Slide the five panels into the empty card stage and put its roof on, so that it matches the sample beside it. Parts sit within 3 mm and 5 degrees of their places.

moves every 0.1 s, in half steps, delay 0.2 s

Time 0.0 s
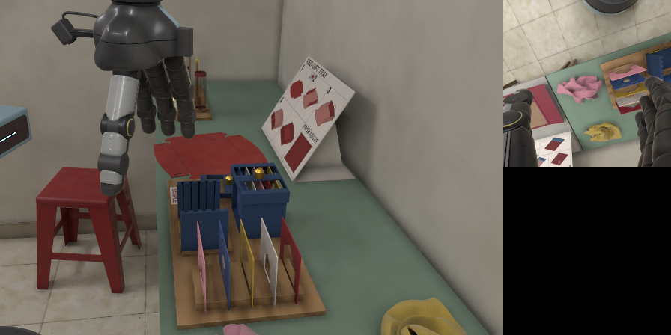C526 R466562392500600500520500598153t500408676i530590678m500590678r470590678e367450435

hold
R502504503500502500500t500503500i500497500m500497500r500497500
R507508508500506500500t500507500i500493500m500493500r500493500
R513518518502512499500t500510500i500490500m500490500r500490500
R521526529502520499500t500511500i500489500m500489500r500489500
R526534538502526499500t500509499i500489499m500489499r500489499
R531538542502530496500t500508499i500489499m500489499r500489499
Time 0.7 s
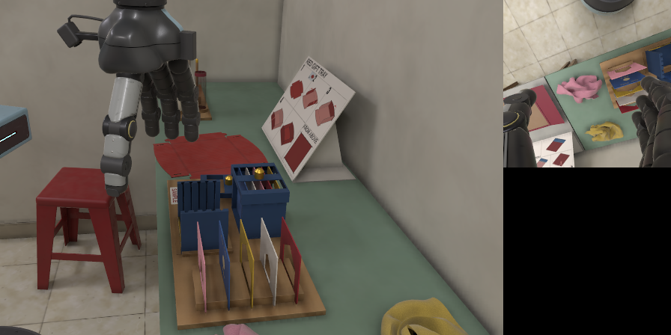C526 R468564394500600500526500597143t500416677i530581679m500581679r470581679e369450435

R531540542502532496500t500506499i500490499m500490499r500490499
R530538540502534496500t500506500i500490500m500490500r500490500
R530536540502534496500t500507500i500489500m500489500r500489500
R527534540502532496500t500508500i500488500m500488500r500488500
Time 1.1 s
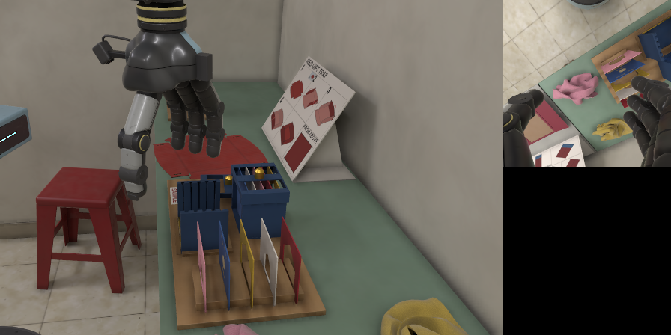C526 R474572403502600501546498589120t500425676i530568678m500568678r470568678e375452435

R525534536502532496500t500509500i500488500m500488500r500488500
R528536537503532498500t500510499i500488500m500488500r500488500
R528534537504534495500t500510500i500488501m500488501r500488501
R528534537504534495500t500510500i500488500m500488500r500488500
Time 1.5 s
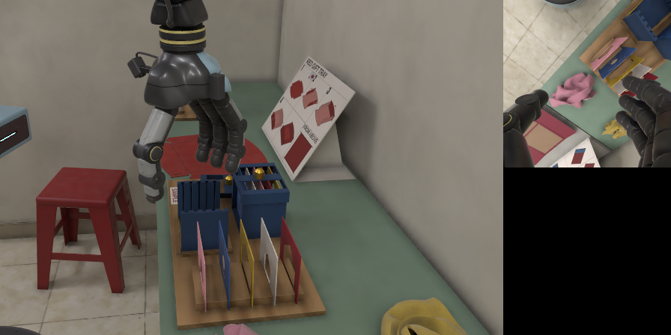C526 R480579410505600502566495575099t500433676i530555678m500555678r470555678e380454436

R525536536502534496500t500510500i500488500m500488500r500488500
R525540536502532496500t500511500i500488500m500488500r500488500
R524542534502532496500t500510500i500488500m500488500r500488500
R523544533502534496500t500511500i500488500m500488500r500488500
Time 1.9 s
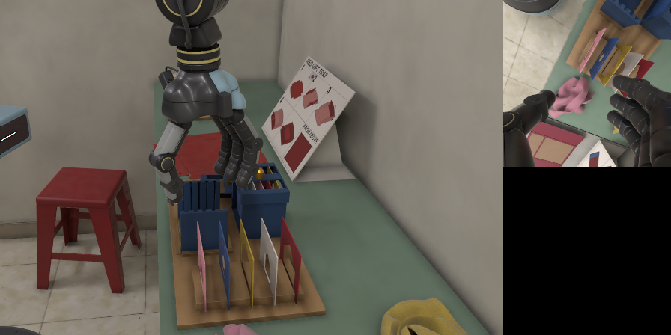C526 R486587418507600503582492557074t500444676i530541678m500541678r470541678e386456437

R523548533502534496500t500511500i500488500m500488500r500488500
R523552533502532496500t500512500i500488500m500488500r500488500
R521556529503530498500t500512500i500489500m500489500r500489500
R520556527502530496500t500512500i500495500m500495500r500495500
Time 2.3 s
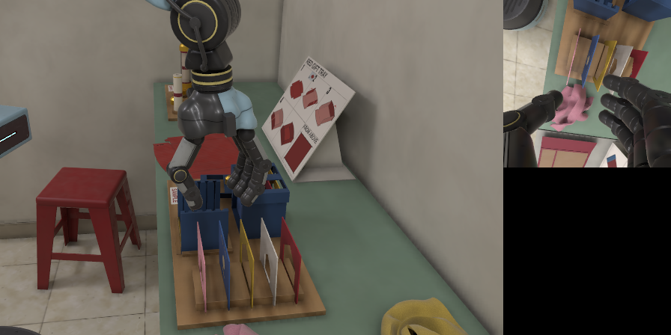C526 R491597425510599503593490535049t500455676i530527678m500527678r470527678e393459439

R517554522501522497500t500512500i500496500m500496500r500496500
R512544516501510497500t500512500i500498500m500498500r500498500
R508534509t500512500
R504522507t500503499i500497499m500497499r500497499
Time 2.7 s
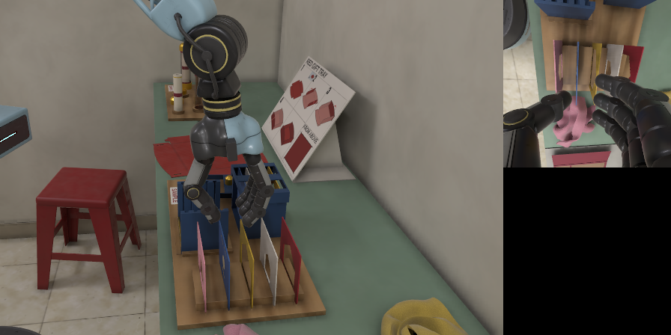C526 R496608430512599502598488518028t500469676i530519678m500519678r470519678e401463441

R500512504500500500500t500511496i500493498m500493498r500493498
R499504503t500502500i500499500m500499500r500499500
Rt500503501i500501501m500501501r500501501
Rt500501502
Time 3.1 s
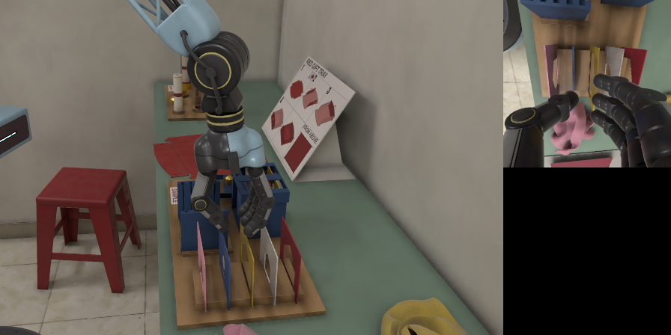C526 R496612431512599502598488518014t500478674i530515677m500515677r470515677e403465441

R500500500t500506498i500498499m500498499r500498499
R497504499t500501500i500501500m500501500r500501500
R491510501
R481518504
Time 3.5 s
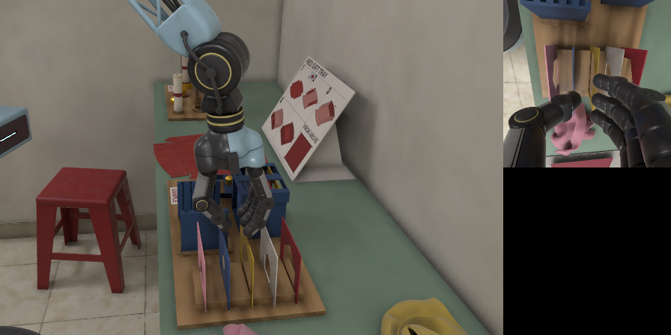C526 R496612431512599502598488518011t500481675i530516678m500516678r470515678e403465441

R474526503t500499501
R478532501
R485536502
R496530500t500503500i500496500m500496500r500496500
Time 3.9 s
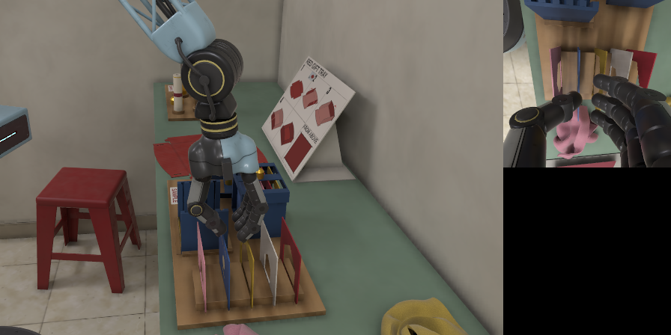C526 R492616432512599502598488518014t500480676i530517678m500517678r470517678e403465441

R498522501t500505500i500495500m500495500r500495500
R500512500t500505500
Rt500505500i500495500m500495500r500495500
R500500500t500505500i500495500m500495500r500495500
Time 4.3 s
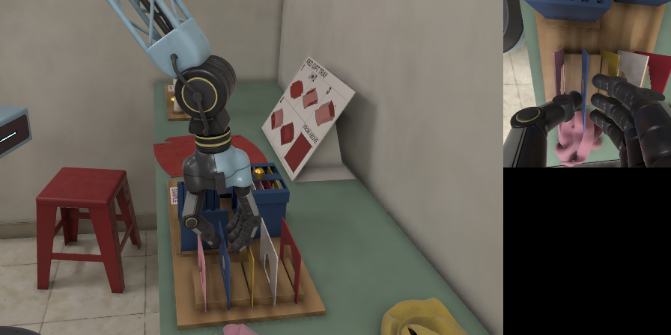C526 R491622432512599502598488518008t500483676i530514678m500514678r470514678e406467440

Rt500505500i500495500m500495500r500495500
Rt500505500i500496500m500496500r500496500
Rt500503498i500499499m500499499r500499499
Rt500508496i500497498m500497498r500496498
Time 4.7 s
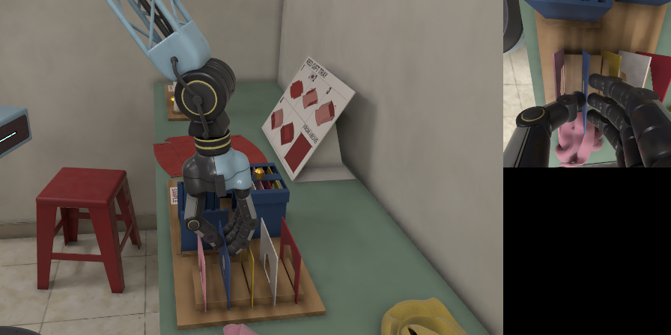C526 R491622432512599502598488518000t500487677i530509679m500509679r470509679e406467440

Rt500513493i500494496m500494496r500494496
hold
R500494500t500513494i500493497m500493497r500493497
R500482500
R500468500t500512495
R498454501
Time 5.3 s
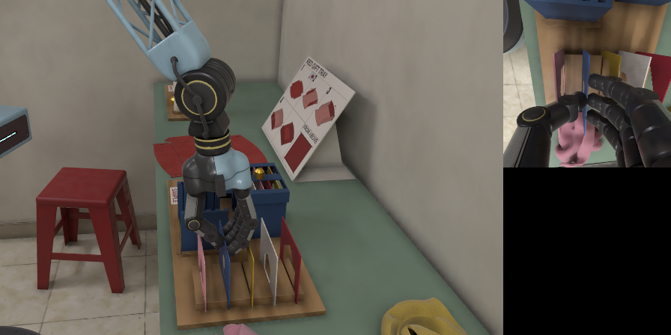C526 R491622432512599502598488518000t500488675i530509677m500509677r470509677e405466440

R500436500
R500416500
R499400503
R499392505
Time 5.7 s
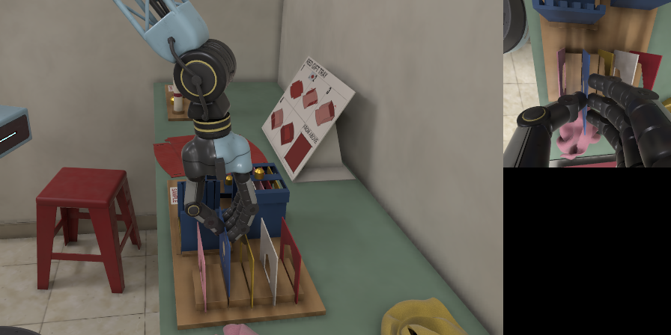C526 R491611432512599502598487518000t500488675i530509677m500509677r470509678e398461442

R496406530
R492432562
R491464593
R489484608
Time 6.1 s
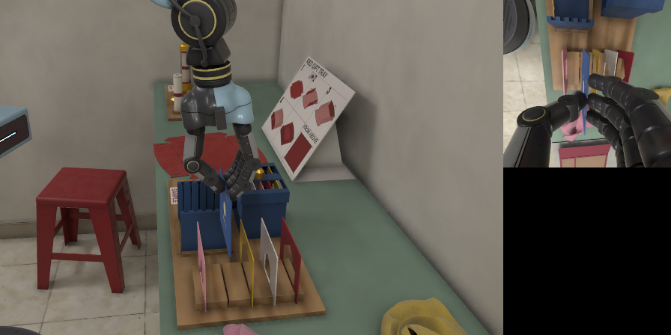C526 R491591436513599502598487517000t500488675i530509677m500509677r470509678e387455447

R488498611
R486500612
R488502606
R488502595
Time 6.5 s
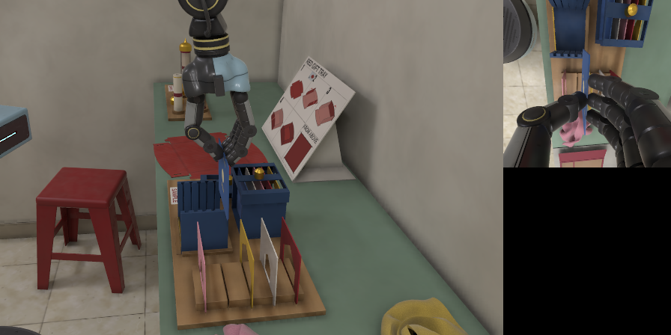C526 R489588458512599502598487517000t500488675i530509677m500509677r470509678e384453456

R491510577
R494520557
R497524534
R500522516
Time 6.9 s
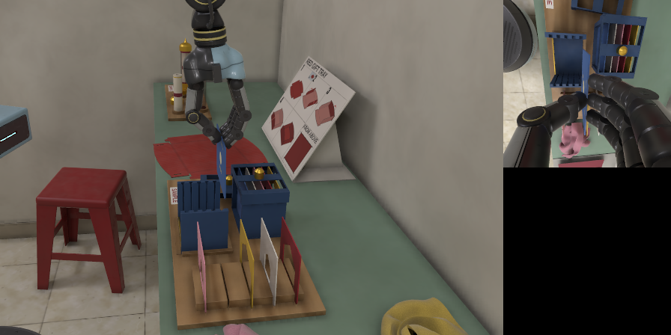C526 R487589476512599502598488518000t500488675i530509677m500509677r470509678e385453461

R499514503
hold
hold
R500500500
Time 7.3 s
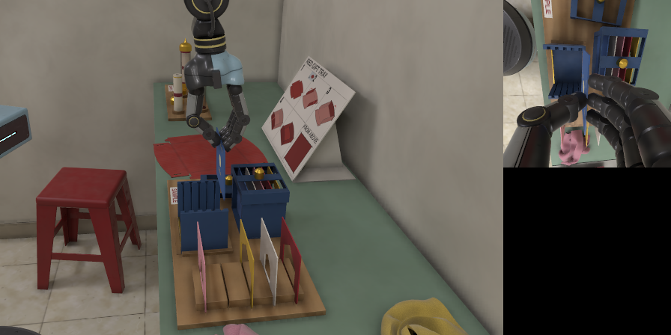C526 R486593479512599502598488518000t500488675i530509677m500509677r470509678e387454462

R500506500501500502500
R497514499
R496520498501500502500
R496522498
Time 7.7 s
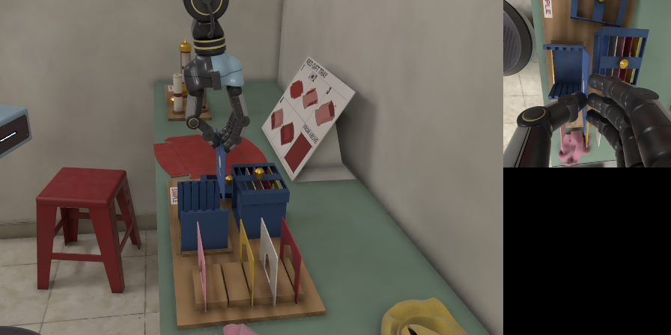C526 R486594479512599503598488518000t500488675i530509677m500509677r470509678e388454461

R499524498
R500528500
R500538500
R500552500
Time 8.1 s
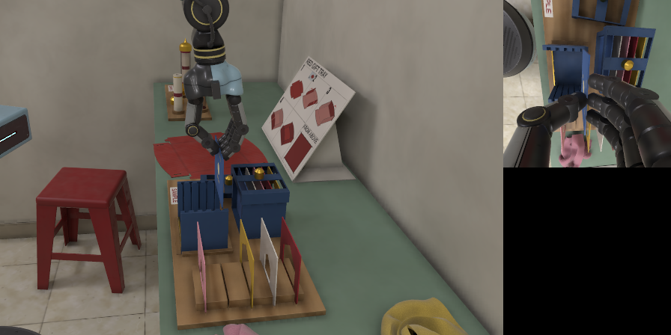C526 R486599479511599503598489518000t500488675i530509677m500509677r470509678e391456461

R500566500
R500570500500500500500
R500566500
R500556500
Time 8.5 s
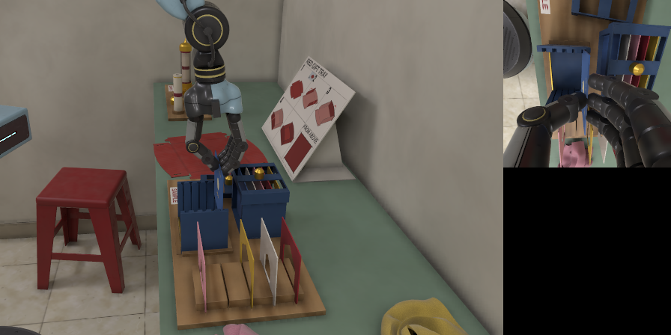C526 R486610479511599503598489518000t500488675i530509677m500509677r470509678e399460461

R498540501
R498526501
hold
hold
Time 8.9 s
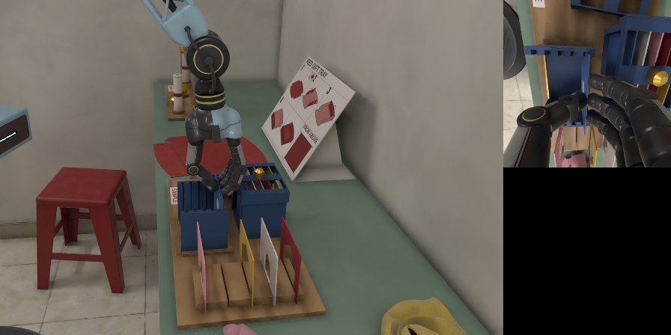C526 R486621479510599503598489518000t500488675i530509677m500509677r470509678e405464462

R499500498
hold
hold
hold
Rt500506497i500497499m500497499r500496499
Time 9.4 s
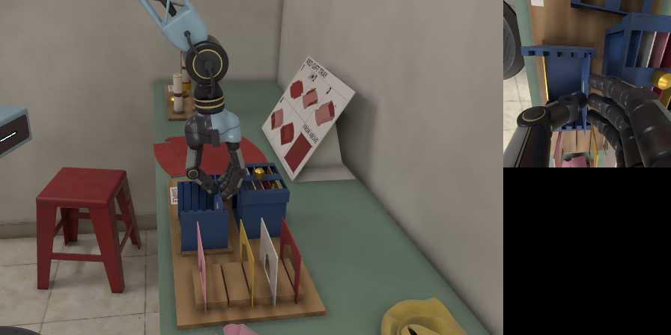C526 R486621479511599503598489518000t500488675i530509678m500509678r470509678e405464462

Rt500499500i500499500m500499500r500499500
Ri500501500m500501500r500501500
hold
Rt500500499i500502500m500502500r500502500
Rt500499500
Rt500498500i500502500m500502500r500503500
Rt500498500r500502500
hold
Rt500499500i500502500m500502500r500501500
Rr500501500
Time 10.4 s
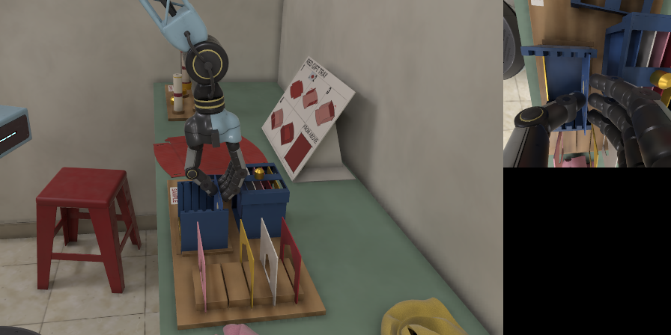C526 R486622479511599503598489518004t500485675i530512678m500512678r470513678e405464462

hold
Rr500501500
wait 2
R500490500t500496500i500504500m500504500r500504500
R500478500
R501458497
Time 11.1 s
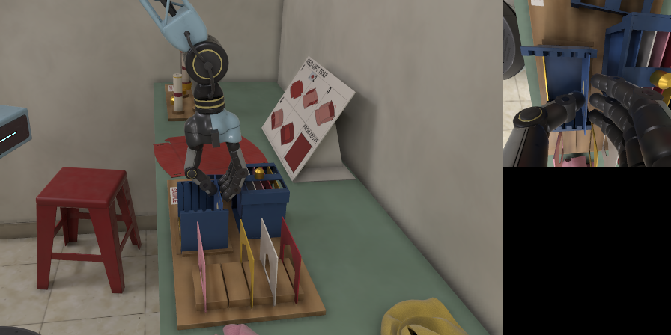C526 R486621479511599503598489518007t500484675i530514678m500514678r470514678e405464462

R505444493
R518442471
R533450446
R547472425500500500500
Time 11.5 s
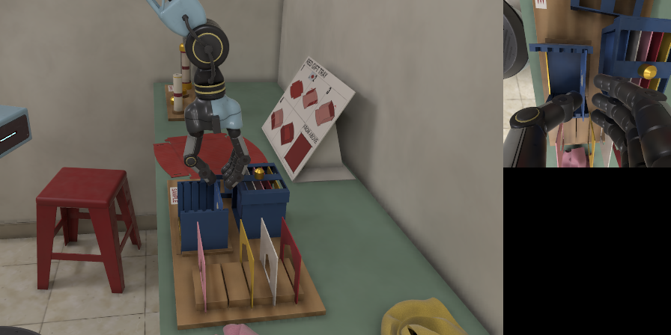C526 R487611477511599503598488518013t500481675i530517678m500517678r470517678e399460460

R552490414
R555500411
R556500410499500498500
R553500412
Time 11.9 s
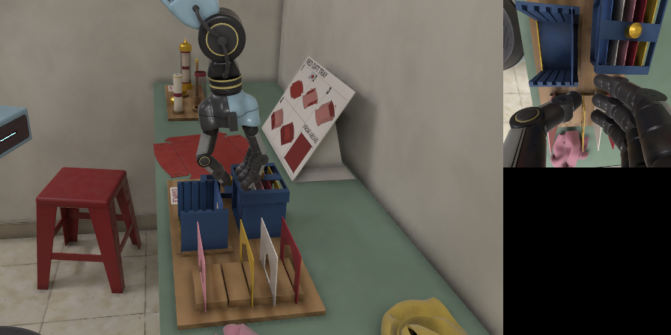C526 R497607460511599503598489518014t500481675i530517678m500517678r470517678e402462453

R552500414
R547506422
R541514435
R527526454499500498500
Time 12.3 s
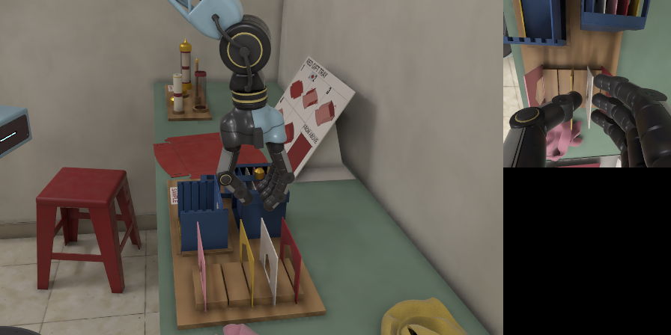C526 R508608443511599503598489518014t500481675i530517678m500517678r470517678e408468444

R516532472
R507530489
R502520496
R500510500
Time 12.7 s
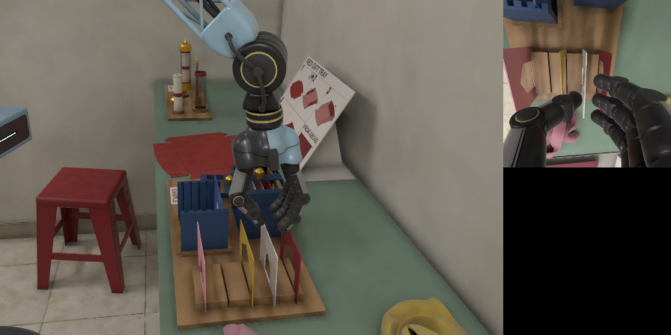C526 R512613436511599503598488518014t500481675i530517678m500517678r470517678e413472440

R500502500
hold
hold
R500508500
R500518500
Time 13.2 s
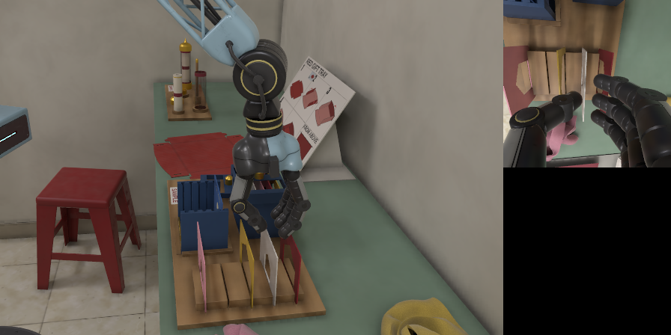C526 R512615436512599502598488518014t500481675i530517678m500517678r470517678e414473440

R500528500
R498532501t500501500i500499500m500499500r500498500
R498528501t500504500i500495500m500496500r500495500
R500520500
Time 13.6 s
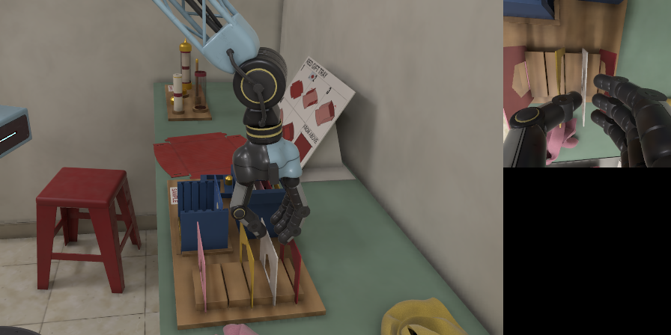C526 R512620436512599502598488518014t500481675i530517678m500517678r470517678e416475440

Rt500504500i500495500m500496500r500495500
Rt500504500i500495500m500495500r500495500
Rt500504500i500495500r500495500
Rt500504500i500495500m500495500r500495500
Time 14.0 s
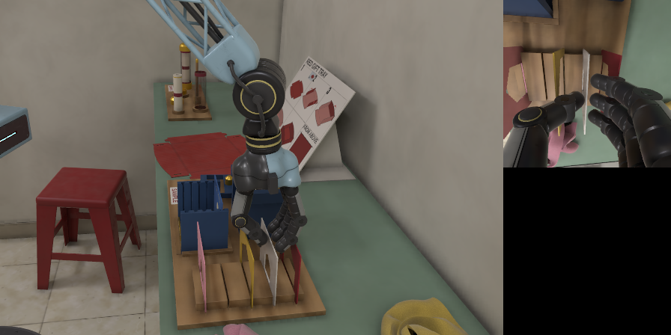C526 R512622436512599502598488518005t500485675i530512678m500513678r470512678e417476440

Rt500504500m500495500
Rt500503498i500498499m500499499r500498499
Rt500508496i500496498m500497498r500496498
Rt500512494i500494497m500495497r500494497
Rr500494497
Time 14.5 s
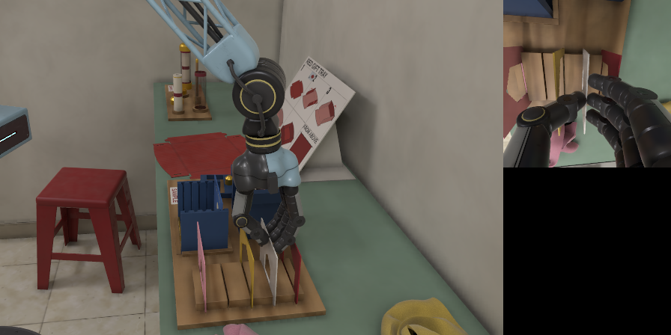C526 R512622436512599502598488518000t500487675i530509678m500509677r470509678e417476440

R500488500t500512495i500494497r500493497
R500476500
R498458501
R498444501
R500420500
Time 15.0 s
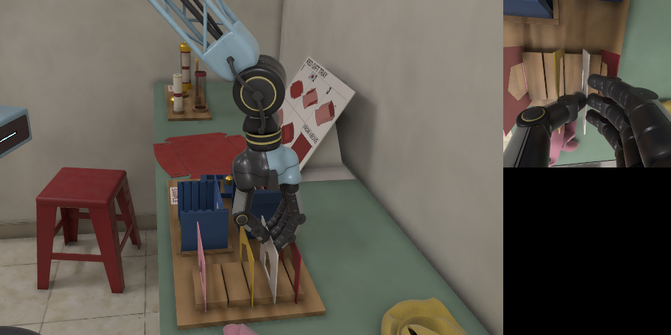C526 R512619436512599502598488518000t500488675i530508678m500509677r470508678e415474440

R500402500
R497390506
R488394519
R466422545
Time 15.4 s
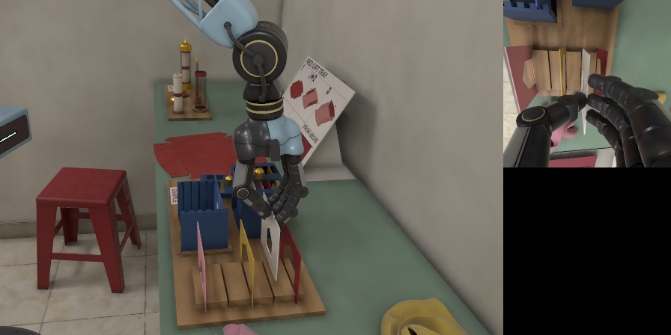C526 R512602436512599502598487518000t500488675i530509678m500509677r470508678e406467442

R447454572
R435482591
R432494595
R431500596
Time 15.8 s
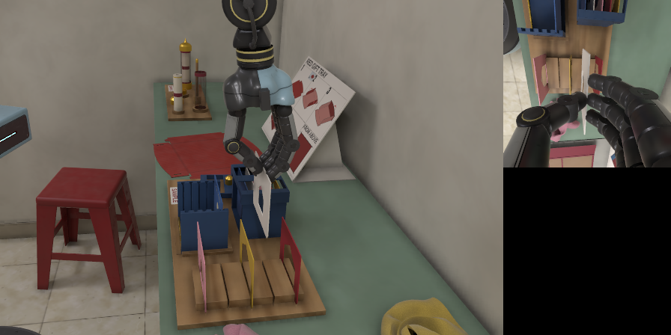C526 R504588447513599502598487518000t500488675i530509678m500509677r470508678e395458449

R432500595
R435500588
R443504577
R456512560
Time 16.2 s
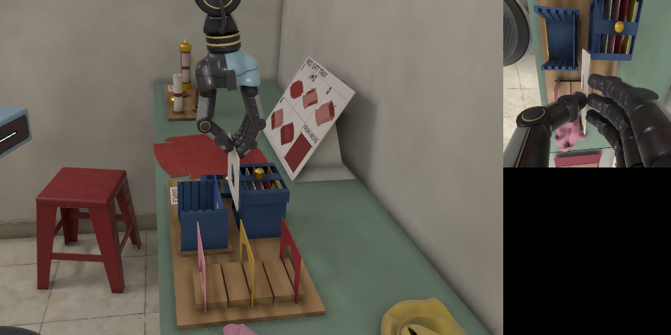C526 R490588466513599502598487518000t500488675i530509678m500509677r470508678e385453457

R469522543
R483524523
R492520509
R497512502
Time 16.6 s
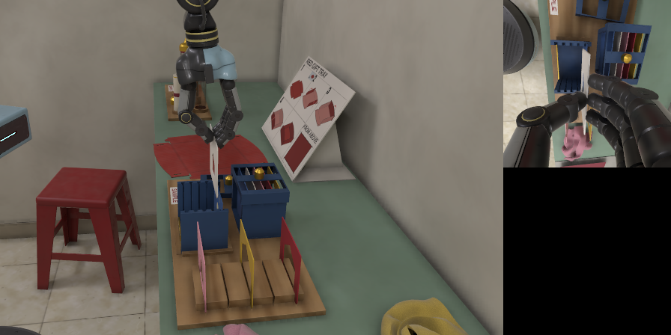C526 R482591478512599502598488518000t500488675i530509678m500509677r470508678e383452461

hold
hold
hold
R500506500
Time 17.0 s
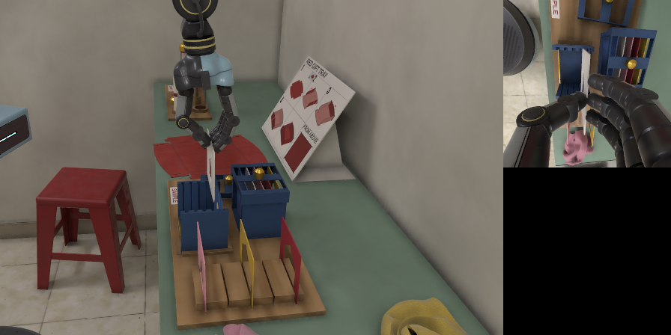C526 R481593479512599502598488518000t500488675i530509678m500509677r470508678e384452461

R500514500
R499520498498498501500
R499520498
R500522500
R500524500
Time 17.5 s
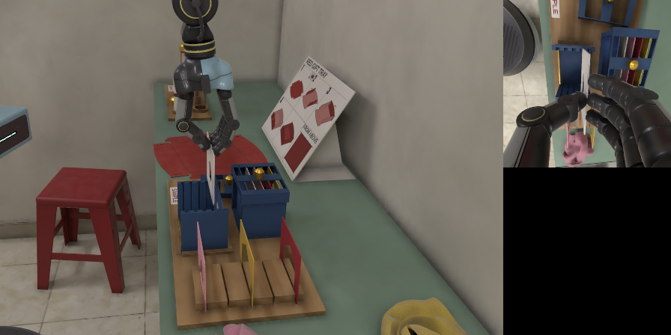C526 R481596478512599502598488519000t500488675i530509678m500509677r470508678e386453461

R500532500
R500542500
R500556500
R500562500
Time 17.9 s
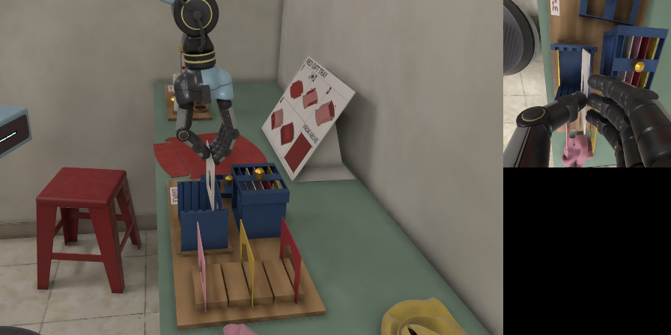C526 R481602478512599502598488519000t500488675i530509678m500509677r470508678e390455461

R500560500
R500548500
R499534498
R499520498
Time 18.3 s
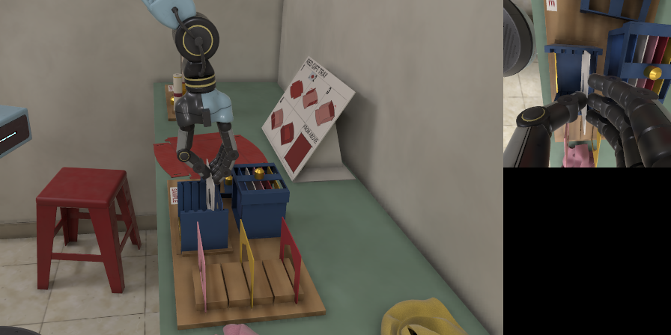C526 R481614479511599502598489519000t500488675i530509678m500509677r470508678e398459461

R500510500
hold
hold
hold
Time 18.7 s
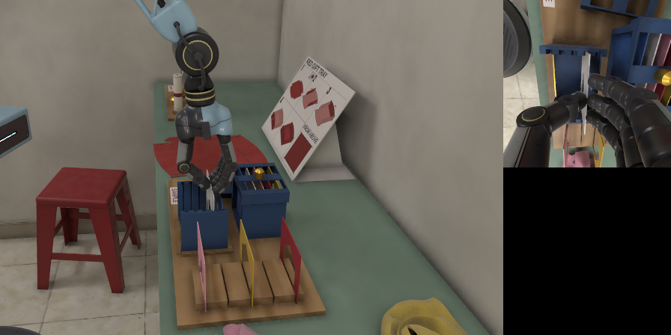C526 R481618478512599502598488519000t500488675i530509678m500509677r470508678e400461461

Rt500506498i500497499m500498500r500496499
Rt500499500i500499500m500499500r500499500
Ri500501500m500501500r500501500
hold
Rt500500499i500501500m500501500r500501500
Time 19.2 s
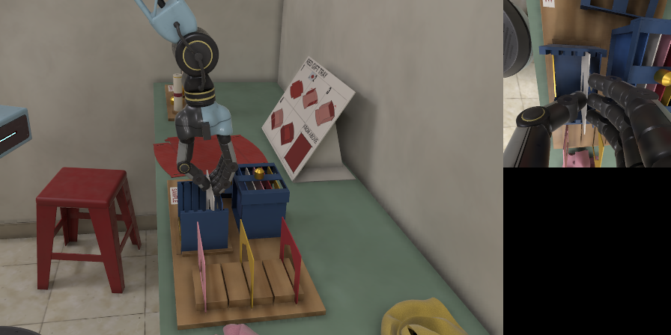C526 R481618478512599502598488519000t500486675i530510678m500510678r470509678e400461462

Rt500499500i500502500m500502500r500502500
Rt500498500
Rt500498500
Rt500499500i500502500m500502500r500502500
Ri500502500r500503500
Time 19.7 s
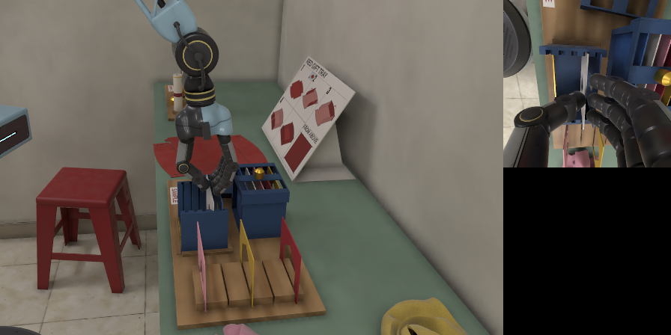C526 R481618478512599502598488519003t500485675i530512678m500511678r470511678e400461461

Rm500502500
Rt500499501
Ri500501500
hold
hold
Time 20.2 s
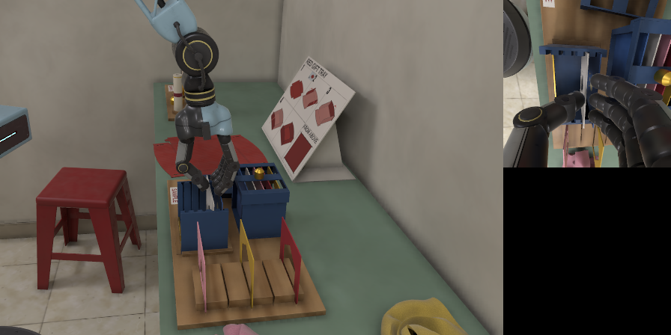C526 R481618478512599502598488519007t500484676i530514678m500514678r470514678e400461461

R500490500t500497500i500504500m500504500r500503500
R499478498
R499458487r500503500
R499448470
R501456437
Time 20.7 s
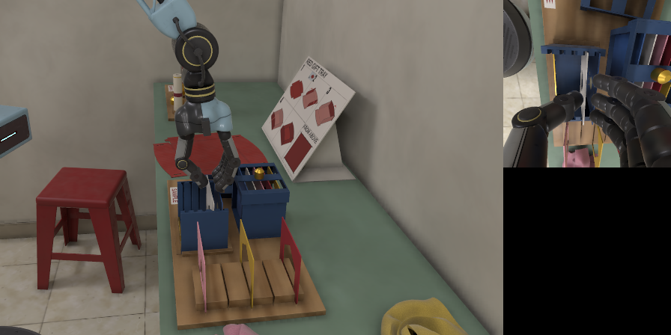C526 R481614478512599502597488519013t500481676i530517678m500517678r470516678e397459461

R499476410
R501492393502502499500
R501498391
R500500392
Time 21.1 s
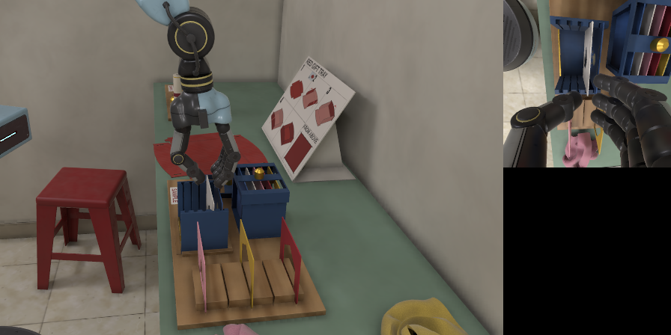C526 R481607461512599502598488518014t500481676i530518678m500517678r470517678e391456454

R500502392
R500504401
R499510415
R499524438
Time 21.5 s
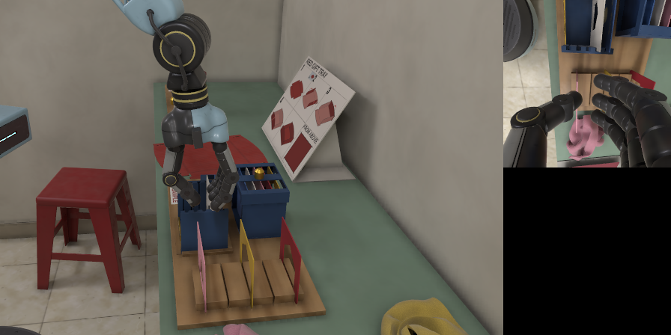C526 R481608440512599503598487518014t500481676i530518678m500517678r470517678e391457444

R500534461
R501532481
R499522494
R497510499
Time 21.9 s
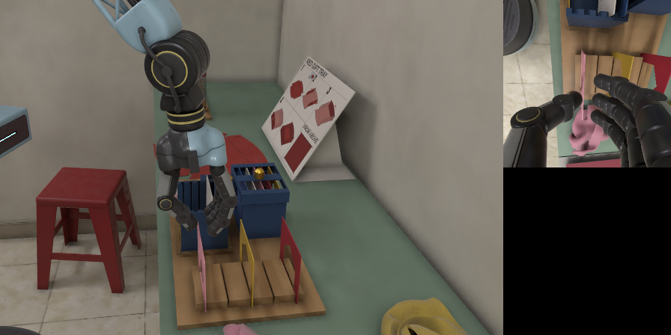C526 R481613430512599503598488518014t500481676i530518678m500517678r470517678e394460439

R500504500
hold
hold
R500508500
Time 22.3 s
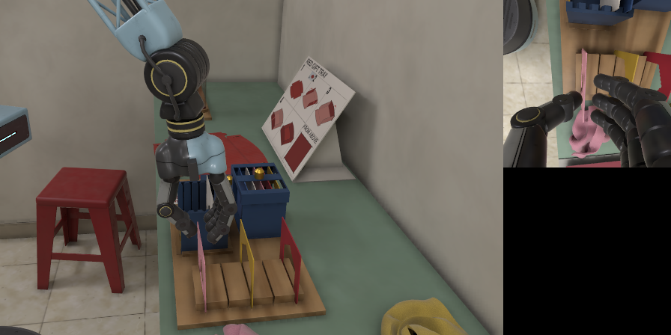C526 R481615430512599502598488518014t500481676i530518678m500517678r470517678e395460439

R499518498
R499528498
R501530497t500502500i500498500m500499500r500498500
R500526500t500506500i500495500m500496500r500494500
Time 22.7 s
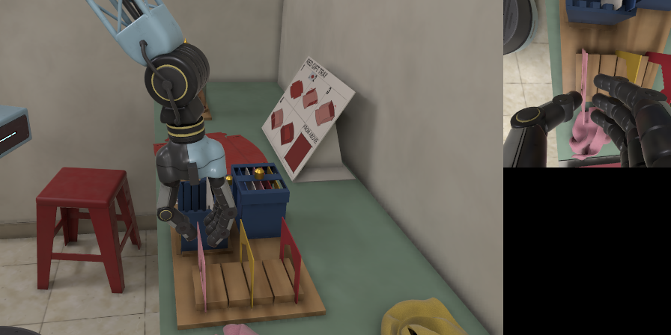C526 R481618430512599502598488518014t500481676i530518678m500517678r470517678e397462438

R500520500
Rt500506500i500495500m500496500r500494500
Rt500506500i500495500m500495500r500494500
R500500500t500505500i500495500r500495500
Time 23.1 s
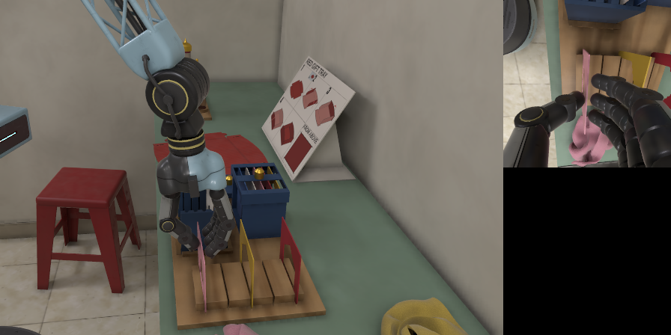C526 R481622430512599502598488518005t500486676i530513678m500514678r470512678e400463437

Rt500501500i500495500m500495501r500499500
Ri500499500m500495500r500499499
Rt500506497i500497498m500498499r500495498
Rt500512495i500495498m500497498r500493497
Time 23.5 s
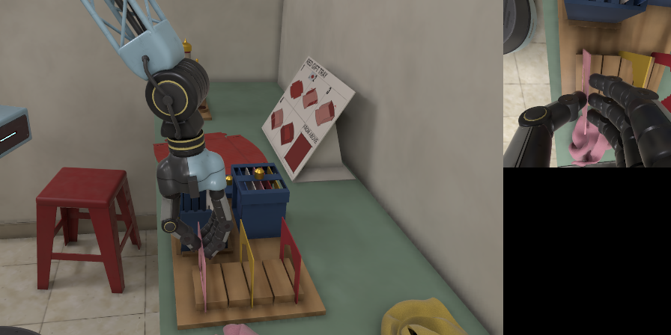C526 R481622430512599502598487518000t500487677i530510679m500510679r470510679e400463437

Rt500516493i500493497m500496497r500491497
R500498500m500495497
R500488500m500494497
R500476500
R500462500
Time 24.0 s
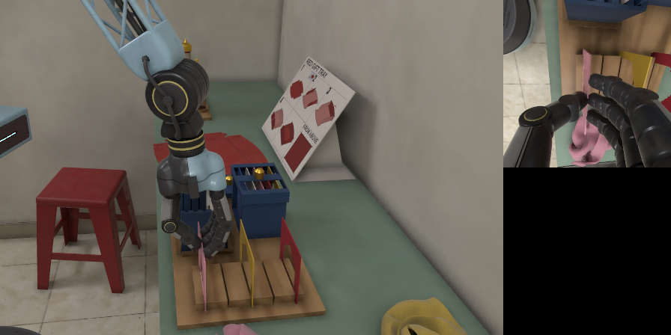C526 R481622430512599502598488518000t500489676i530510678m500510678r470509679e399463437

R500448500
R500428500
R498408501
R498396504
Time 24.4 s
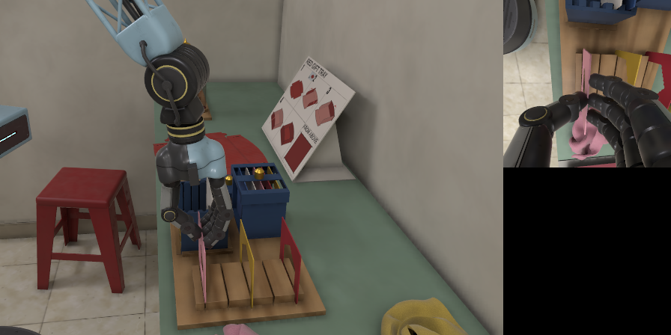C526 R481613430513599502598487518000t500489676i530510678m500510678r470509679e392459439

R499396514
R498416545
R495444579
R492474602
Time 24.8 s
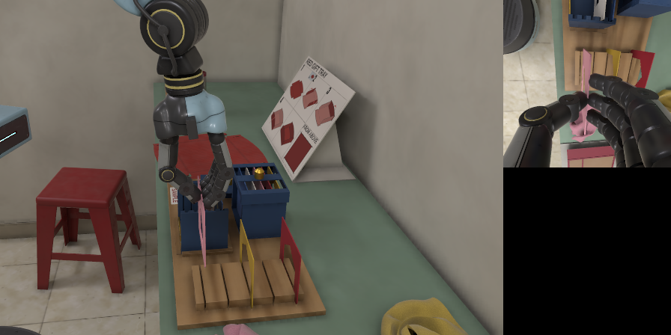C526 R481593432513599502598487518000t500489676i530510678m500510678r470509679e380452445

R490492610
R489500613
R491500612
R490502603
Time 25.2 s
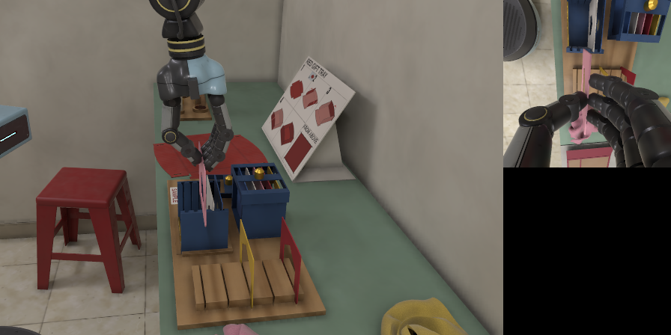C526 R479588452513599502598487518000t500489676i530510678m500510678r470509679e377450453

R491506588
R493514569
R496522549
R497524527
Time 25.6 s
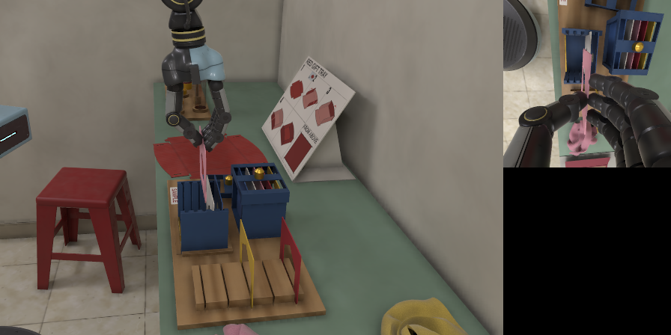C526 R478588472512599502598487518000t500489676i530510678m500510678r470509679e378450458

R500520512
hold
hold
hold
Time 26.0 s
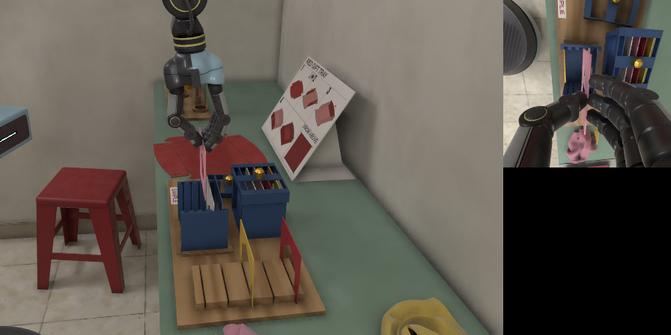C526 R477593478512599502598488518000t500489676i530510678m500510678r470509679e380451459

hold
R498508501
R497514502499498503500
R497518502
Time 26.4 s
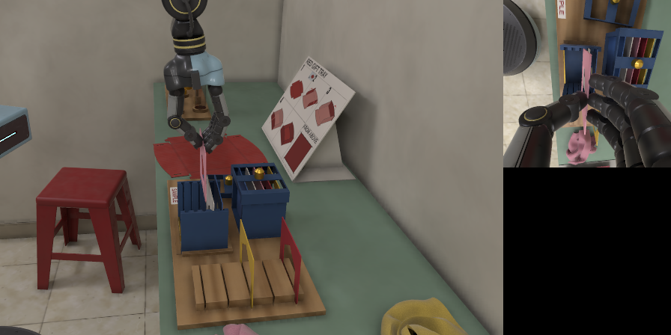C526 R477593478512599502598487518000t500489676i530510678m500510678r470509679e380451459

R498520501
R500522500
R500524500
R500532500
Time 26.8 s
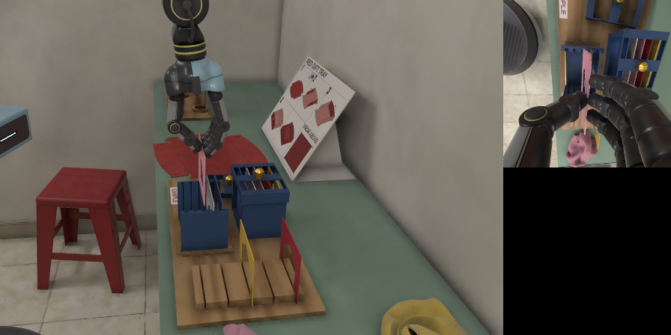C526 R477597478511599502598489519000t500489676i530510678m500510678r470509679e383452459

R498544501
R500558500t500513494i500492496
R500562500e543522494
R500558500
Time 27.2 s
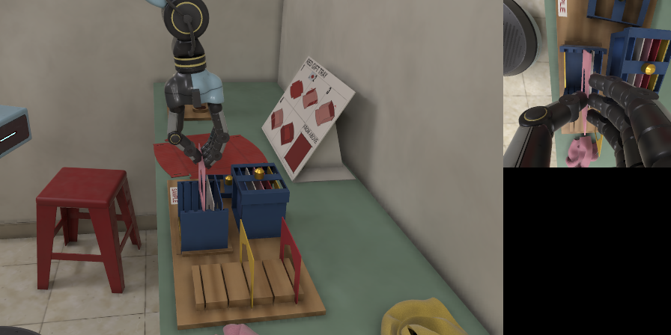C526 R477605478511599502598489519000t500489676i530510678m500510678r470509679e389455459

R500548500
R498534501
R498524501
hold
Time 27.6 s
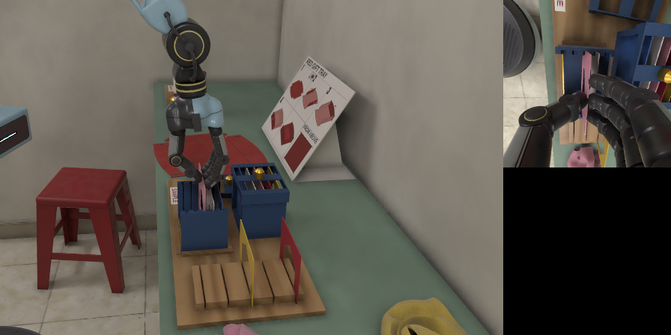C526 R477616478511599502598489519000t500489676i530510678m500510678r470509679e397459459

hold
R500500500
hold
Rt500510496i500494498m500496498r500493497
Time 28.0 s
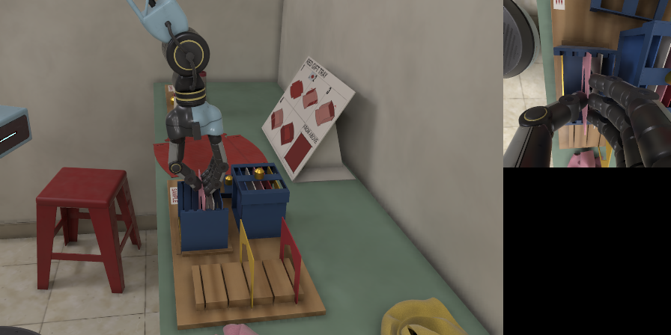C526 R477618478511599502598489519000t500489676i530510678m500510678r470509679e397459459

Rt500503498i500498499m500498499r500498499
Rt500499500i500501500m500501500r500501500
hold
Rt500499500i500501500m500501500r500501500
Ri500501500m500501500r500501500
Rt500497500i500503500m500503500r500503500
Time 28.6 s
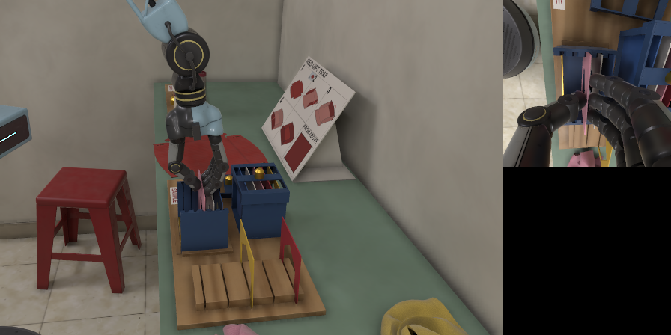C526 R477618478511599502598489519000t500487676i530511678m500511678r470511679e398459459

Rt500496500i500503500m500504500r500503500
Rm500503500
Ri500501500m500501500r500503500
Rt500499500m500499500
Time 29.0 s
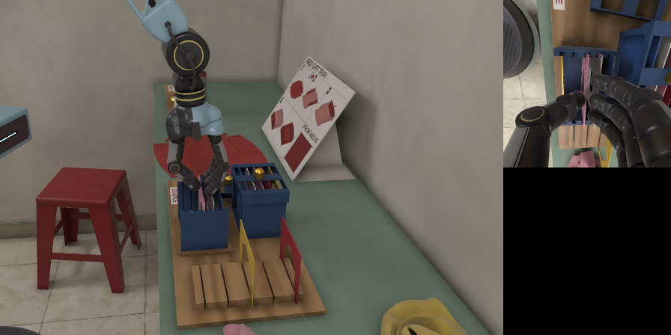C526 R477618478511599502598489519007t500484676i530514678m500514678r470513679e398459459

hold
Rr500502500
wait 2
R500488500t500497500i500503500m500503500r500505500
R502476499m500504500r500505499
R509456492r500503499
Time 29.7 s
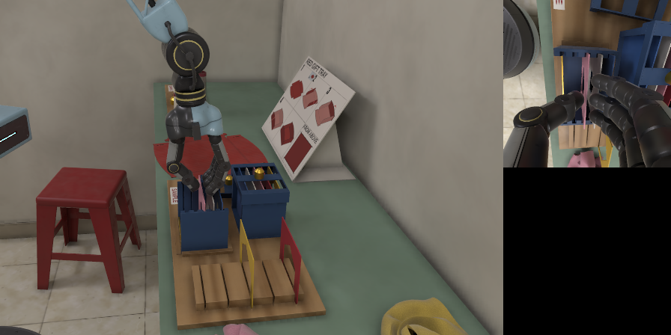C526 R477617478511599502598489519008t500483676i530515678m500514678r470516679e397459459

R523448480r500500499
R547458457r500499500
R569476439
R583494429
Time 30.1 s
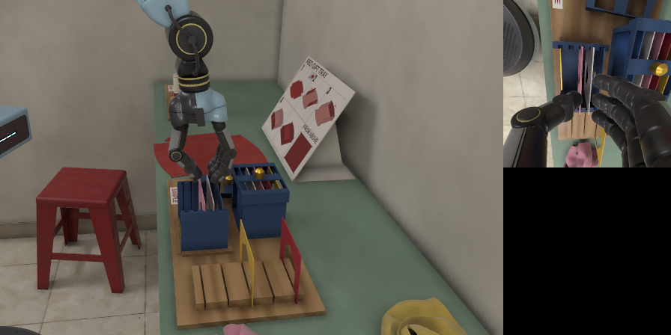C526 R481608474511599502598488519014t500481676i530517678m500517678r470518678e393457456

R584498426
R583500424501502497500
R584500426
R582500427
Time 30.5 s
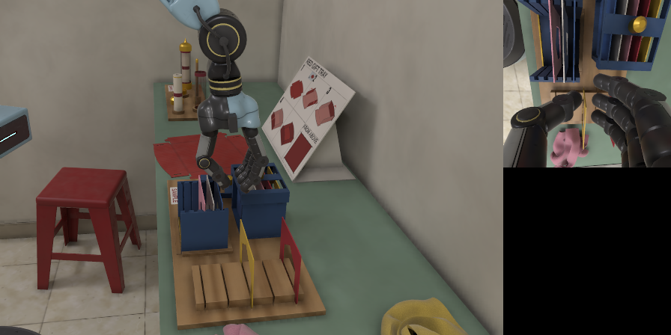C526 R498607459511599502598489518014t500481676i530517678m500517678r470518678e402463449

R582500427
R577504433
R565512441
R548524459
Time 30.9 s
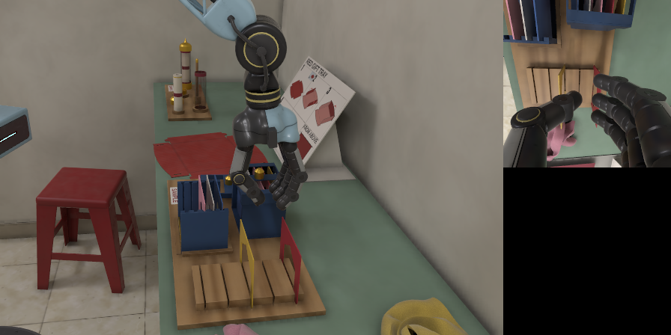C526 R515607444511599502598488518014t500481676i530517678m500517678r470518678e412472441

R531532473
R515532487
R504524495
R500510500
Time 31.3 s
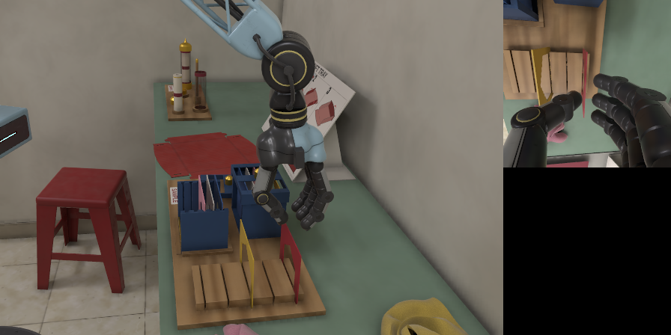C526 R522613437511599502598488518014t500481676i530517678m500517678r470518678e419478437

hold
hold
R500500500
R500502500
R499508503
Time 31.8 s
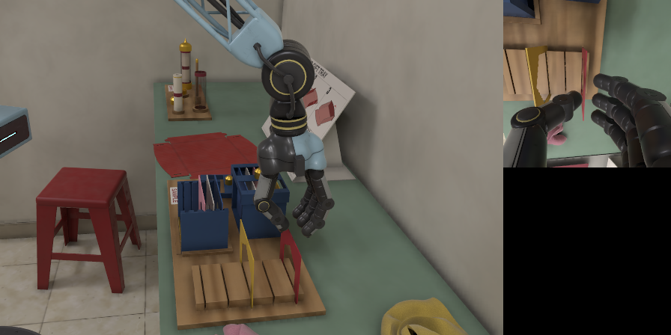C526 R522615437512599502598488518014t500481676i530517678m500517678r470518678e419479438

R499516503
R499528503
R500534500t500503499i500498499m500499500r500499500
R500528500t500506499i500495499m500495500r500496500
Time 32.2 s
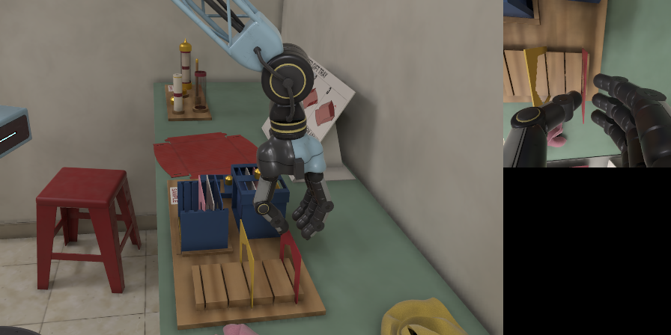C526 R522618438512599502598488518014t500481676i530517678m500517678r470518678e421480438

R500518500i500495500
Rt500505500m500495500r500496500
Rt500504500i500496500m500495500r500496500
Rt500504500i500495500m500495500r500496500
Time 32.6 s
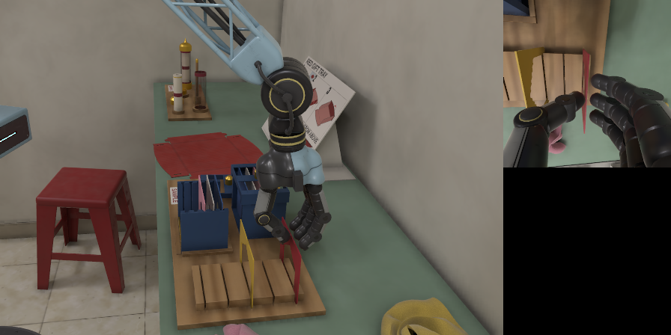C526 R522622438512599502598488518004t500486675i530513678m500513678r470514678e422482437

Rt500504500i500495500m500495500r500496500
Rt500499500i500499500m500499500r500496500
Rt500499500i500501500r500496500
Rt500505498i500497499m500497499r500499500
Rt500511495i500494497m500494497r500497498
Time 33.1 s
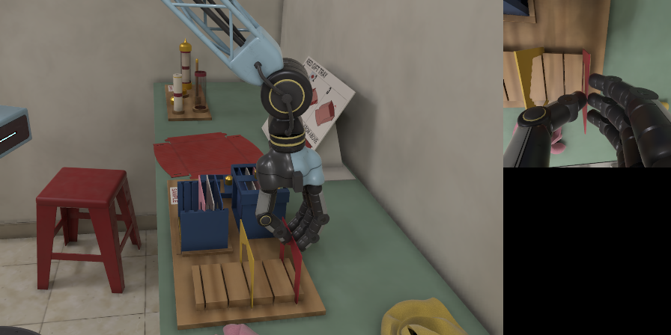C526 R522622438512599502598488518000t500487676i530510678m500510679r470510678e422482437

Rt500516493i500492497m500492497r500496497
R500490500t500514494r500495497
R498476501
R498458501
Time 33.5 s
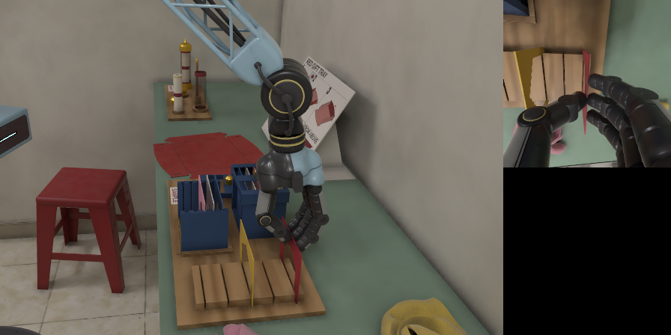C526 R522622438512599502598488518000t500489675i530509678m500509678r470510677e422482437

R500444500
R500422500
R498406501
R495392503
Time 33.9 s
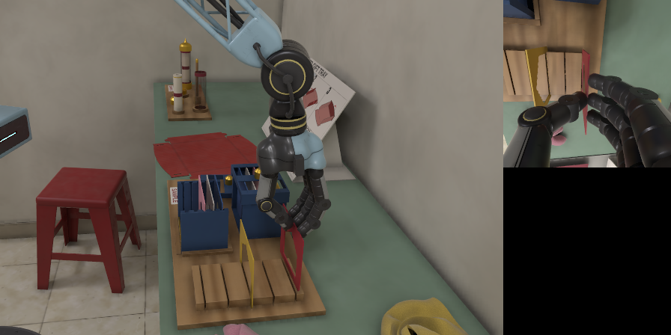C526 R522611438512599502598488518000t500489675i530509678m500509678r470510677e417477438

R487392510
R460418530
R432450553
R415480568
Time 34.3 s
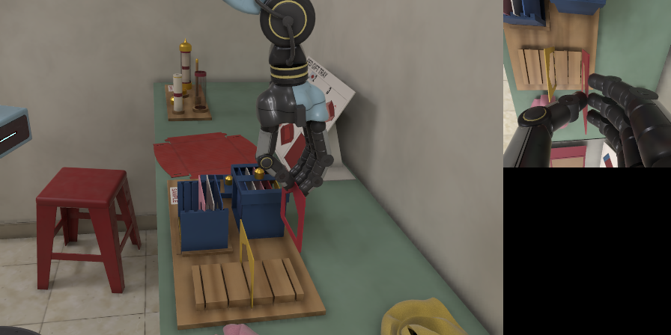C526 R519590440513599502598487518000t500489675i530509678m500509678r470510677e407467441

R409494571
R407500570
R408500572
R408500572
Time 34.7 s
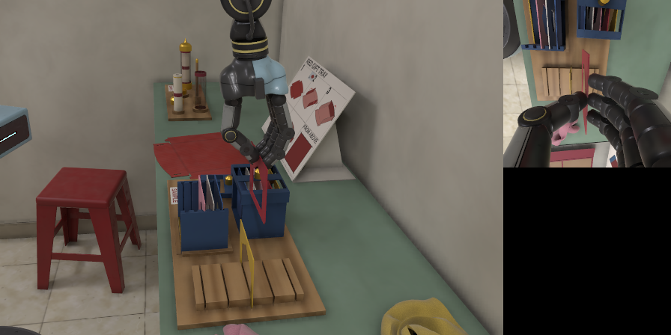C526 R501588455513599502598487518000t500489675i530509678m500509678r470510677e393458449

R408500569
R416500562
R426504556
R443514545
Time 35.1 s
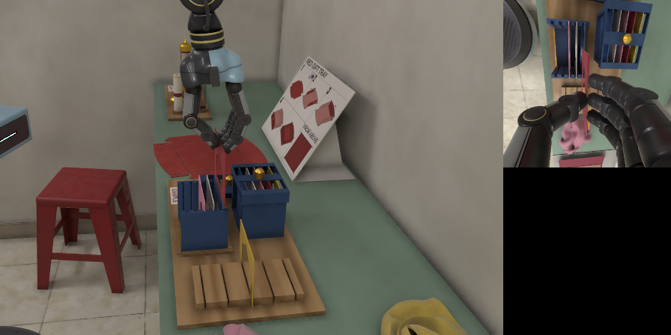C526 R482588469513599502597487518000t500489675i530509678m500509678r470510677e380451456

R459522533
R478524517
R491520508
hold
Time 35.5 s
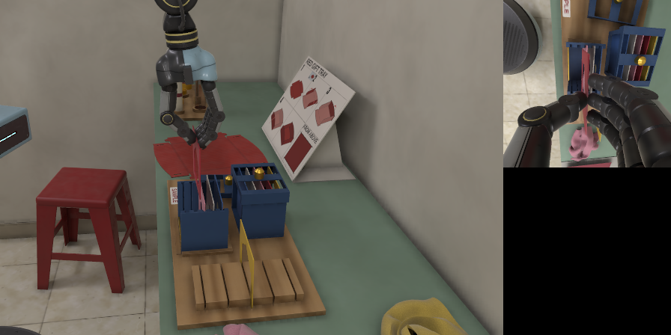C526 R473591476513599502598487518000t500489675i530509678m500509678r470510677e376449458

R498504501
hold
hold
R500506500500502500500
R498514501501504502500
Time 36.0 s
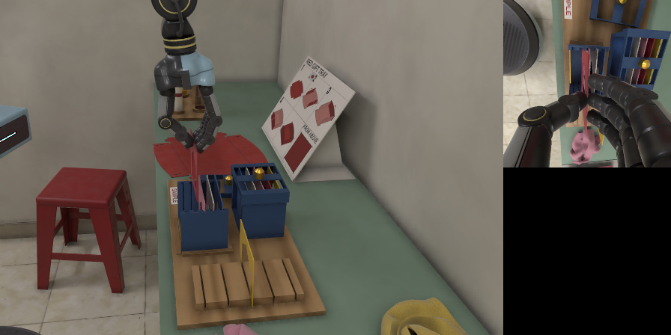C526 R473593477512599502598488518000t500489675i530509678m500509678r470510677e377450458

R498520501
R497520499
R497520499
R500522500
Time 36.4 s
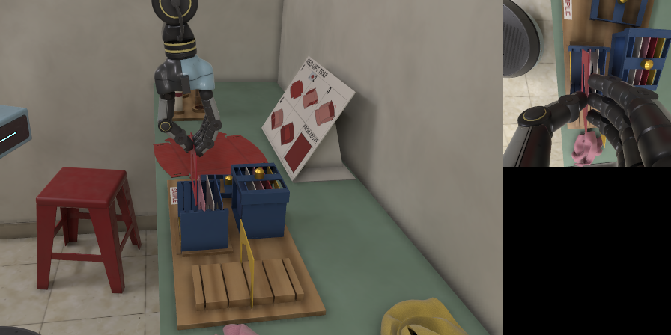C526 R473596477511599503598488516000t500489675i530509678m500509678r470510677e379451458

R502532499
R500544500e532514491
R500556500
R499562498
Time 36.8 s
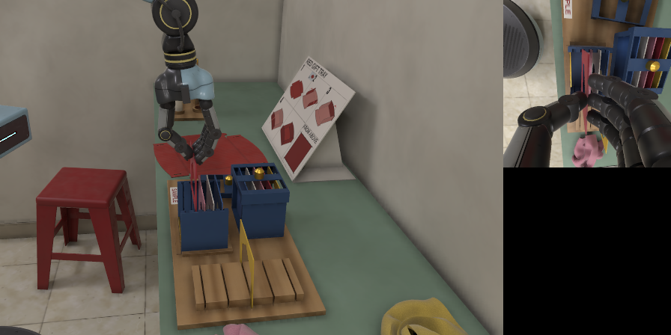C526 R472602477511599503598488516000t500489675i530509678m500509678r470510677e384452458

R500560500
R500550500
R500534500
R499522498
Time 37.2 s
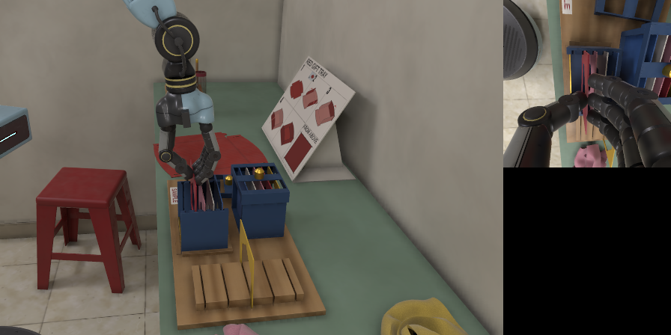C526 R472614477511599503598489516000t500489675i530509678m500509678r470510677e393457457

R500510500
hold
hold
hold
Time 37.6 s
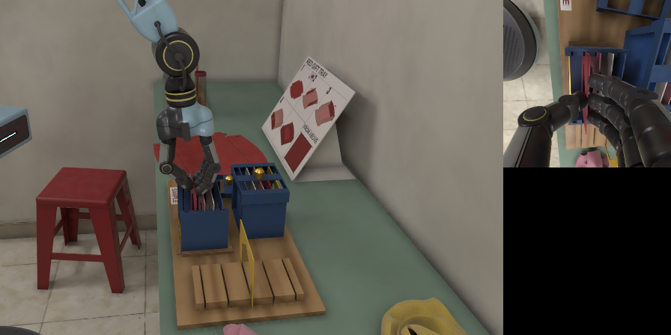C526 R472618477511599503598488516000t500489675i530509678m500509678r470510677e395458457

Rt500506498i500496499m500496499r500497499
Rt500500499i500499500m500499500r500499500
Rt500499500i500501500m500501500r500501500
hold
Rt500500499i500501500m500501500r500502500
Rt500499500i500502500m500502500
Rt500497500i500503500m500503500r500503500
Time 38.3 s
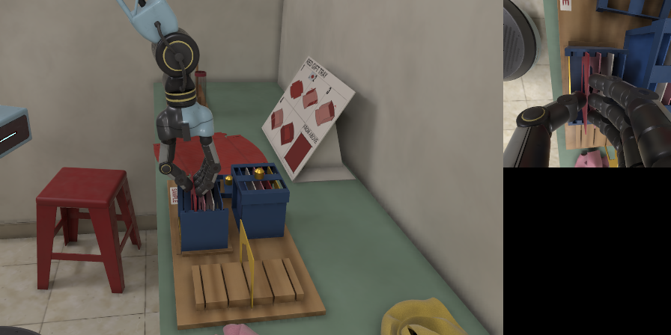C526 R472618477512599503598488516000t500487676i530510678m500511679r470512678e395458457

Rt500497500r500502500
Rt500498500m500502500r500501500
Ri500502500
hold
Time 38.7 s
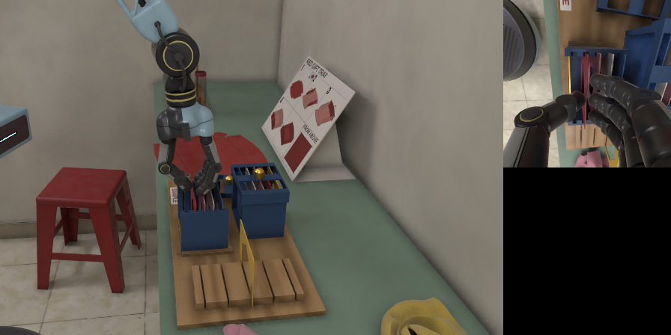C526 R472618477512599503598488516006t500484676i530513678m500513679r470514678e395458457

hold
R500488500t500496500i500503499m500503499r500503500
R501474497m500504499r500504500
R508456486i500503500
R519446473m500502500
R538458446
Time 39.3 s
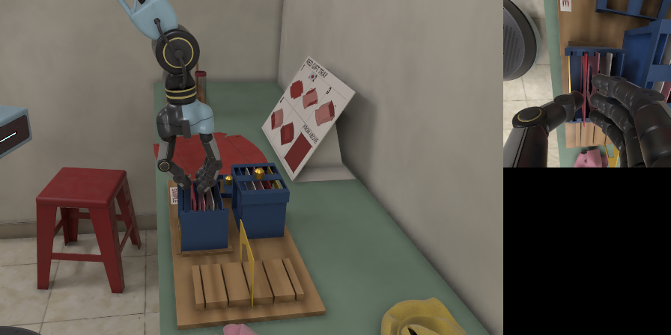C526 R472615477511599503598488516011t500482676i530516677m500516678r470516678e392456457

R554478422
R566494406500500500500
R567500404
R563500406499498498500
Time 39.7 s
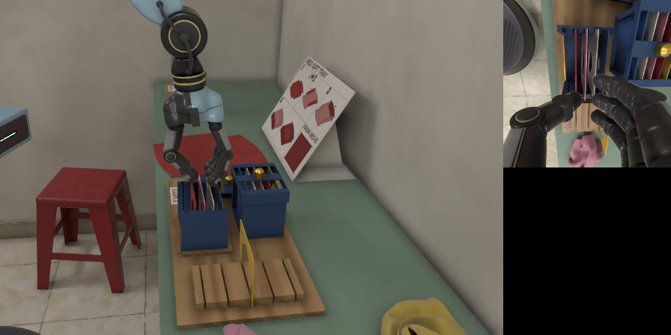C526 R481607464511599503598488516014t500481676i530517678m500517678r470518678e392457450

R564500407
R558504413
R553510423
R537524444
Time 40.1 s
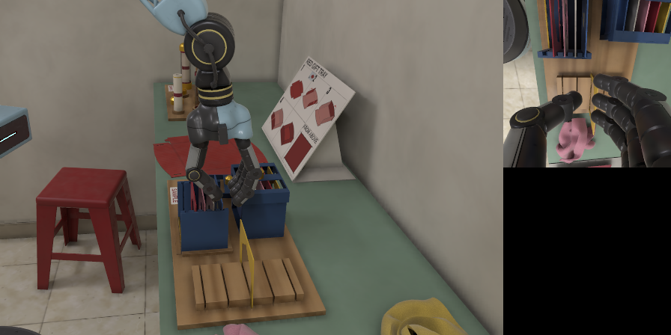C526 R494607445512599503598488517014t500481676i530517678m500517678r470518678e400463441

R526534464
R512532484
R505522493
R499512498
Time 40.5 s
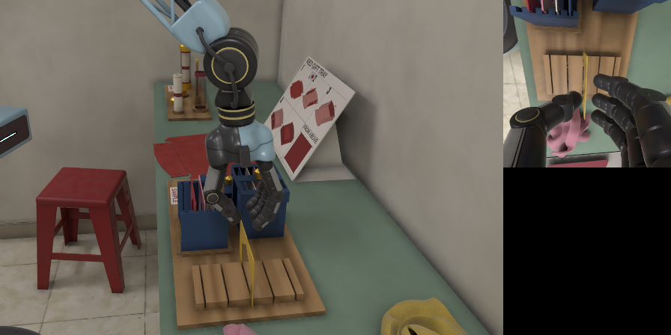C526 R501613434512599503598488517014t500481676i530517678m500517678r470518678e406468436

hold
hold
hold
R501506502
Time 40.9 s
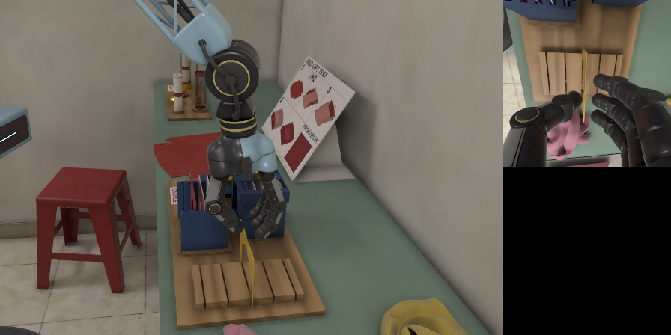C526 R501615434512599502598488517014t500481676i530517678m500517678r470518678e407469435

R501516502
R501528502
R500532500t500501500i500498500m500499500r500499500
R500528500t500505500i500495500m500496500r500496500
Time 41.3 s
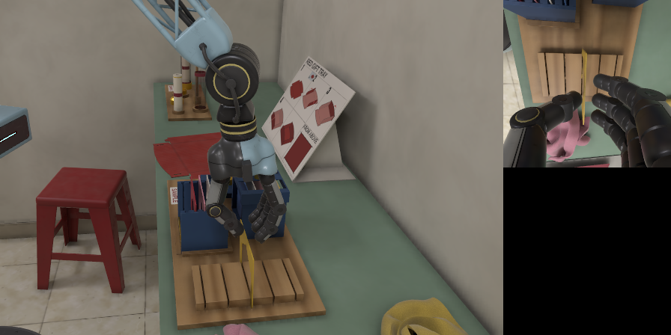C526 R502618434512599502598488517014t500481676i530517678m500517678r470518678e408470435

R500518500
R498510501i500495500m500496500r500496500
Rt500505500i500495500m500496500r500495500
Rt500505500i500495500m500496500
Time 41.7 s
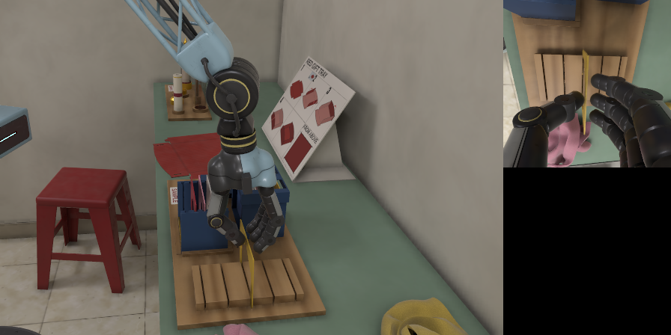C526 R502622434512599502598488517006t500485676i530513678m500514678r470514678e411472435

Ri500495500m500496500r500495500
Rt500499500i500499500m500496500r500495500
Rt500502499i500498499m500499500r500499500
Rt500508497i500496498m500498499r500498499
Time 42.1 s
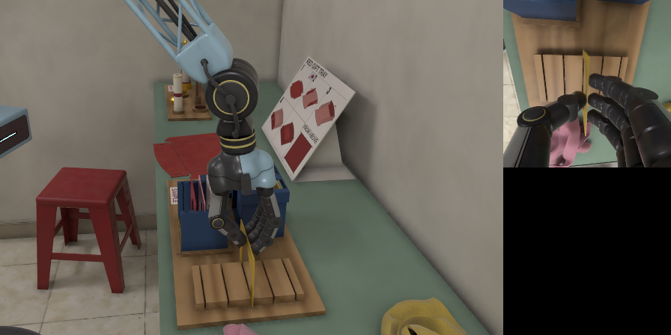C526 R501622434512599502598488517000t500487676i530509679m500510678r470510678e411472435

Rt500514494i500494497m500497498r500497498
R500498500t500515493i500493497m500495497r500495497
R500488500i500492497m500494498r500493497
R500474500t500513494m500494498
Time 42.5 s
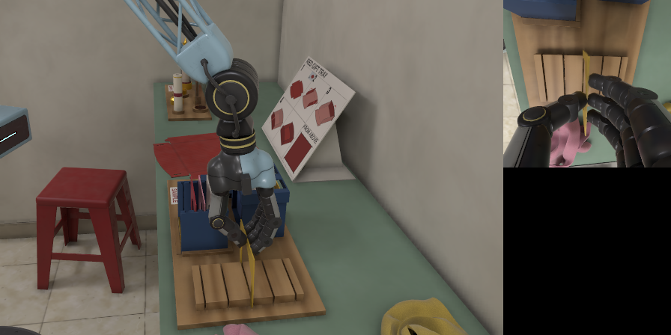C526 R501622434512599502598488517000t500489675i530509678m500510677r470510678e411472435

R499458498
R499442498
R500420500
R499402503
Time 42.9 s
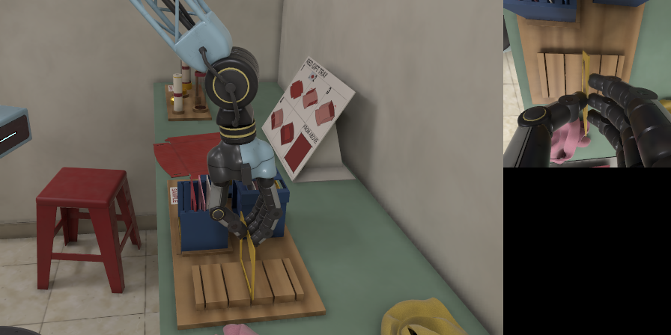C526 R501615434512599502598488517000t500489675i530509678m500509678r470510678e406468436

R495390507
R485392518
R463422544
R443456572
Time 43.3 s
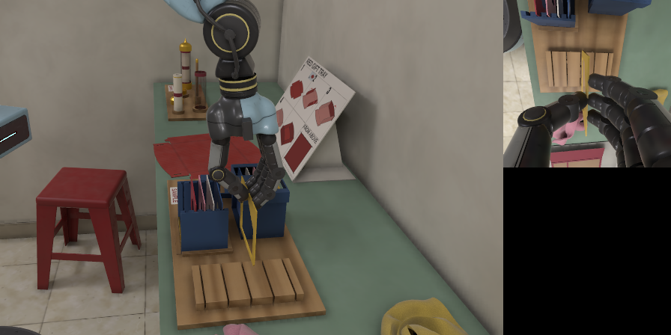C526 R500594436513599502598487517000t500489675i530509678m500509678r470510678e395460440

R429486589
R426496591
R424500592
R426500591
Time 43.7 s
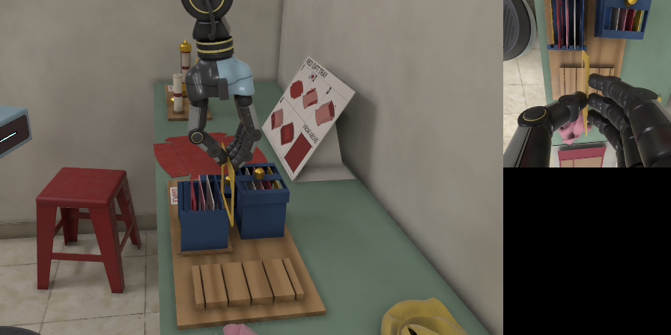C526 R487588452513599502598487517000t500489675i530509678m500509678r470510678e383453448

R432500586
R437504575
R451512559
R465522543
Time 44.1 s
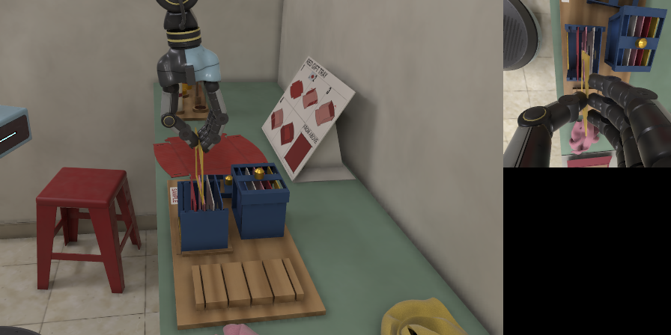C526 R473588470513599502598487517000t500489675i530509678m500509678r470510678e373448456

R481526523
R493522511
hold
R500504500
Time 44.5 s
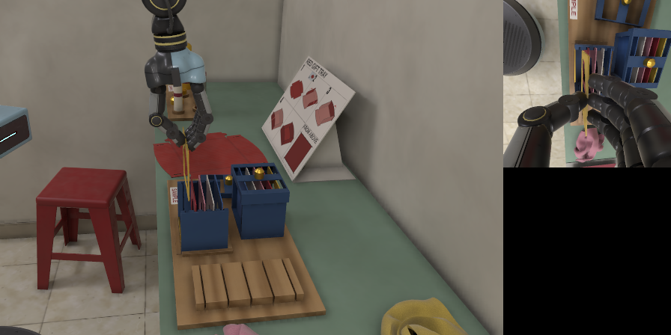C526 R468592476512599502598487517000t500489675i530508678m500509678r470510678e373448458

hold
hold
R498506501
R498514501500502500500
R498520501
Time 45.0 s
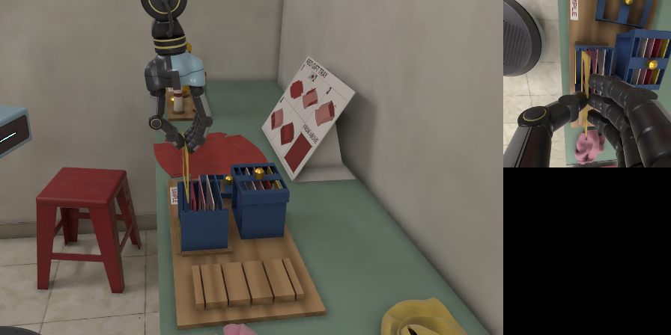C526 R468593476512599502598488517000t500489675i530508678m500509678r470510678e374449458

R498520501
R498520501
R498522501
R500532500
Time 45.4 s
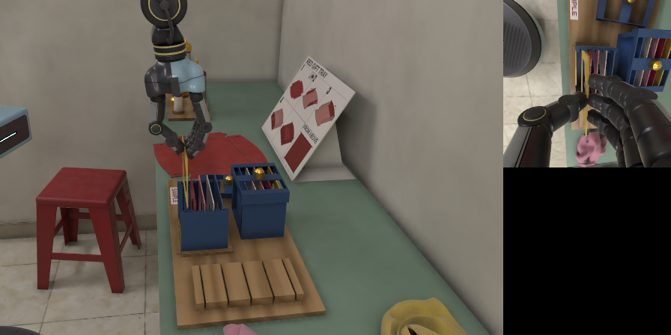C526 R468597477512599502598488516000t500489675i530508678m500509678r470510678e376450457

R500542500
R500556500
R500562500
R502560499
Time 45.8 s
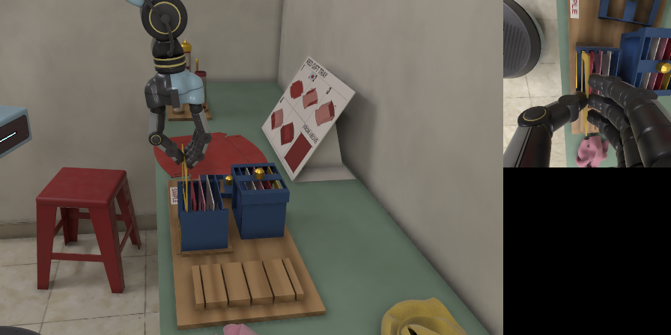C526 R468604477512599502598488517000t500489675i530509678m500509678r470510678e383452457

R500550500t500512495e540518493
R498536501
R499522498
R500510500
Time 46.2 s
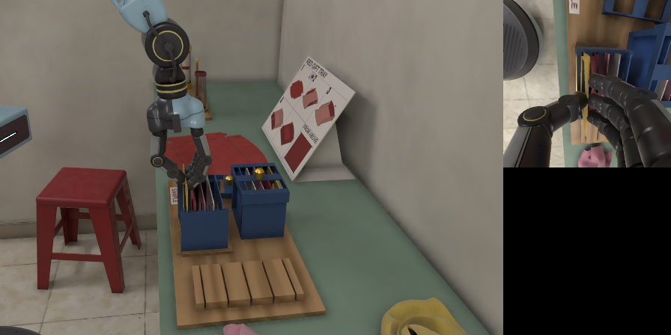C526 R468616477512599502598488517000t500489675i530509678m500509678r470510678e391456456

hold
hold
hold
Rt500506498i500496499m500497499r500496499
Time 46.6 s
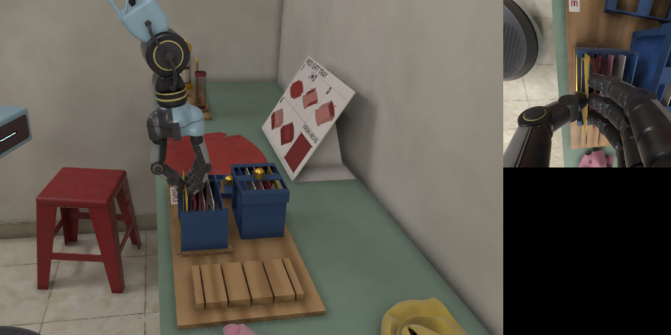C526 R468618477512599502598488516000t500489676i530509678m500509678r470510678e392456456

Rt500500499i500499500m500499500r500499500
Rt500499500i500501500m500501500r500501500
hold
Rt500500499i500501500m500502500r500501500
Rt500499500i500502500r500502500
Rt500497500i500503500m500503500r500503500
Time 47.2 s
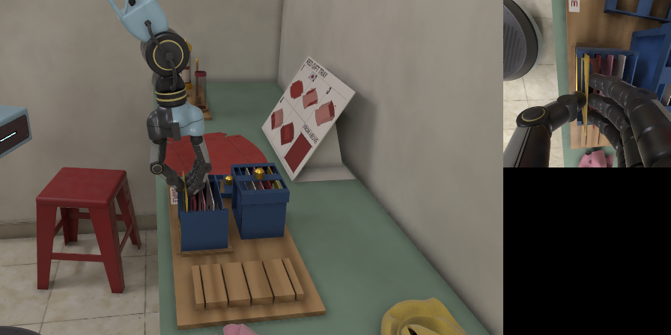C526 R468618477512599502598488517000t500487676i530510679m500511678r470511678e392456456

Rt500497500m500502500
Rt500498500r500501500
Ri500502500
hold
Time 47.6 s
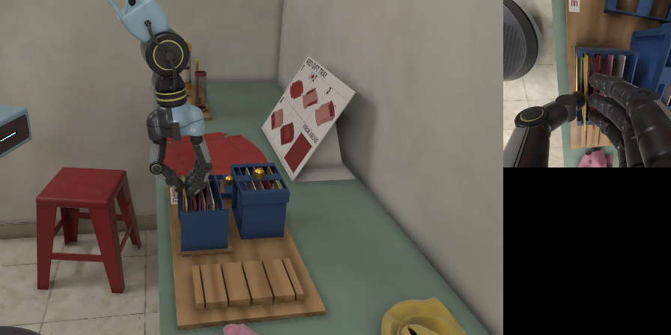C526 R468618477512599502598488517005t500485676i530512679m500513678r470514678e392456456

hold
R499490498
R500478500t500499500i500502500m500501500r500501500
R501458506500502500500t500495500i500505500m500505500r500505500
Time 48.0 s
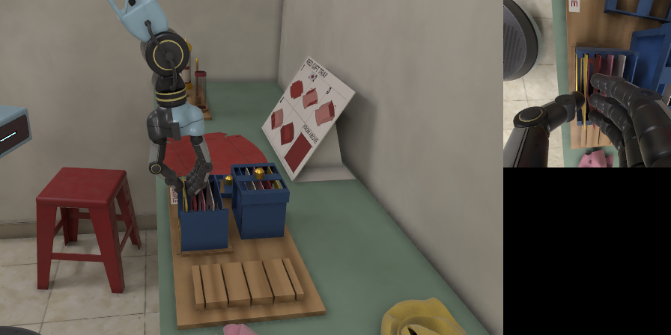C526 R468617477512599502598488517006t500484676i530514679m500513678r470514678e392456456

R508446518501502502500t500492500i500508499m500509500r500509500
R520452546501502502500t500489500i500511500m500511500r500511500
R534472575499504503500t500488500i500511500m500512500r500511500
R542490593498504504500m500508500r500508500
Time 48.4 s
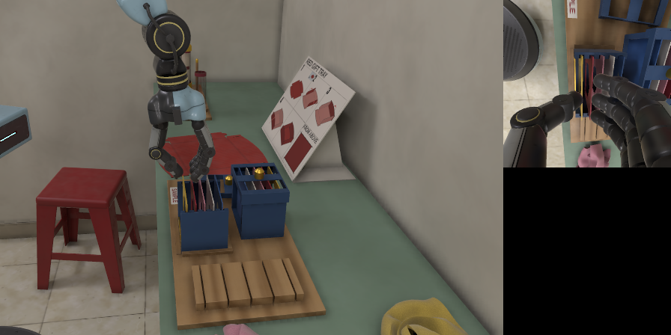C526 R470608481512599503598488515019t500478676i530521678m500520678r470521678e386453457

R544498600499504503500
R543498598499504503500
R543500598499504503500
R544502597499504503500
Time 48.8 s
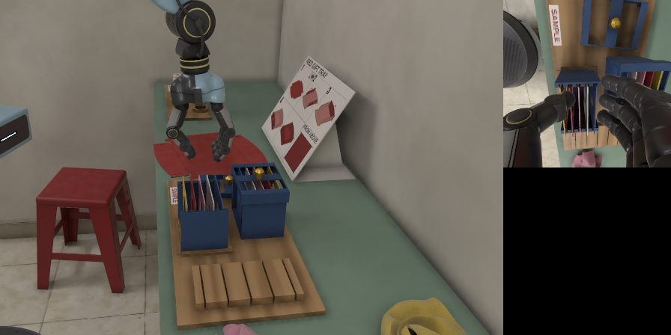C526 R479607500509600501599491512036t500470676i530528678m500528678r470528678e395458466

R543506595501504502500
R539520588501504502500
R534540579
R523560556
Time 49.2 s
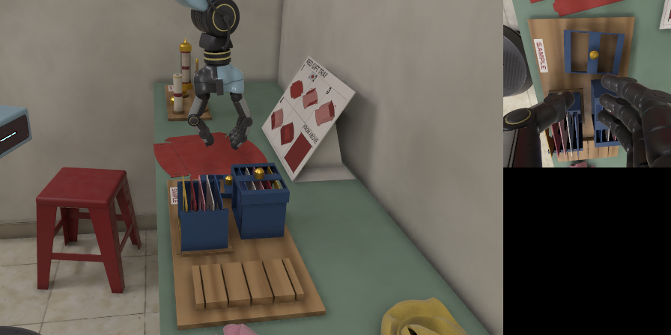C526 R487608520507600500599493509036t500469676i530528678m500528678r470529678e405465475

R514568531
R507564512
R502552503
R500536500
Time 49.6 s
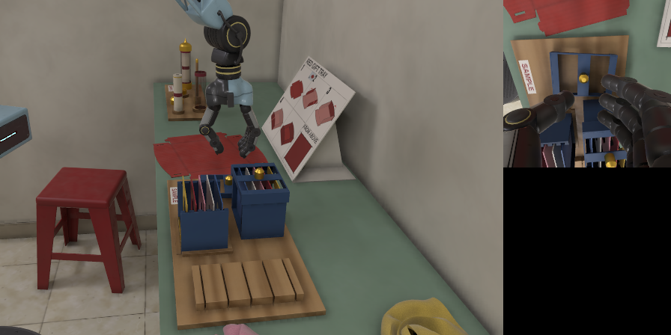C526 R491621528507600500599493509036t500469676i530528678m500528678r470529678e415473482

R499522498
R499510498
hold
hold
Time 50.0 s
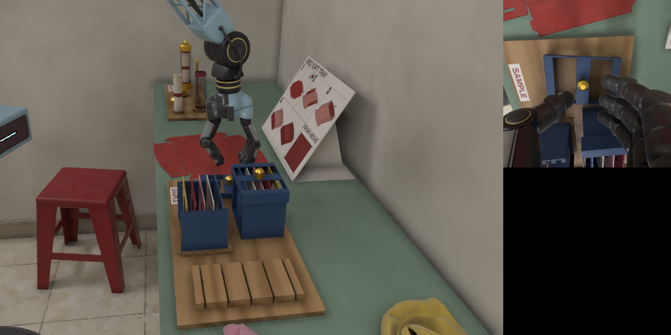C526 R491627528507600501599493509036t500469676i530528678m500528678r470529678e417476483

hold
R500508500
R497518499
R497532499
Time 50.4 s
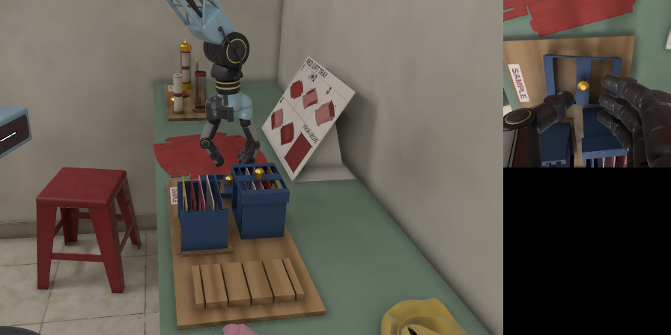C526 R491627528507600501599493509036t500469676i530528678m500528678r470529678e417476483

R497542499
R498544501
R500538500
R500528500
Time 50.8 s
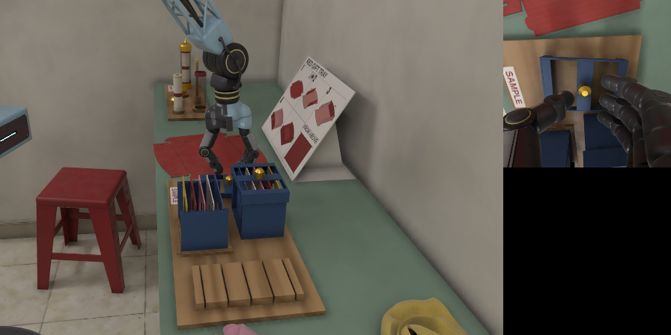C526 R491635528507600501599493509036t500469676i530528678m500528678r470529678e421479485

R500520500
Rt500499501i500496500m500497500r500496500
Rt500498501i500492500m500493500r500493500
Ri500489500m500490500r500490500
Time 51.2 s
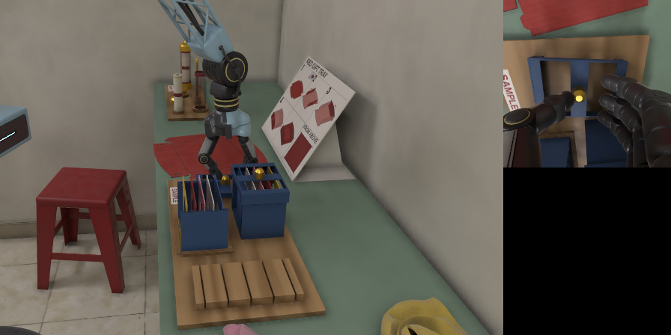C526 R490639528507600501599493509037t500468675i530528678m500528678r470528678e422481486

Rt500501500i500499500m500497500r500497500
Rt500504499i500501499m500502499r500501499
Rt500507498i500502499m500502499r500502499
Rt500510497i500498498m500500499r500499499
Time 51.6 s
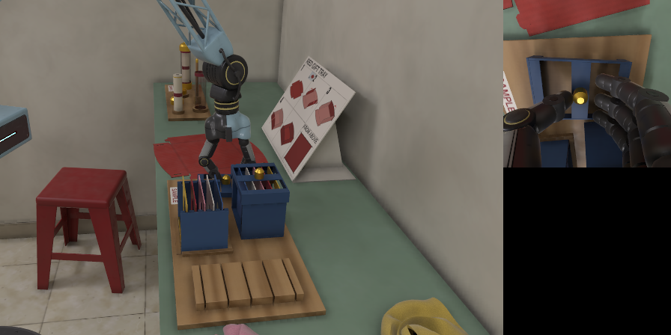C526 R491639528507600501599493509031t500468676i530522678m500522678r470522678e423482486

hold
Rt500507498i500496499m500497499r500497499
Rt500505500m500497500r500497500
Rt500504500i500497500m500497500r500497500
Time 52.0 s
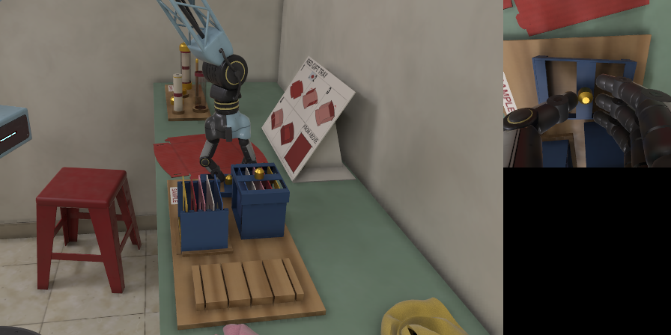C526 R491639528507600501599493509023t500477673i530520676m500522677r470521677e423482486

Rt500503500i500498500m500497500r500497500
Ri500498500
Rt500501500
Rm500497500
Rt500502500r500499500
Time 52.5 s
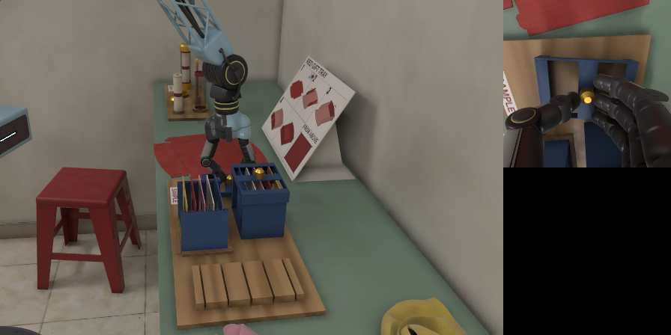C526 R491639528507600501599493509018t500479674i530516676m500520678r470517677e422482486

hold
Ri500499500r500499500
Rt500503499i500498500m500496499r500499500
R500496500t500504499r500499500
R500486500r500498500
R499466498i500499500
R499442498t500504499i500499500m500495499
R500420500m500494498r500499500
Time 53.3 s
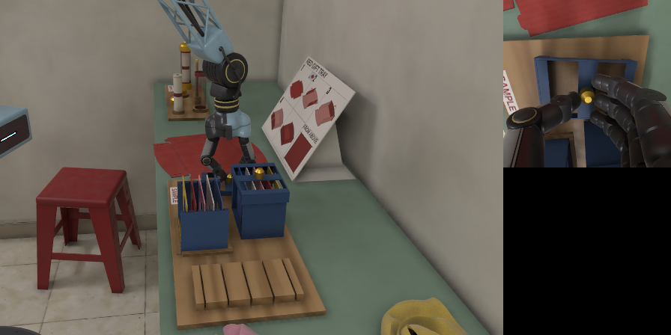C526 R490636528507600501599493509017t500480674i530515676m500520678r470515677e421480486

R500408500t500504499i500499500r500499500e461460472
R500400500t500505499i500498500m500493498
R501398497r500499500
R498406497499502503500r500499500
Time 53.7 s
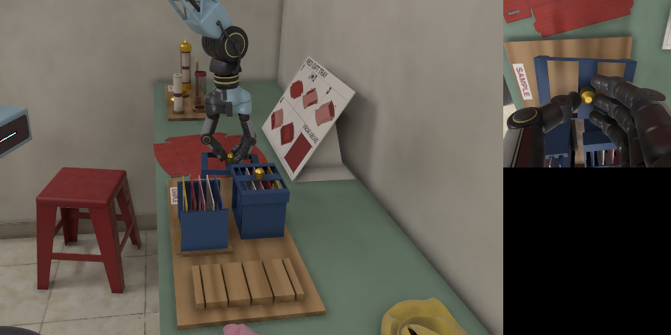C526 R490619528508600501599492509017t500480674i530514676m500520678r470514677e413471481

R497422488499506503500i500499500m500492498r500498500
R494444473500514500500t500505499i500499500m500491498
R489466460500526500500
R487484454498536501500t500506498i500499500
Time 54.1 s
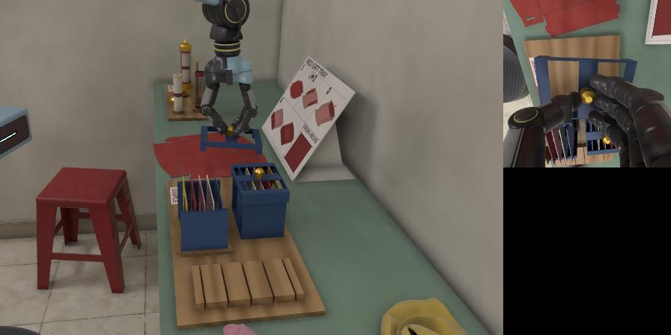C526 R490602525508600500600492504016t500481674i530512676m500520678r470513677e404464477

R489496453498540501500i500499500m500491497r500499500
R488500456499540498500t500507498
R487500454499538498500i500499500m500490497
R488498456497538499500
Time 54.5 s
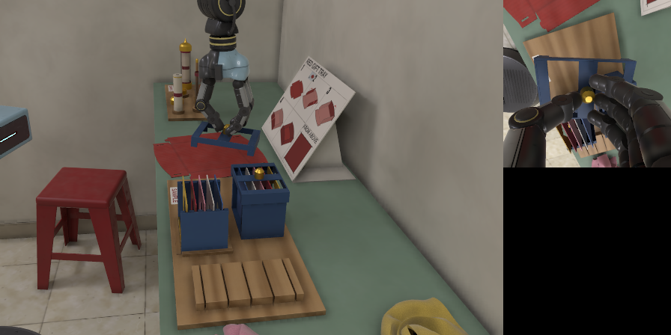C526 R487600516508600498597492478016t500481675i530511676m500520679r470512677e399461477

R489500458497538499500
R490500459497538499500
R489500460499538498500
R490500462499538498500
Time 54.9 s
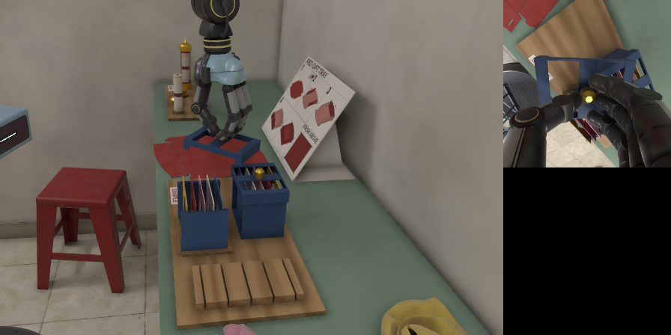C526 R485600507507600495587491452016t500481675i530510676m500520679r470511677e395459477

R491500461497538499500
R490500459498538501500
R489500460500538500500
R488498459499538498500
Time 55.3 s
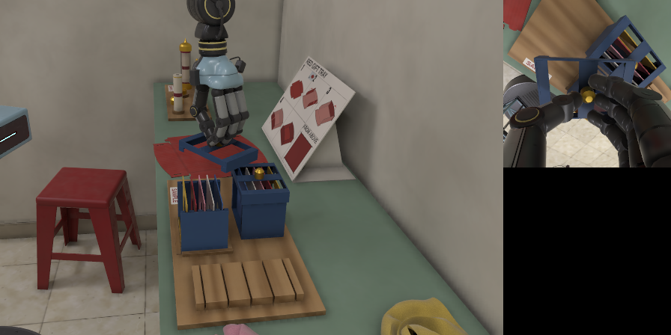C526 R483600499506599492571490431016t500481675i530510676m500520679r470511677e393458477

R490498459497538499500
R489500458497538499500
R490500455497538499500i500499500m500488496r500499500
R487502454499538498500
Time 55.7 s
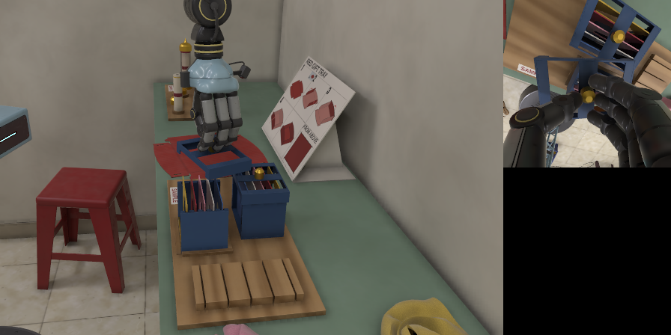C526 R481600491505599490550489414016t500482675i530510676m500520679r470511677e391457477

R489506453499538498500
R489518458497534499500
R491530468498526501500
R495536480500516500500
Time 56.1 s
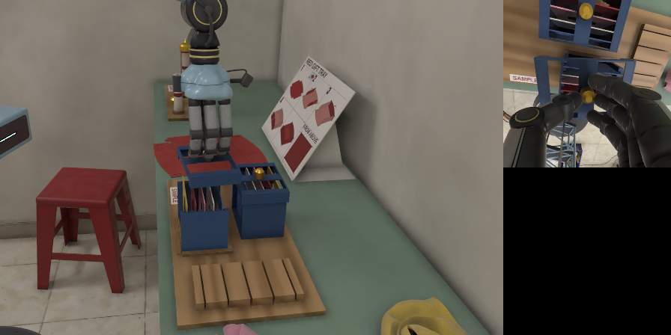C526 R478602481503599488525488404016t500481675i530510676m500520679r470511677e390456477

R498530489
R498516497
R497506499
hold
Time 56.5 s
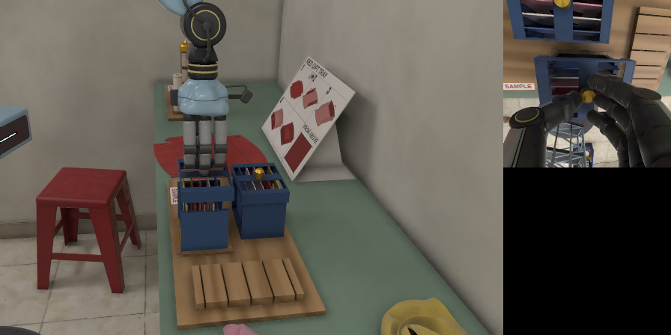C526 R477608478502599488518488402016t500481675i530510676m500520679r470511677e393458477

hold
hold
R498502501
R497506499499500498500
R496510500
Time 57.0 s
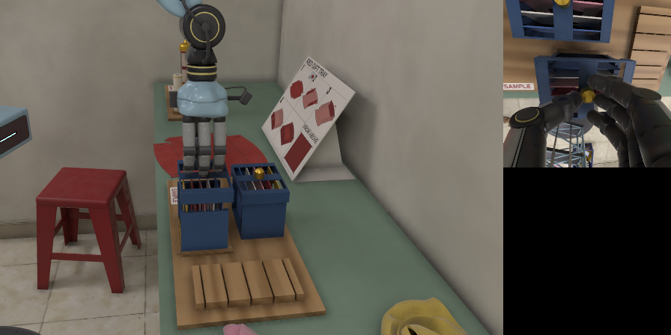C526 R477608478502599488518488402016t500481675i530510676m500520679r470511677e393458477

R496510500497500499500
R497510499
R497512499
R496512498499500498500
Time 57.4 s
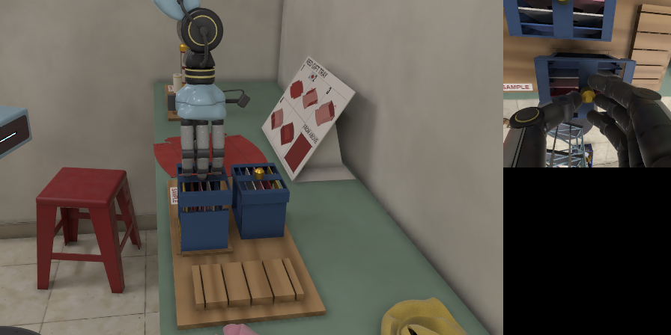C526 R476610478503599487518487403016t500481675i530510676m500520679r470511677e394458478

R497510499
R498510501
R500510500
R500510500
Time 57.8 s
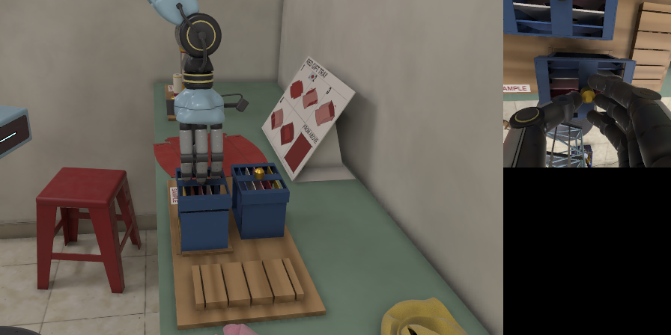C526 R476613478503599486518486403016t500481675i530510676m500520679r470511677e395459479

R500510500
R500510500
R500510500
R499508498
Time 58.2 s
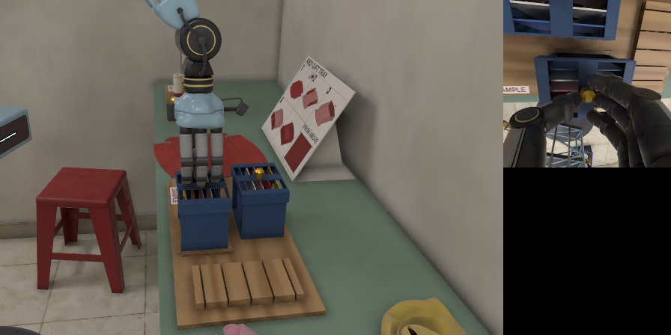C526 R476615478503599486518486403016t500481675i530510676m500520679r470511677e396460480

hold
hold
Rt500505499m500490497r500499500
Rt500502499m500496499
Rt500499500m500501500r500501500
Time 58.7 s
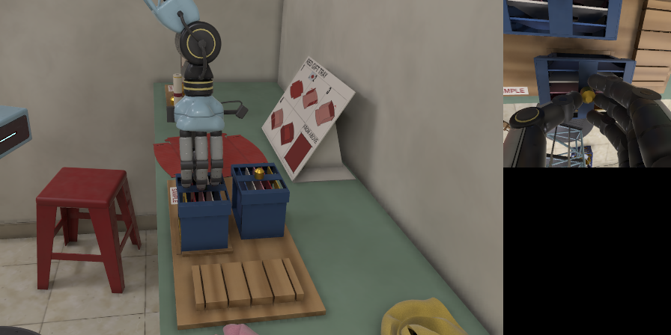C526 R476616478503599486518486403018t500480675i530510676m500521679r470510677e397460480

Ri500501500
Rt500499500i500502500m500501500r500502500
Rt500499500m500501500r500502500
Rt500498500i500503500m500502500r500503500
Rt500493500i500508501m500505500r500508501
Rt500492500i500511501m500504499r500511501
Rt500494500i500510501m500502499
Rt500498501i500507501m500500499r500506501
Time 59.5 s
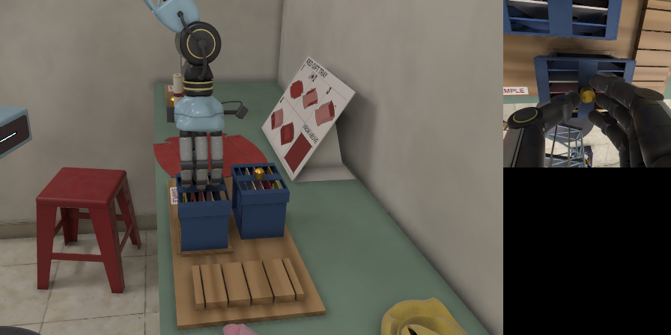C526 R476616478503599486518486403025t500477675i530515677m500525679r470516677e397460480

Ri500504501
Rt500499501i500504501m500501500r500504501
R500492500t500496500i500507500m500505500r500506500
R500478500t500494500i500508500m500506500r500508500
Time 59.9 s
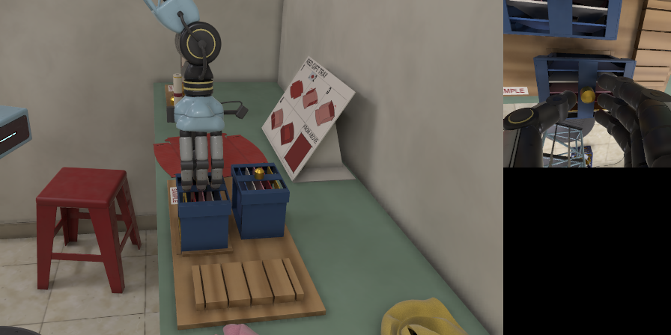C526 R476616478503599486518486403030t500473676i530524678m500525678r470524678e397460480

R498456501i500506500
R496434500
R485416497
R469410495
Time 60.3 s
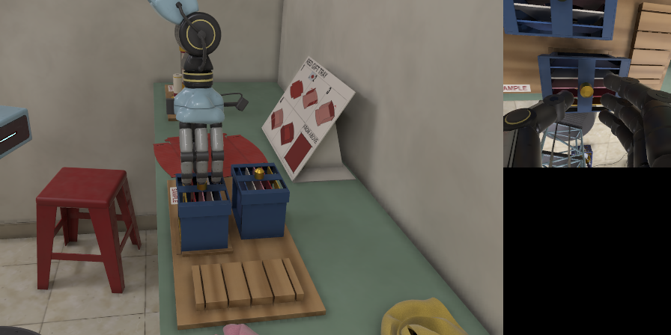C526 R476608478504599486518486403041t500467676i530531678m500531678r470531678e391457478

R453416490
R440428488
R443444489
R450458490
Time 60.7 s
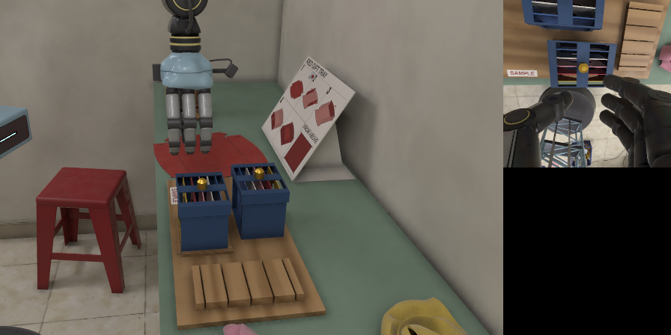C526 R467591477504599487518486403041t500467676i530531678m500531678r470532678e375449474

R465472492
R478482494
R489490497
hold
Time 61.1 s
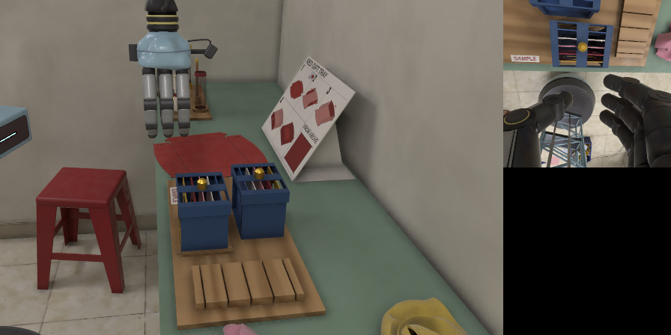C526 R459584475504599487518486403042t500467676i530531678m500531678r470532678e364446471

hold
hold
hold
hold
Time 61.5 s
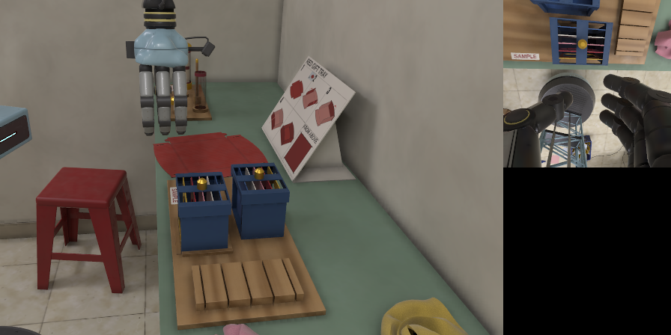C526 R459583475504599486518486403042t500467676i530531678m500531678r470532678e364446470

hold
hold
hold
hold
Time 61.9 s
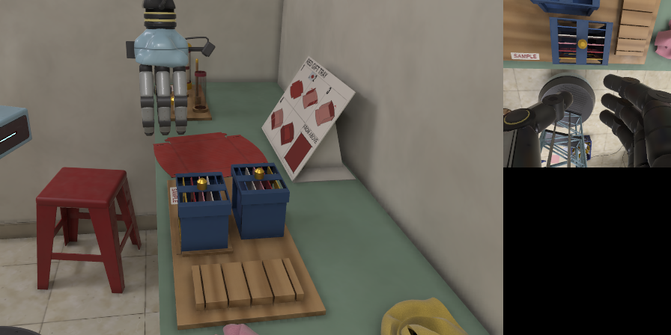C526 R459583475503599486518486403042t500467676i530531678m500531678r470532678e364446470

done
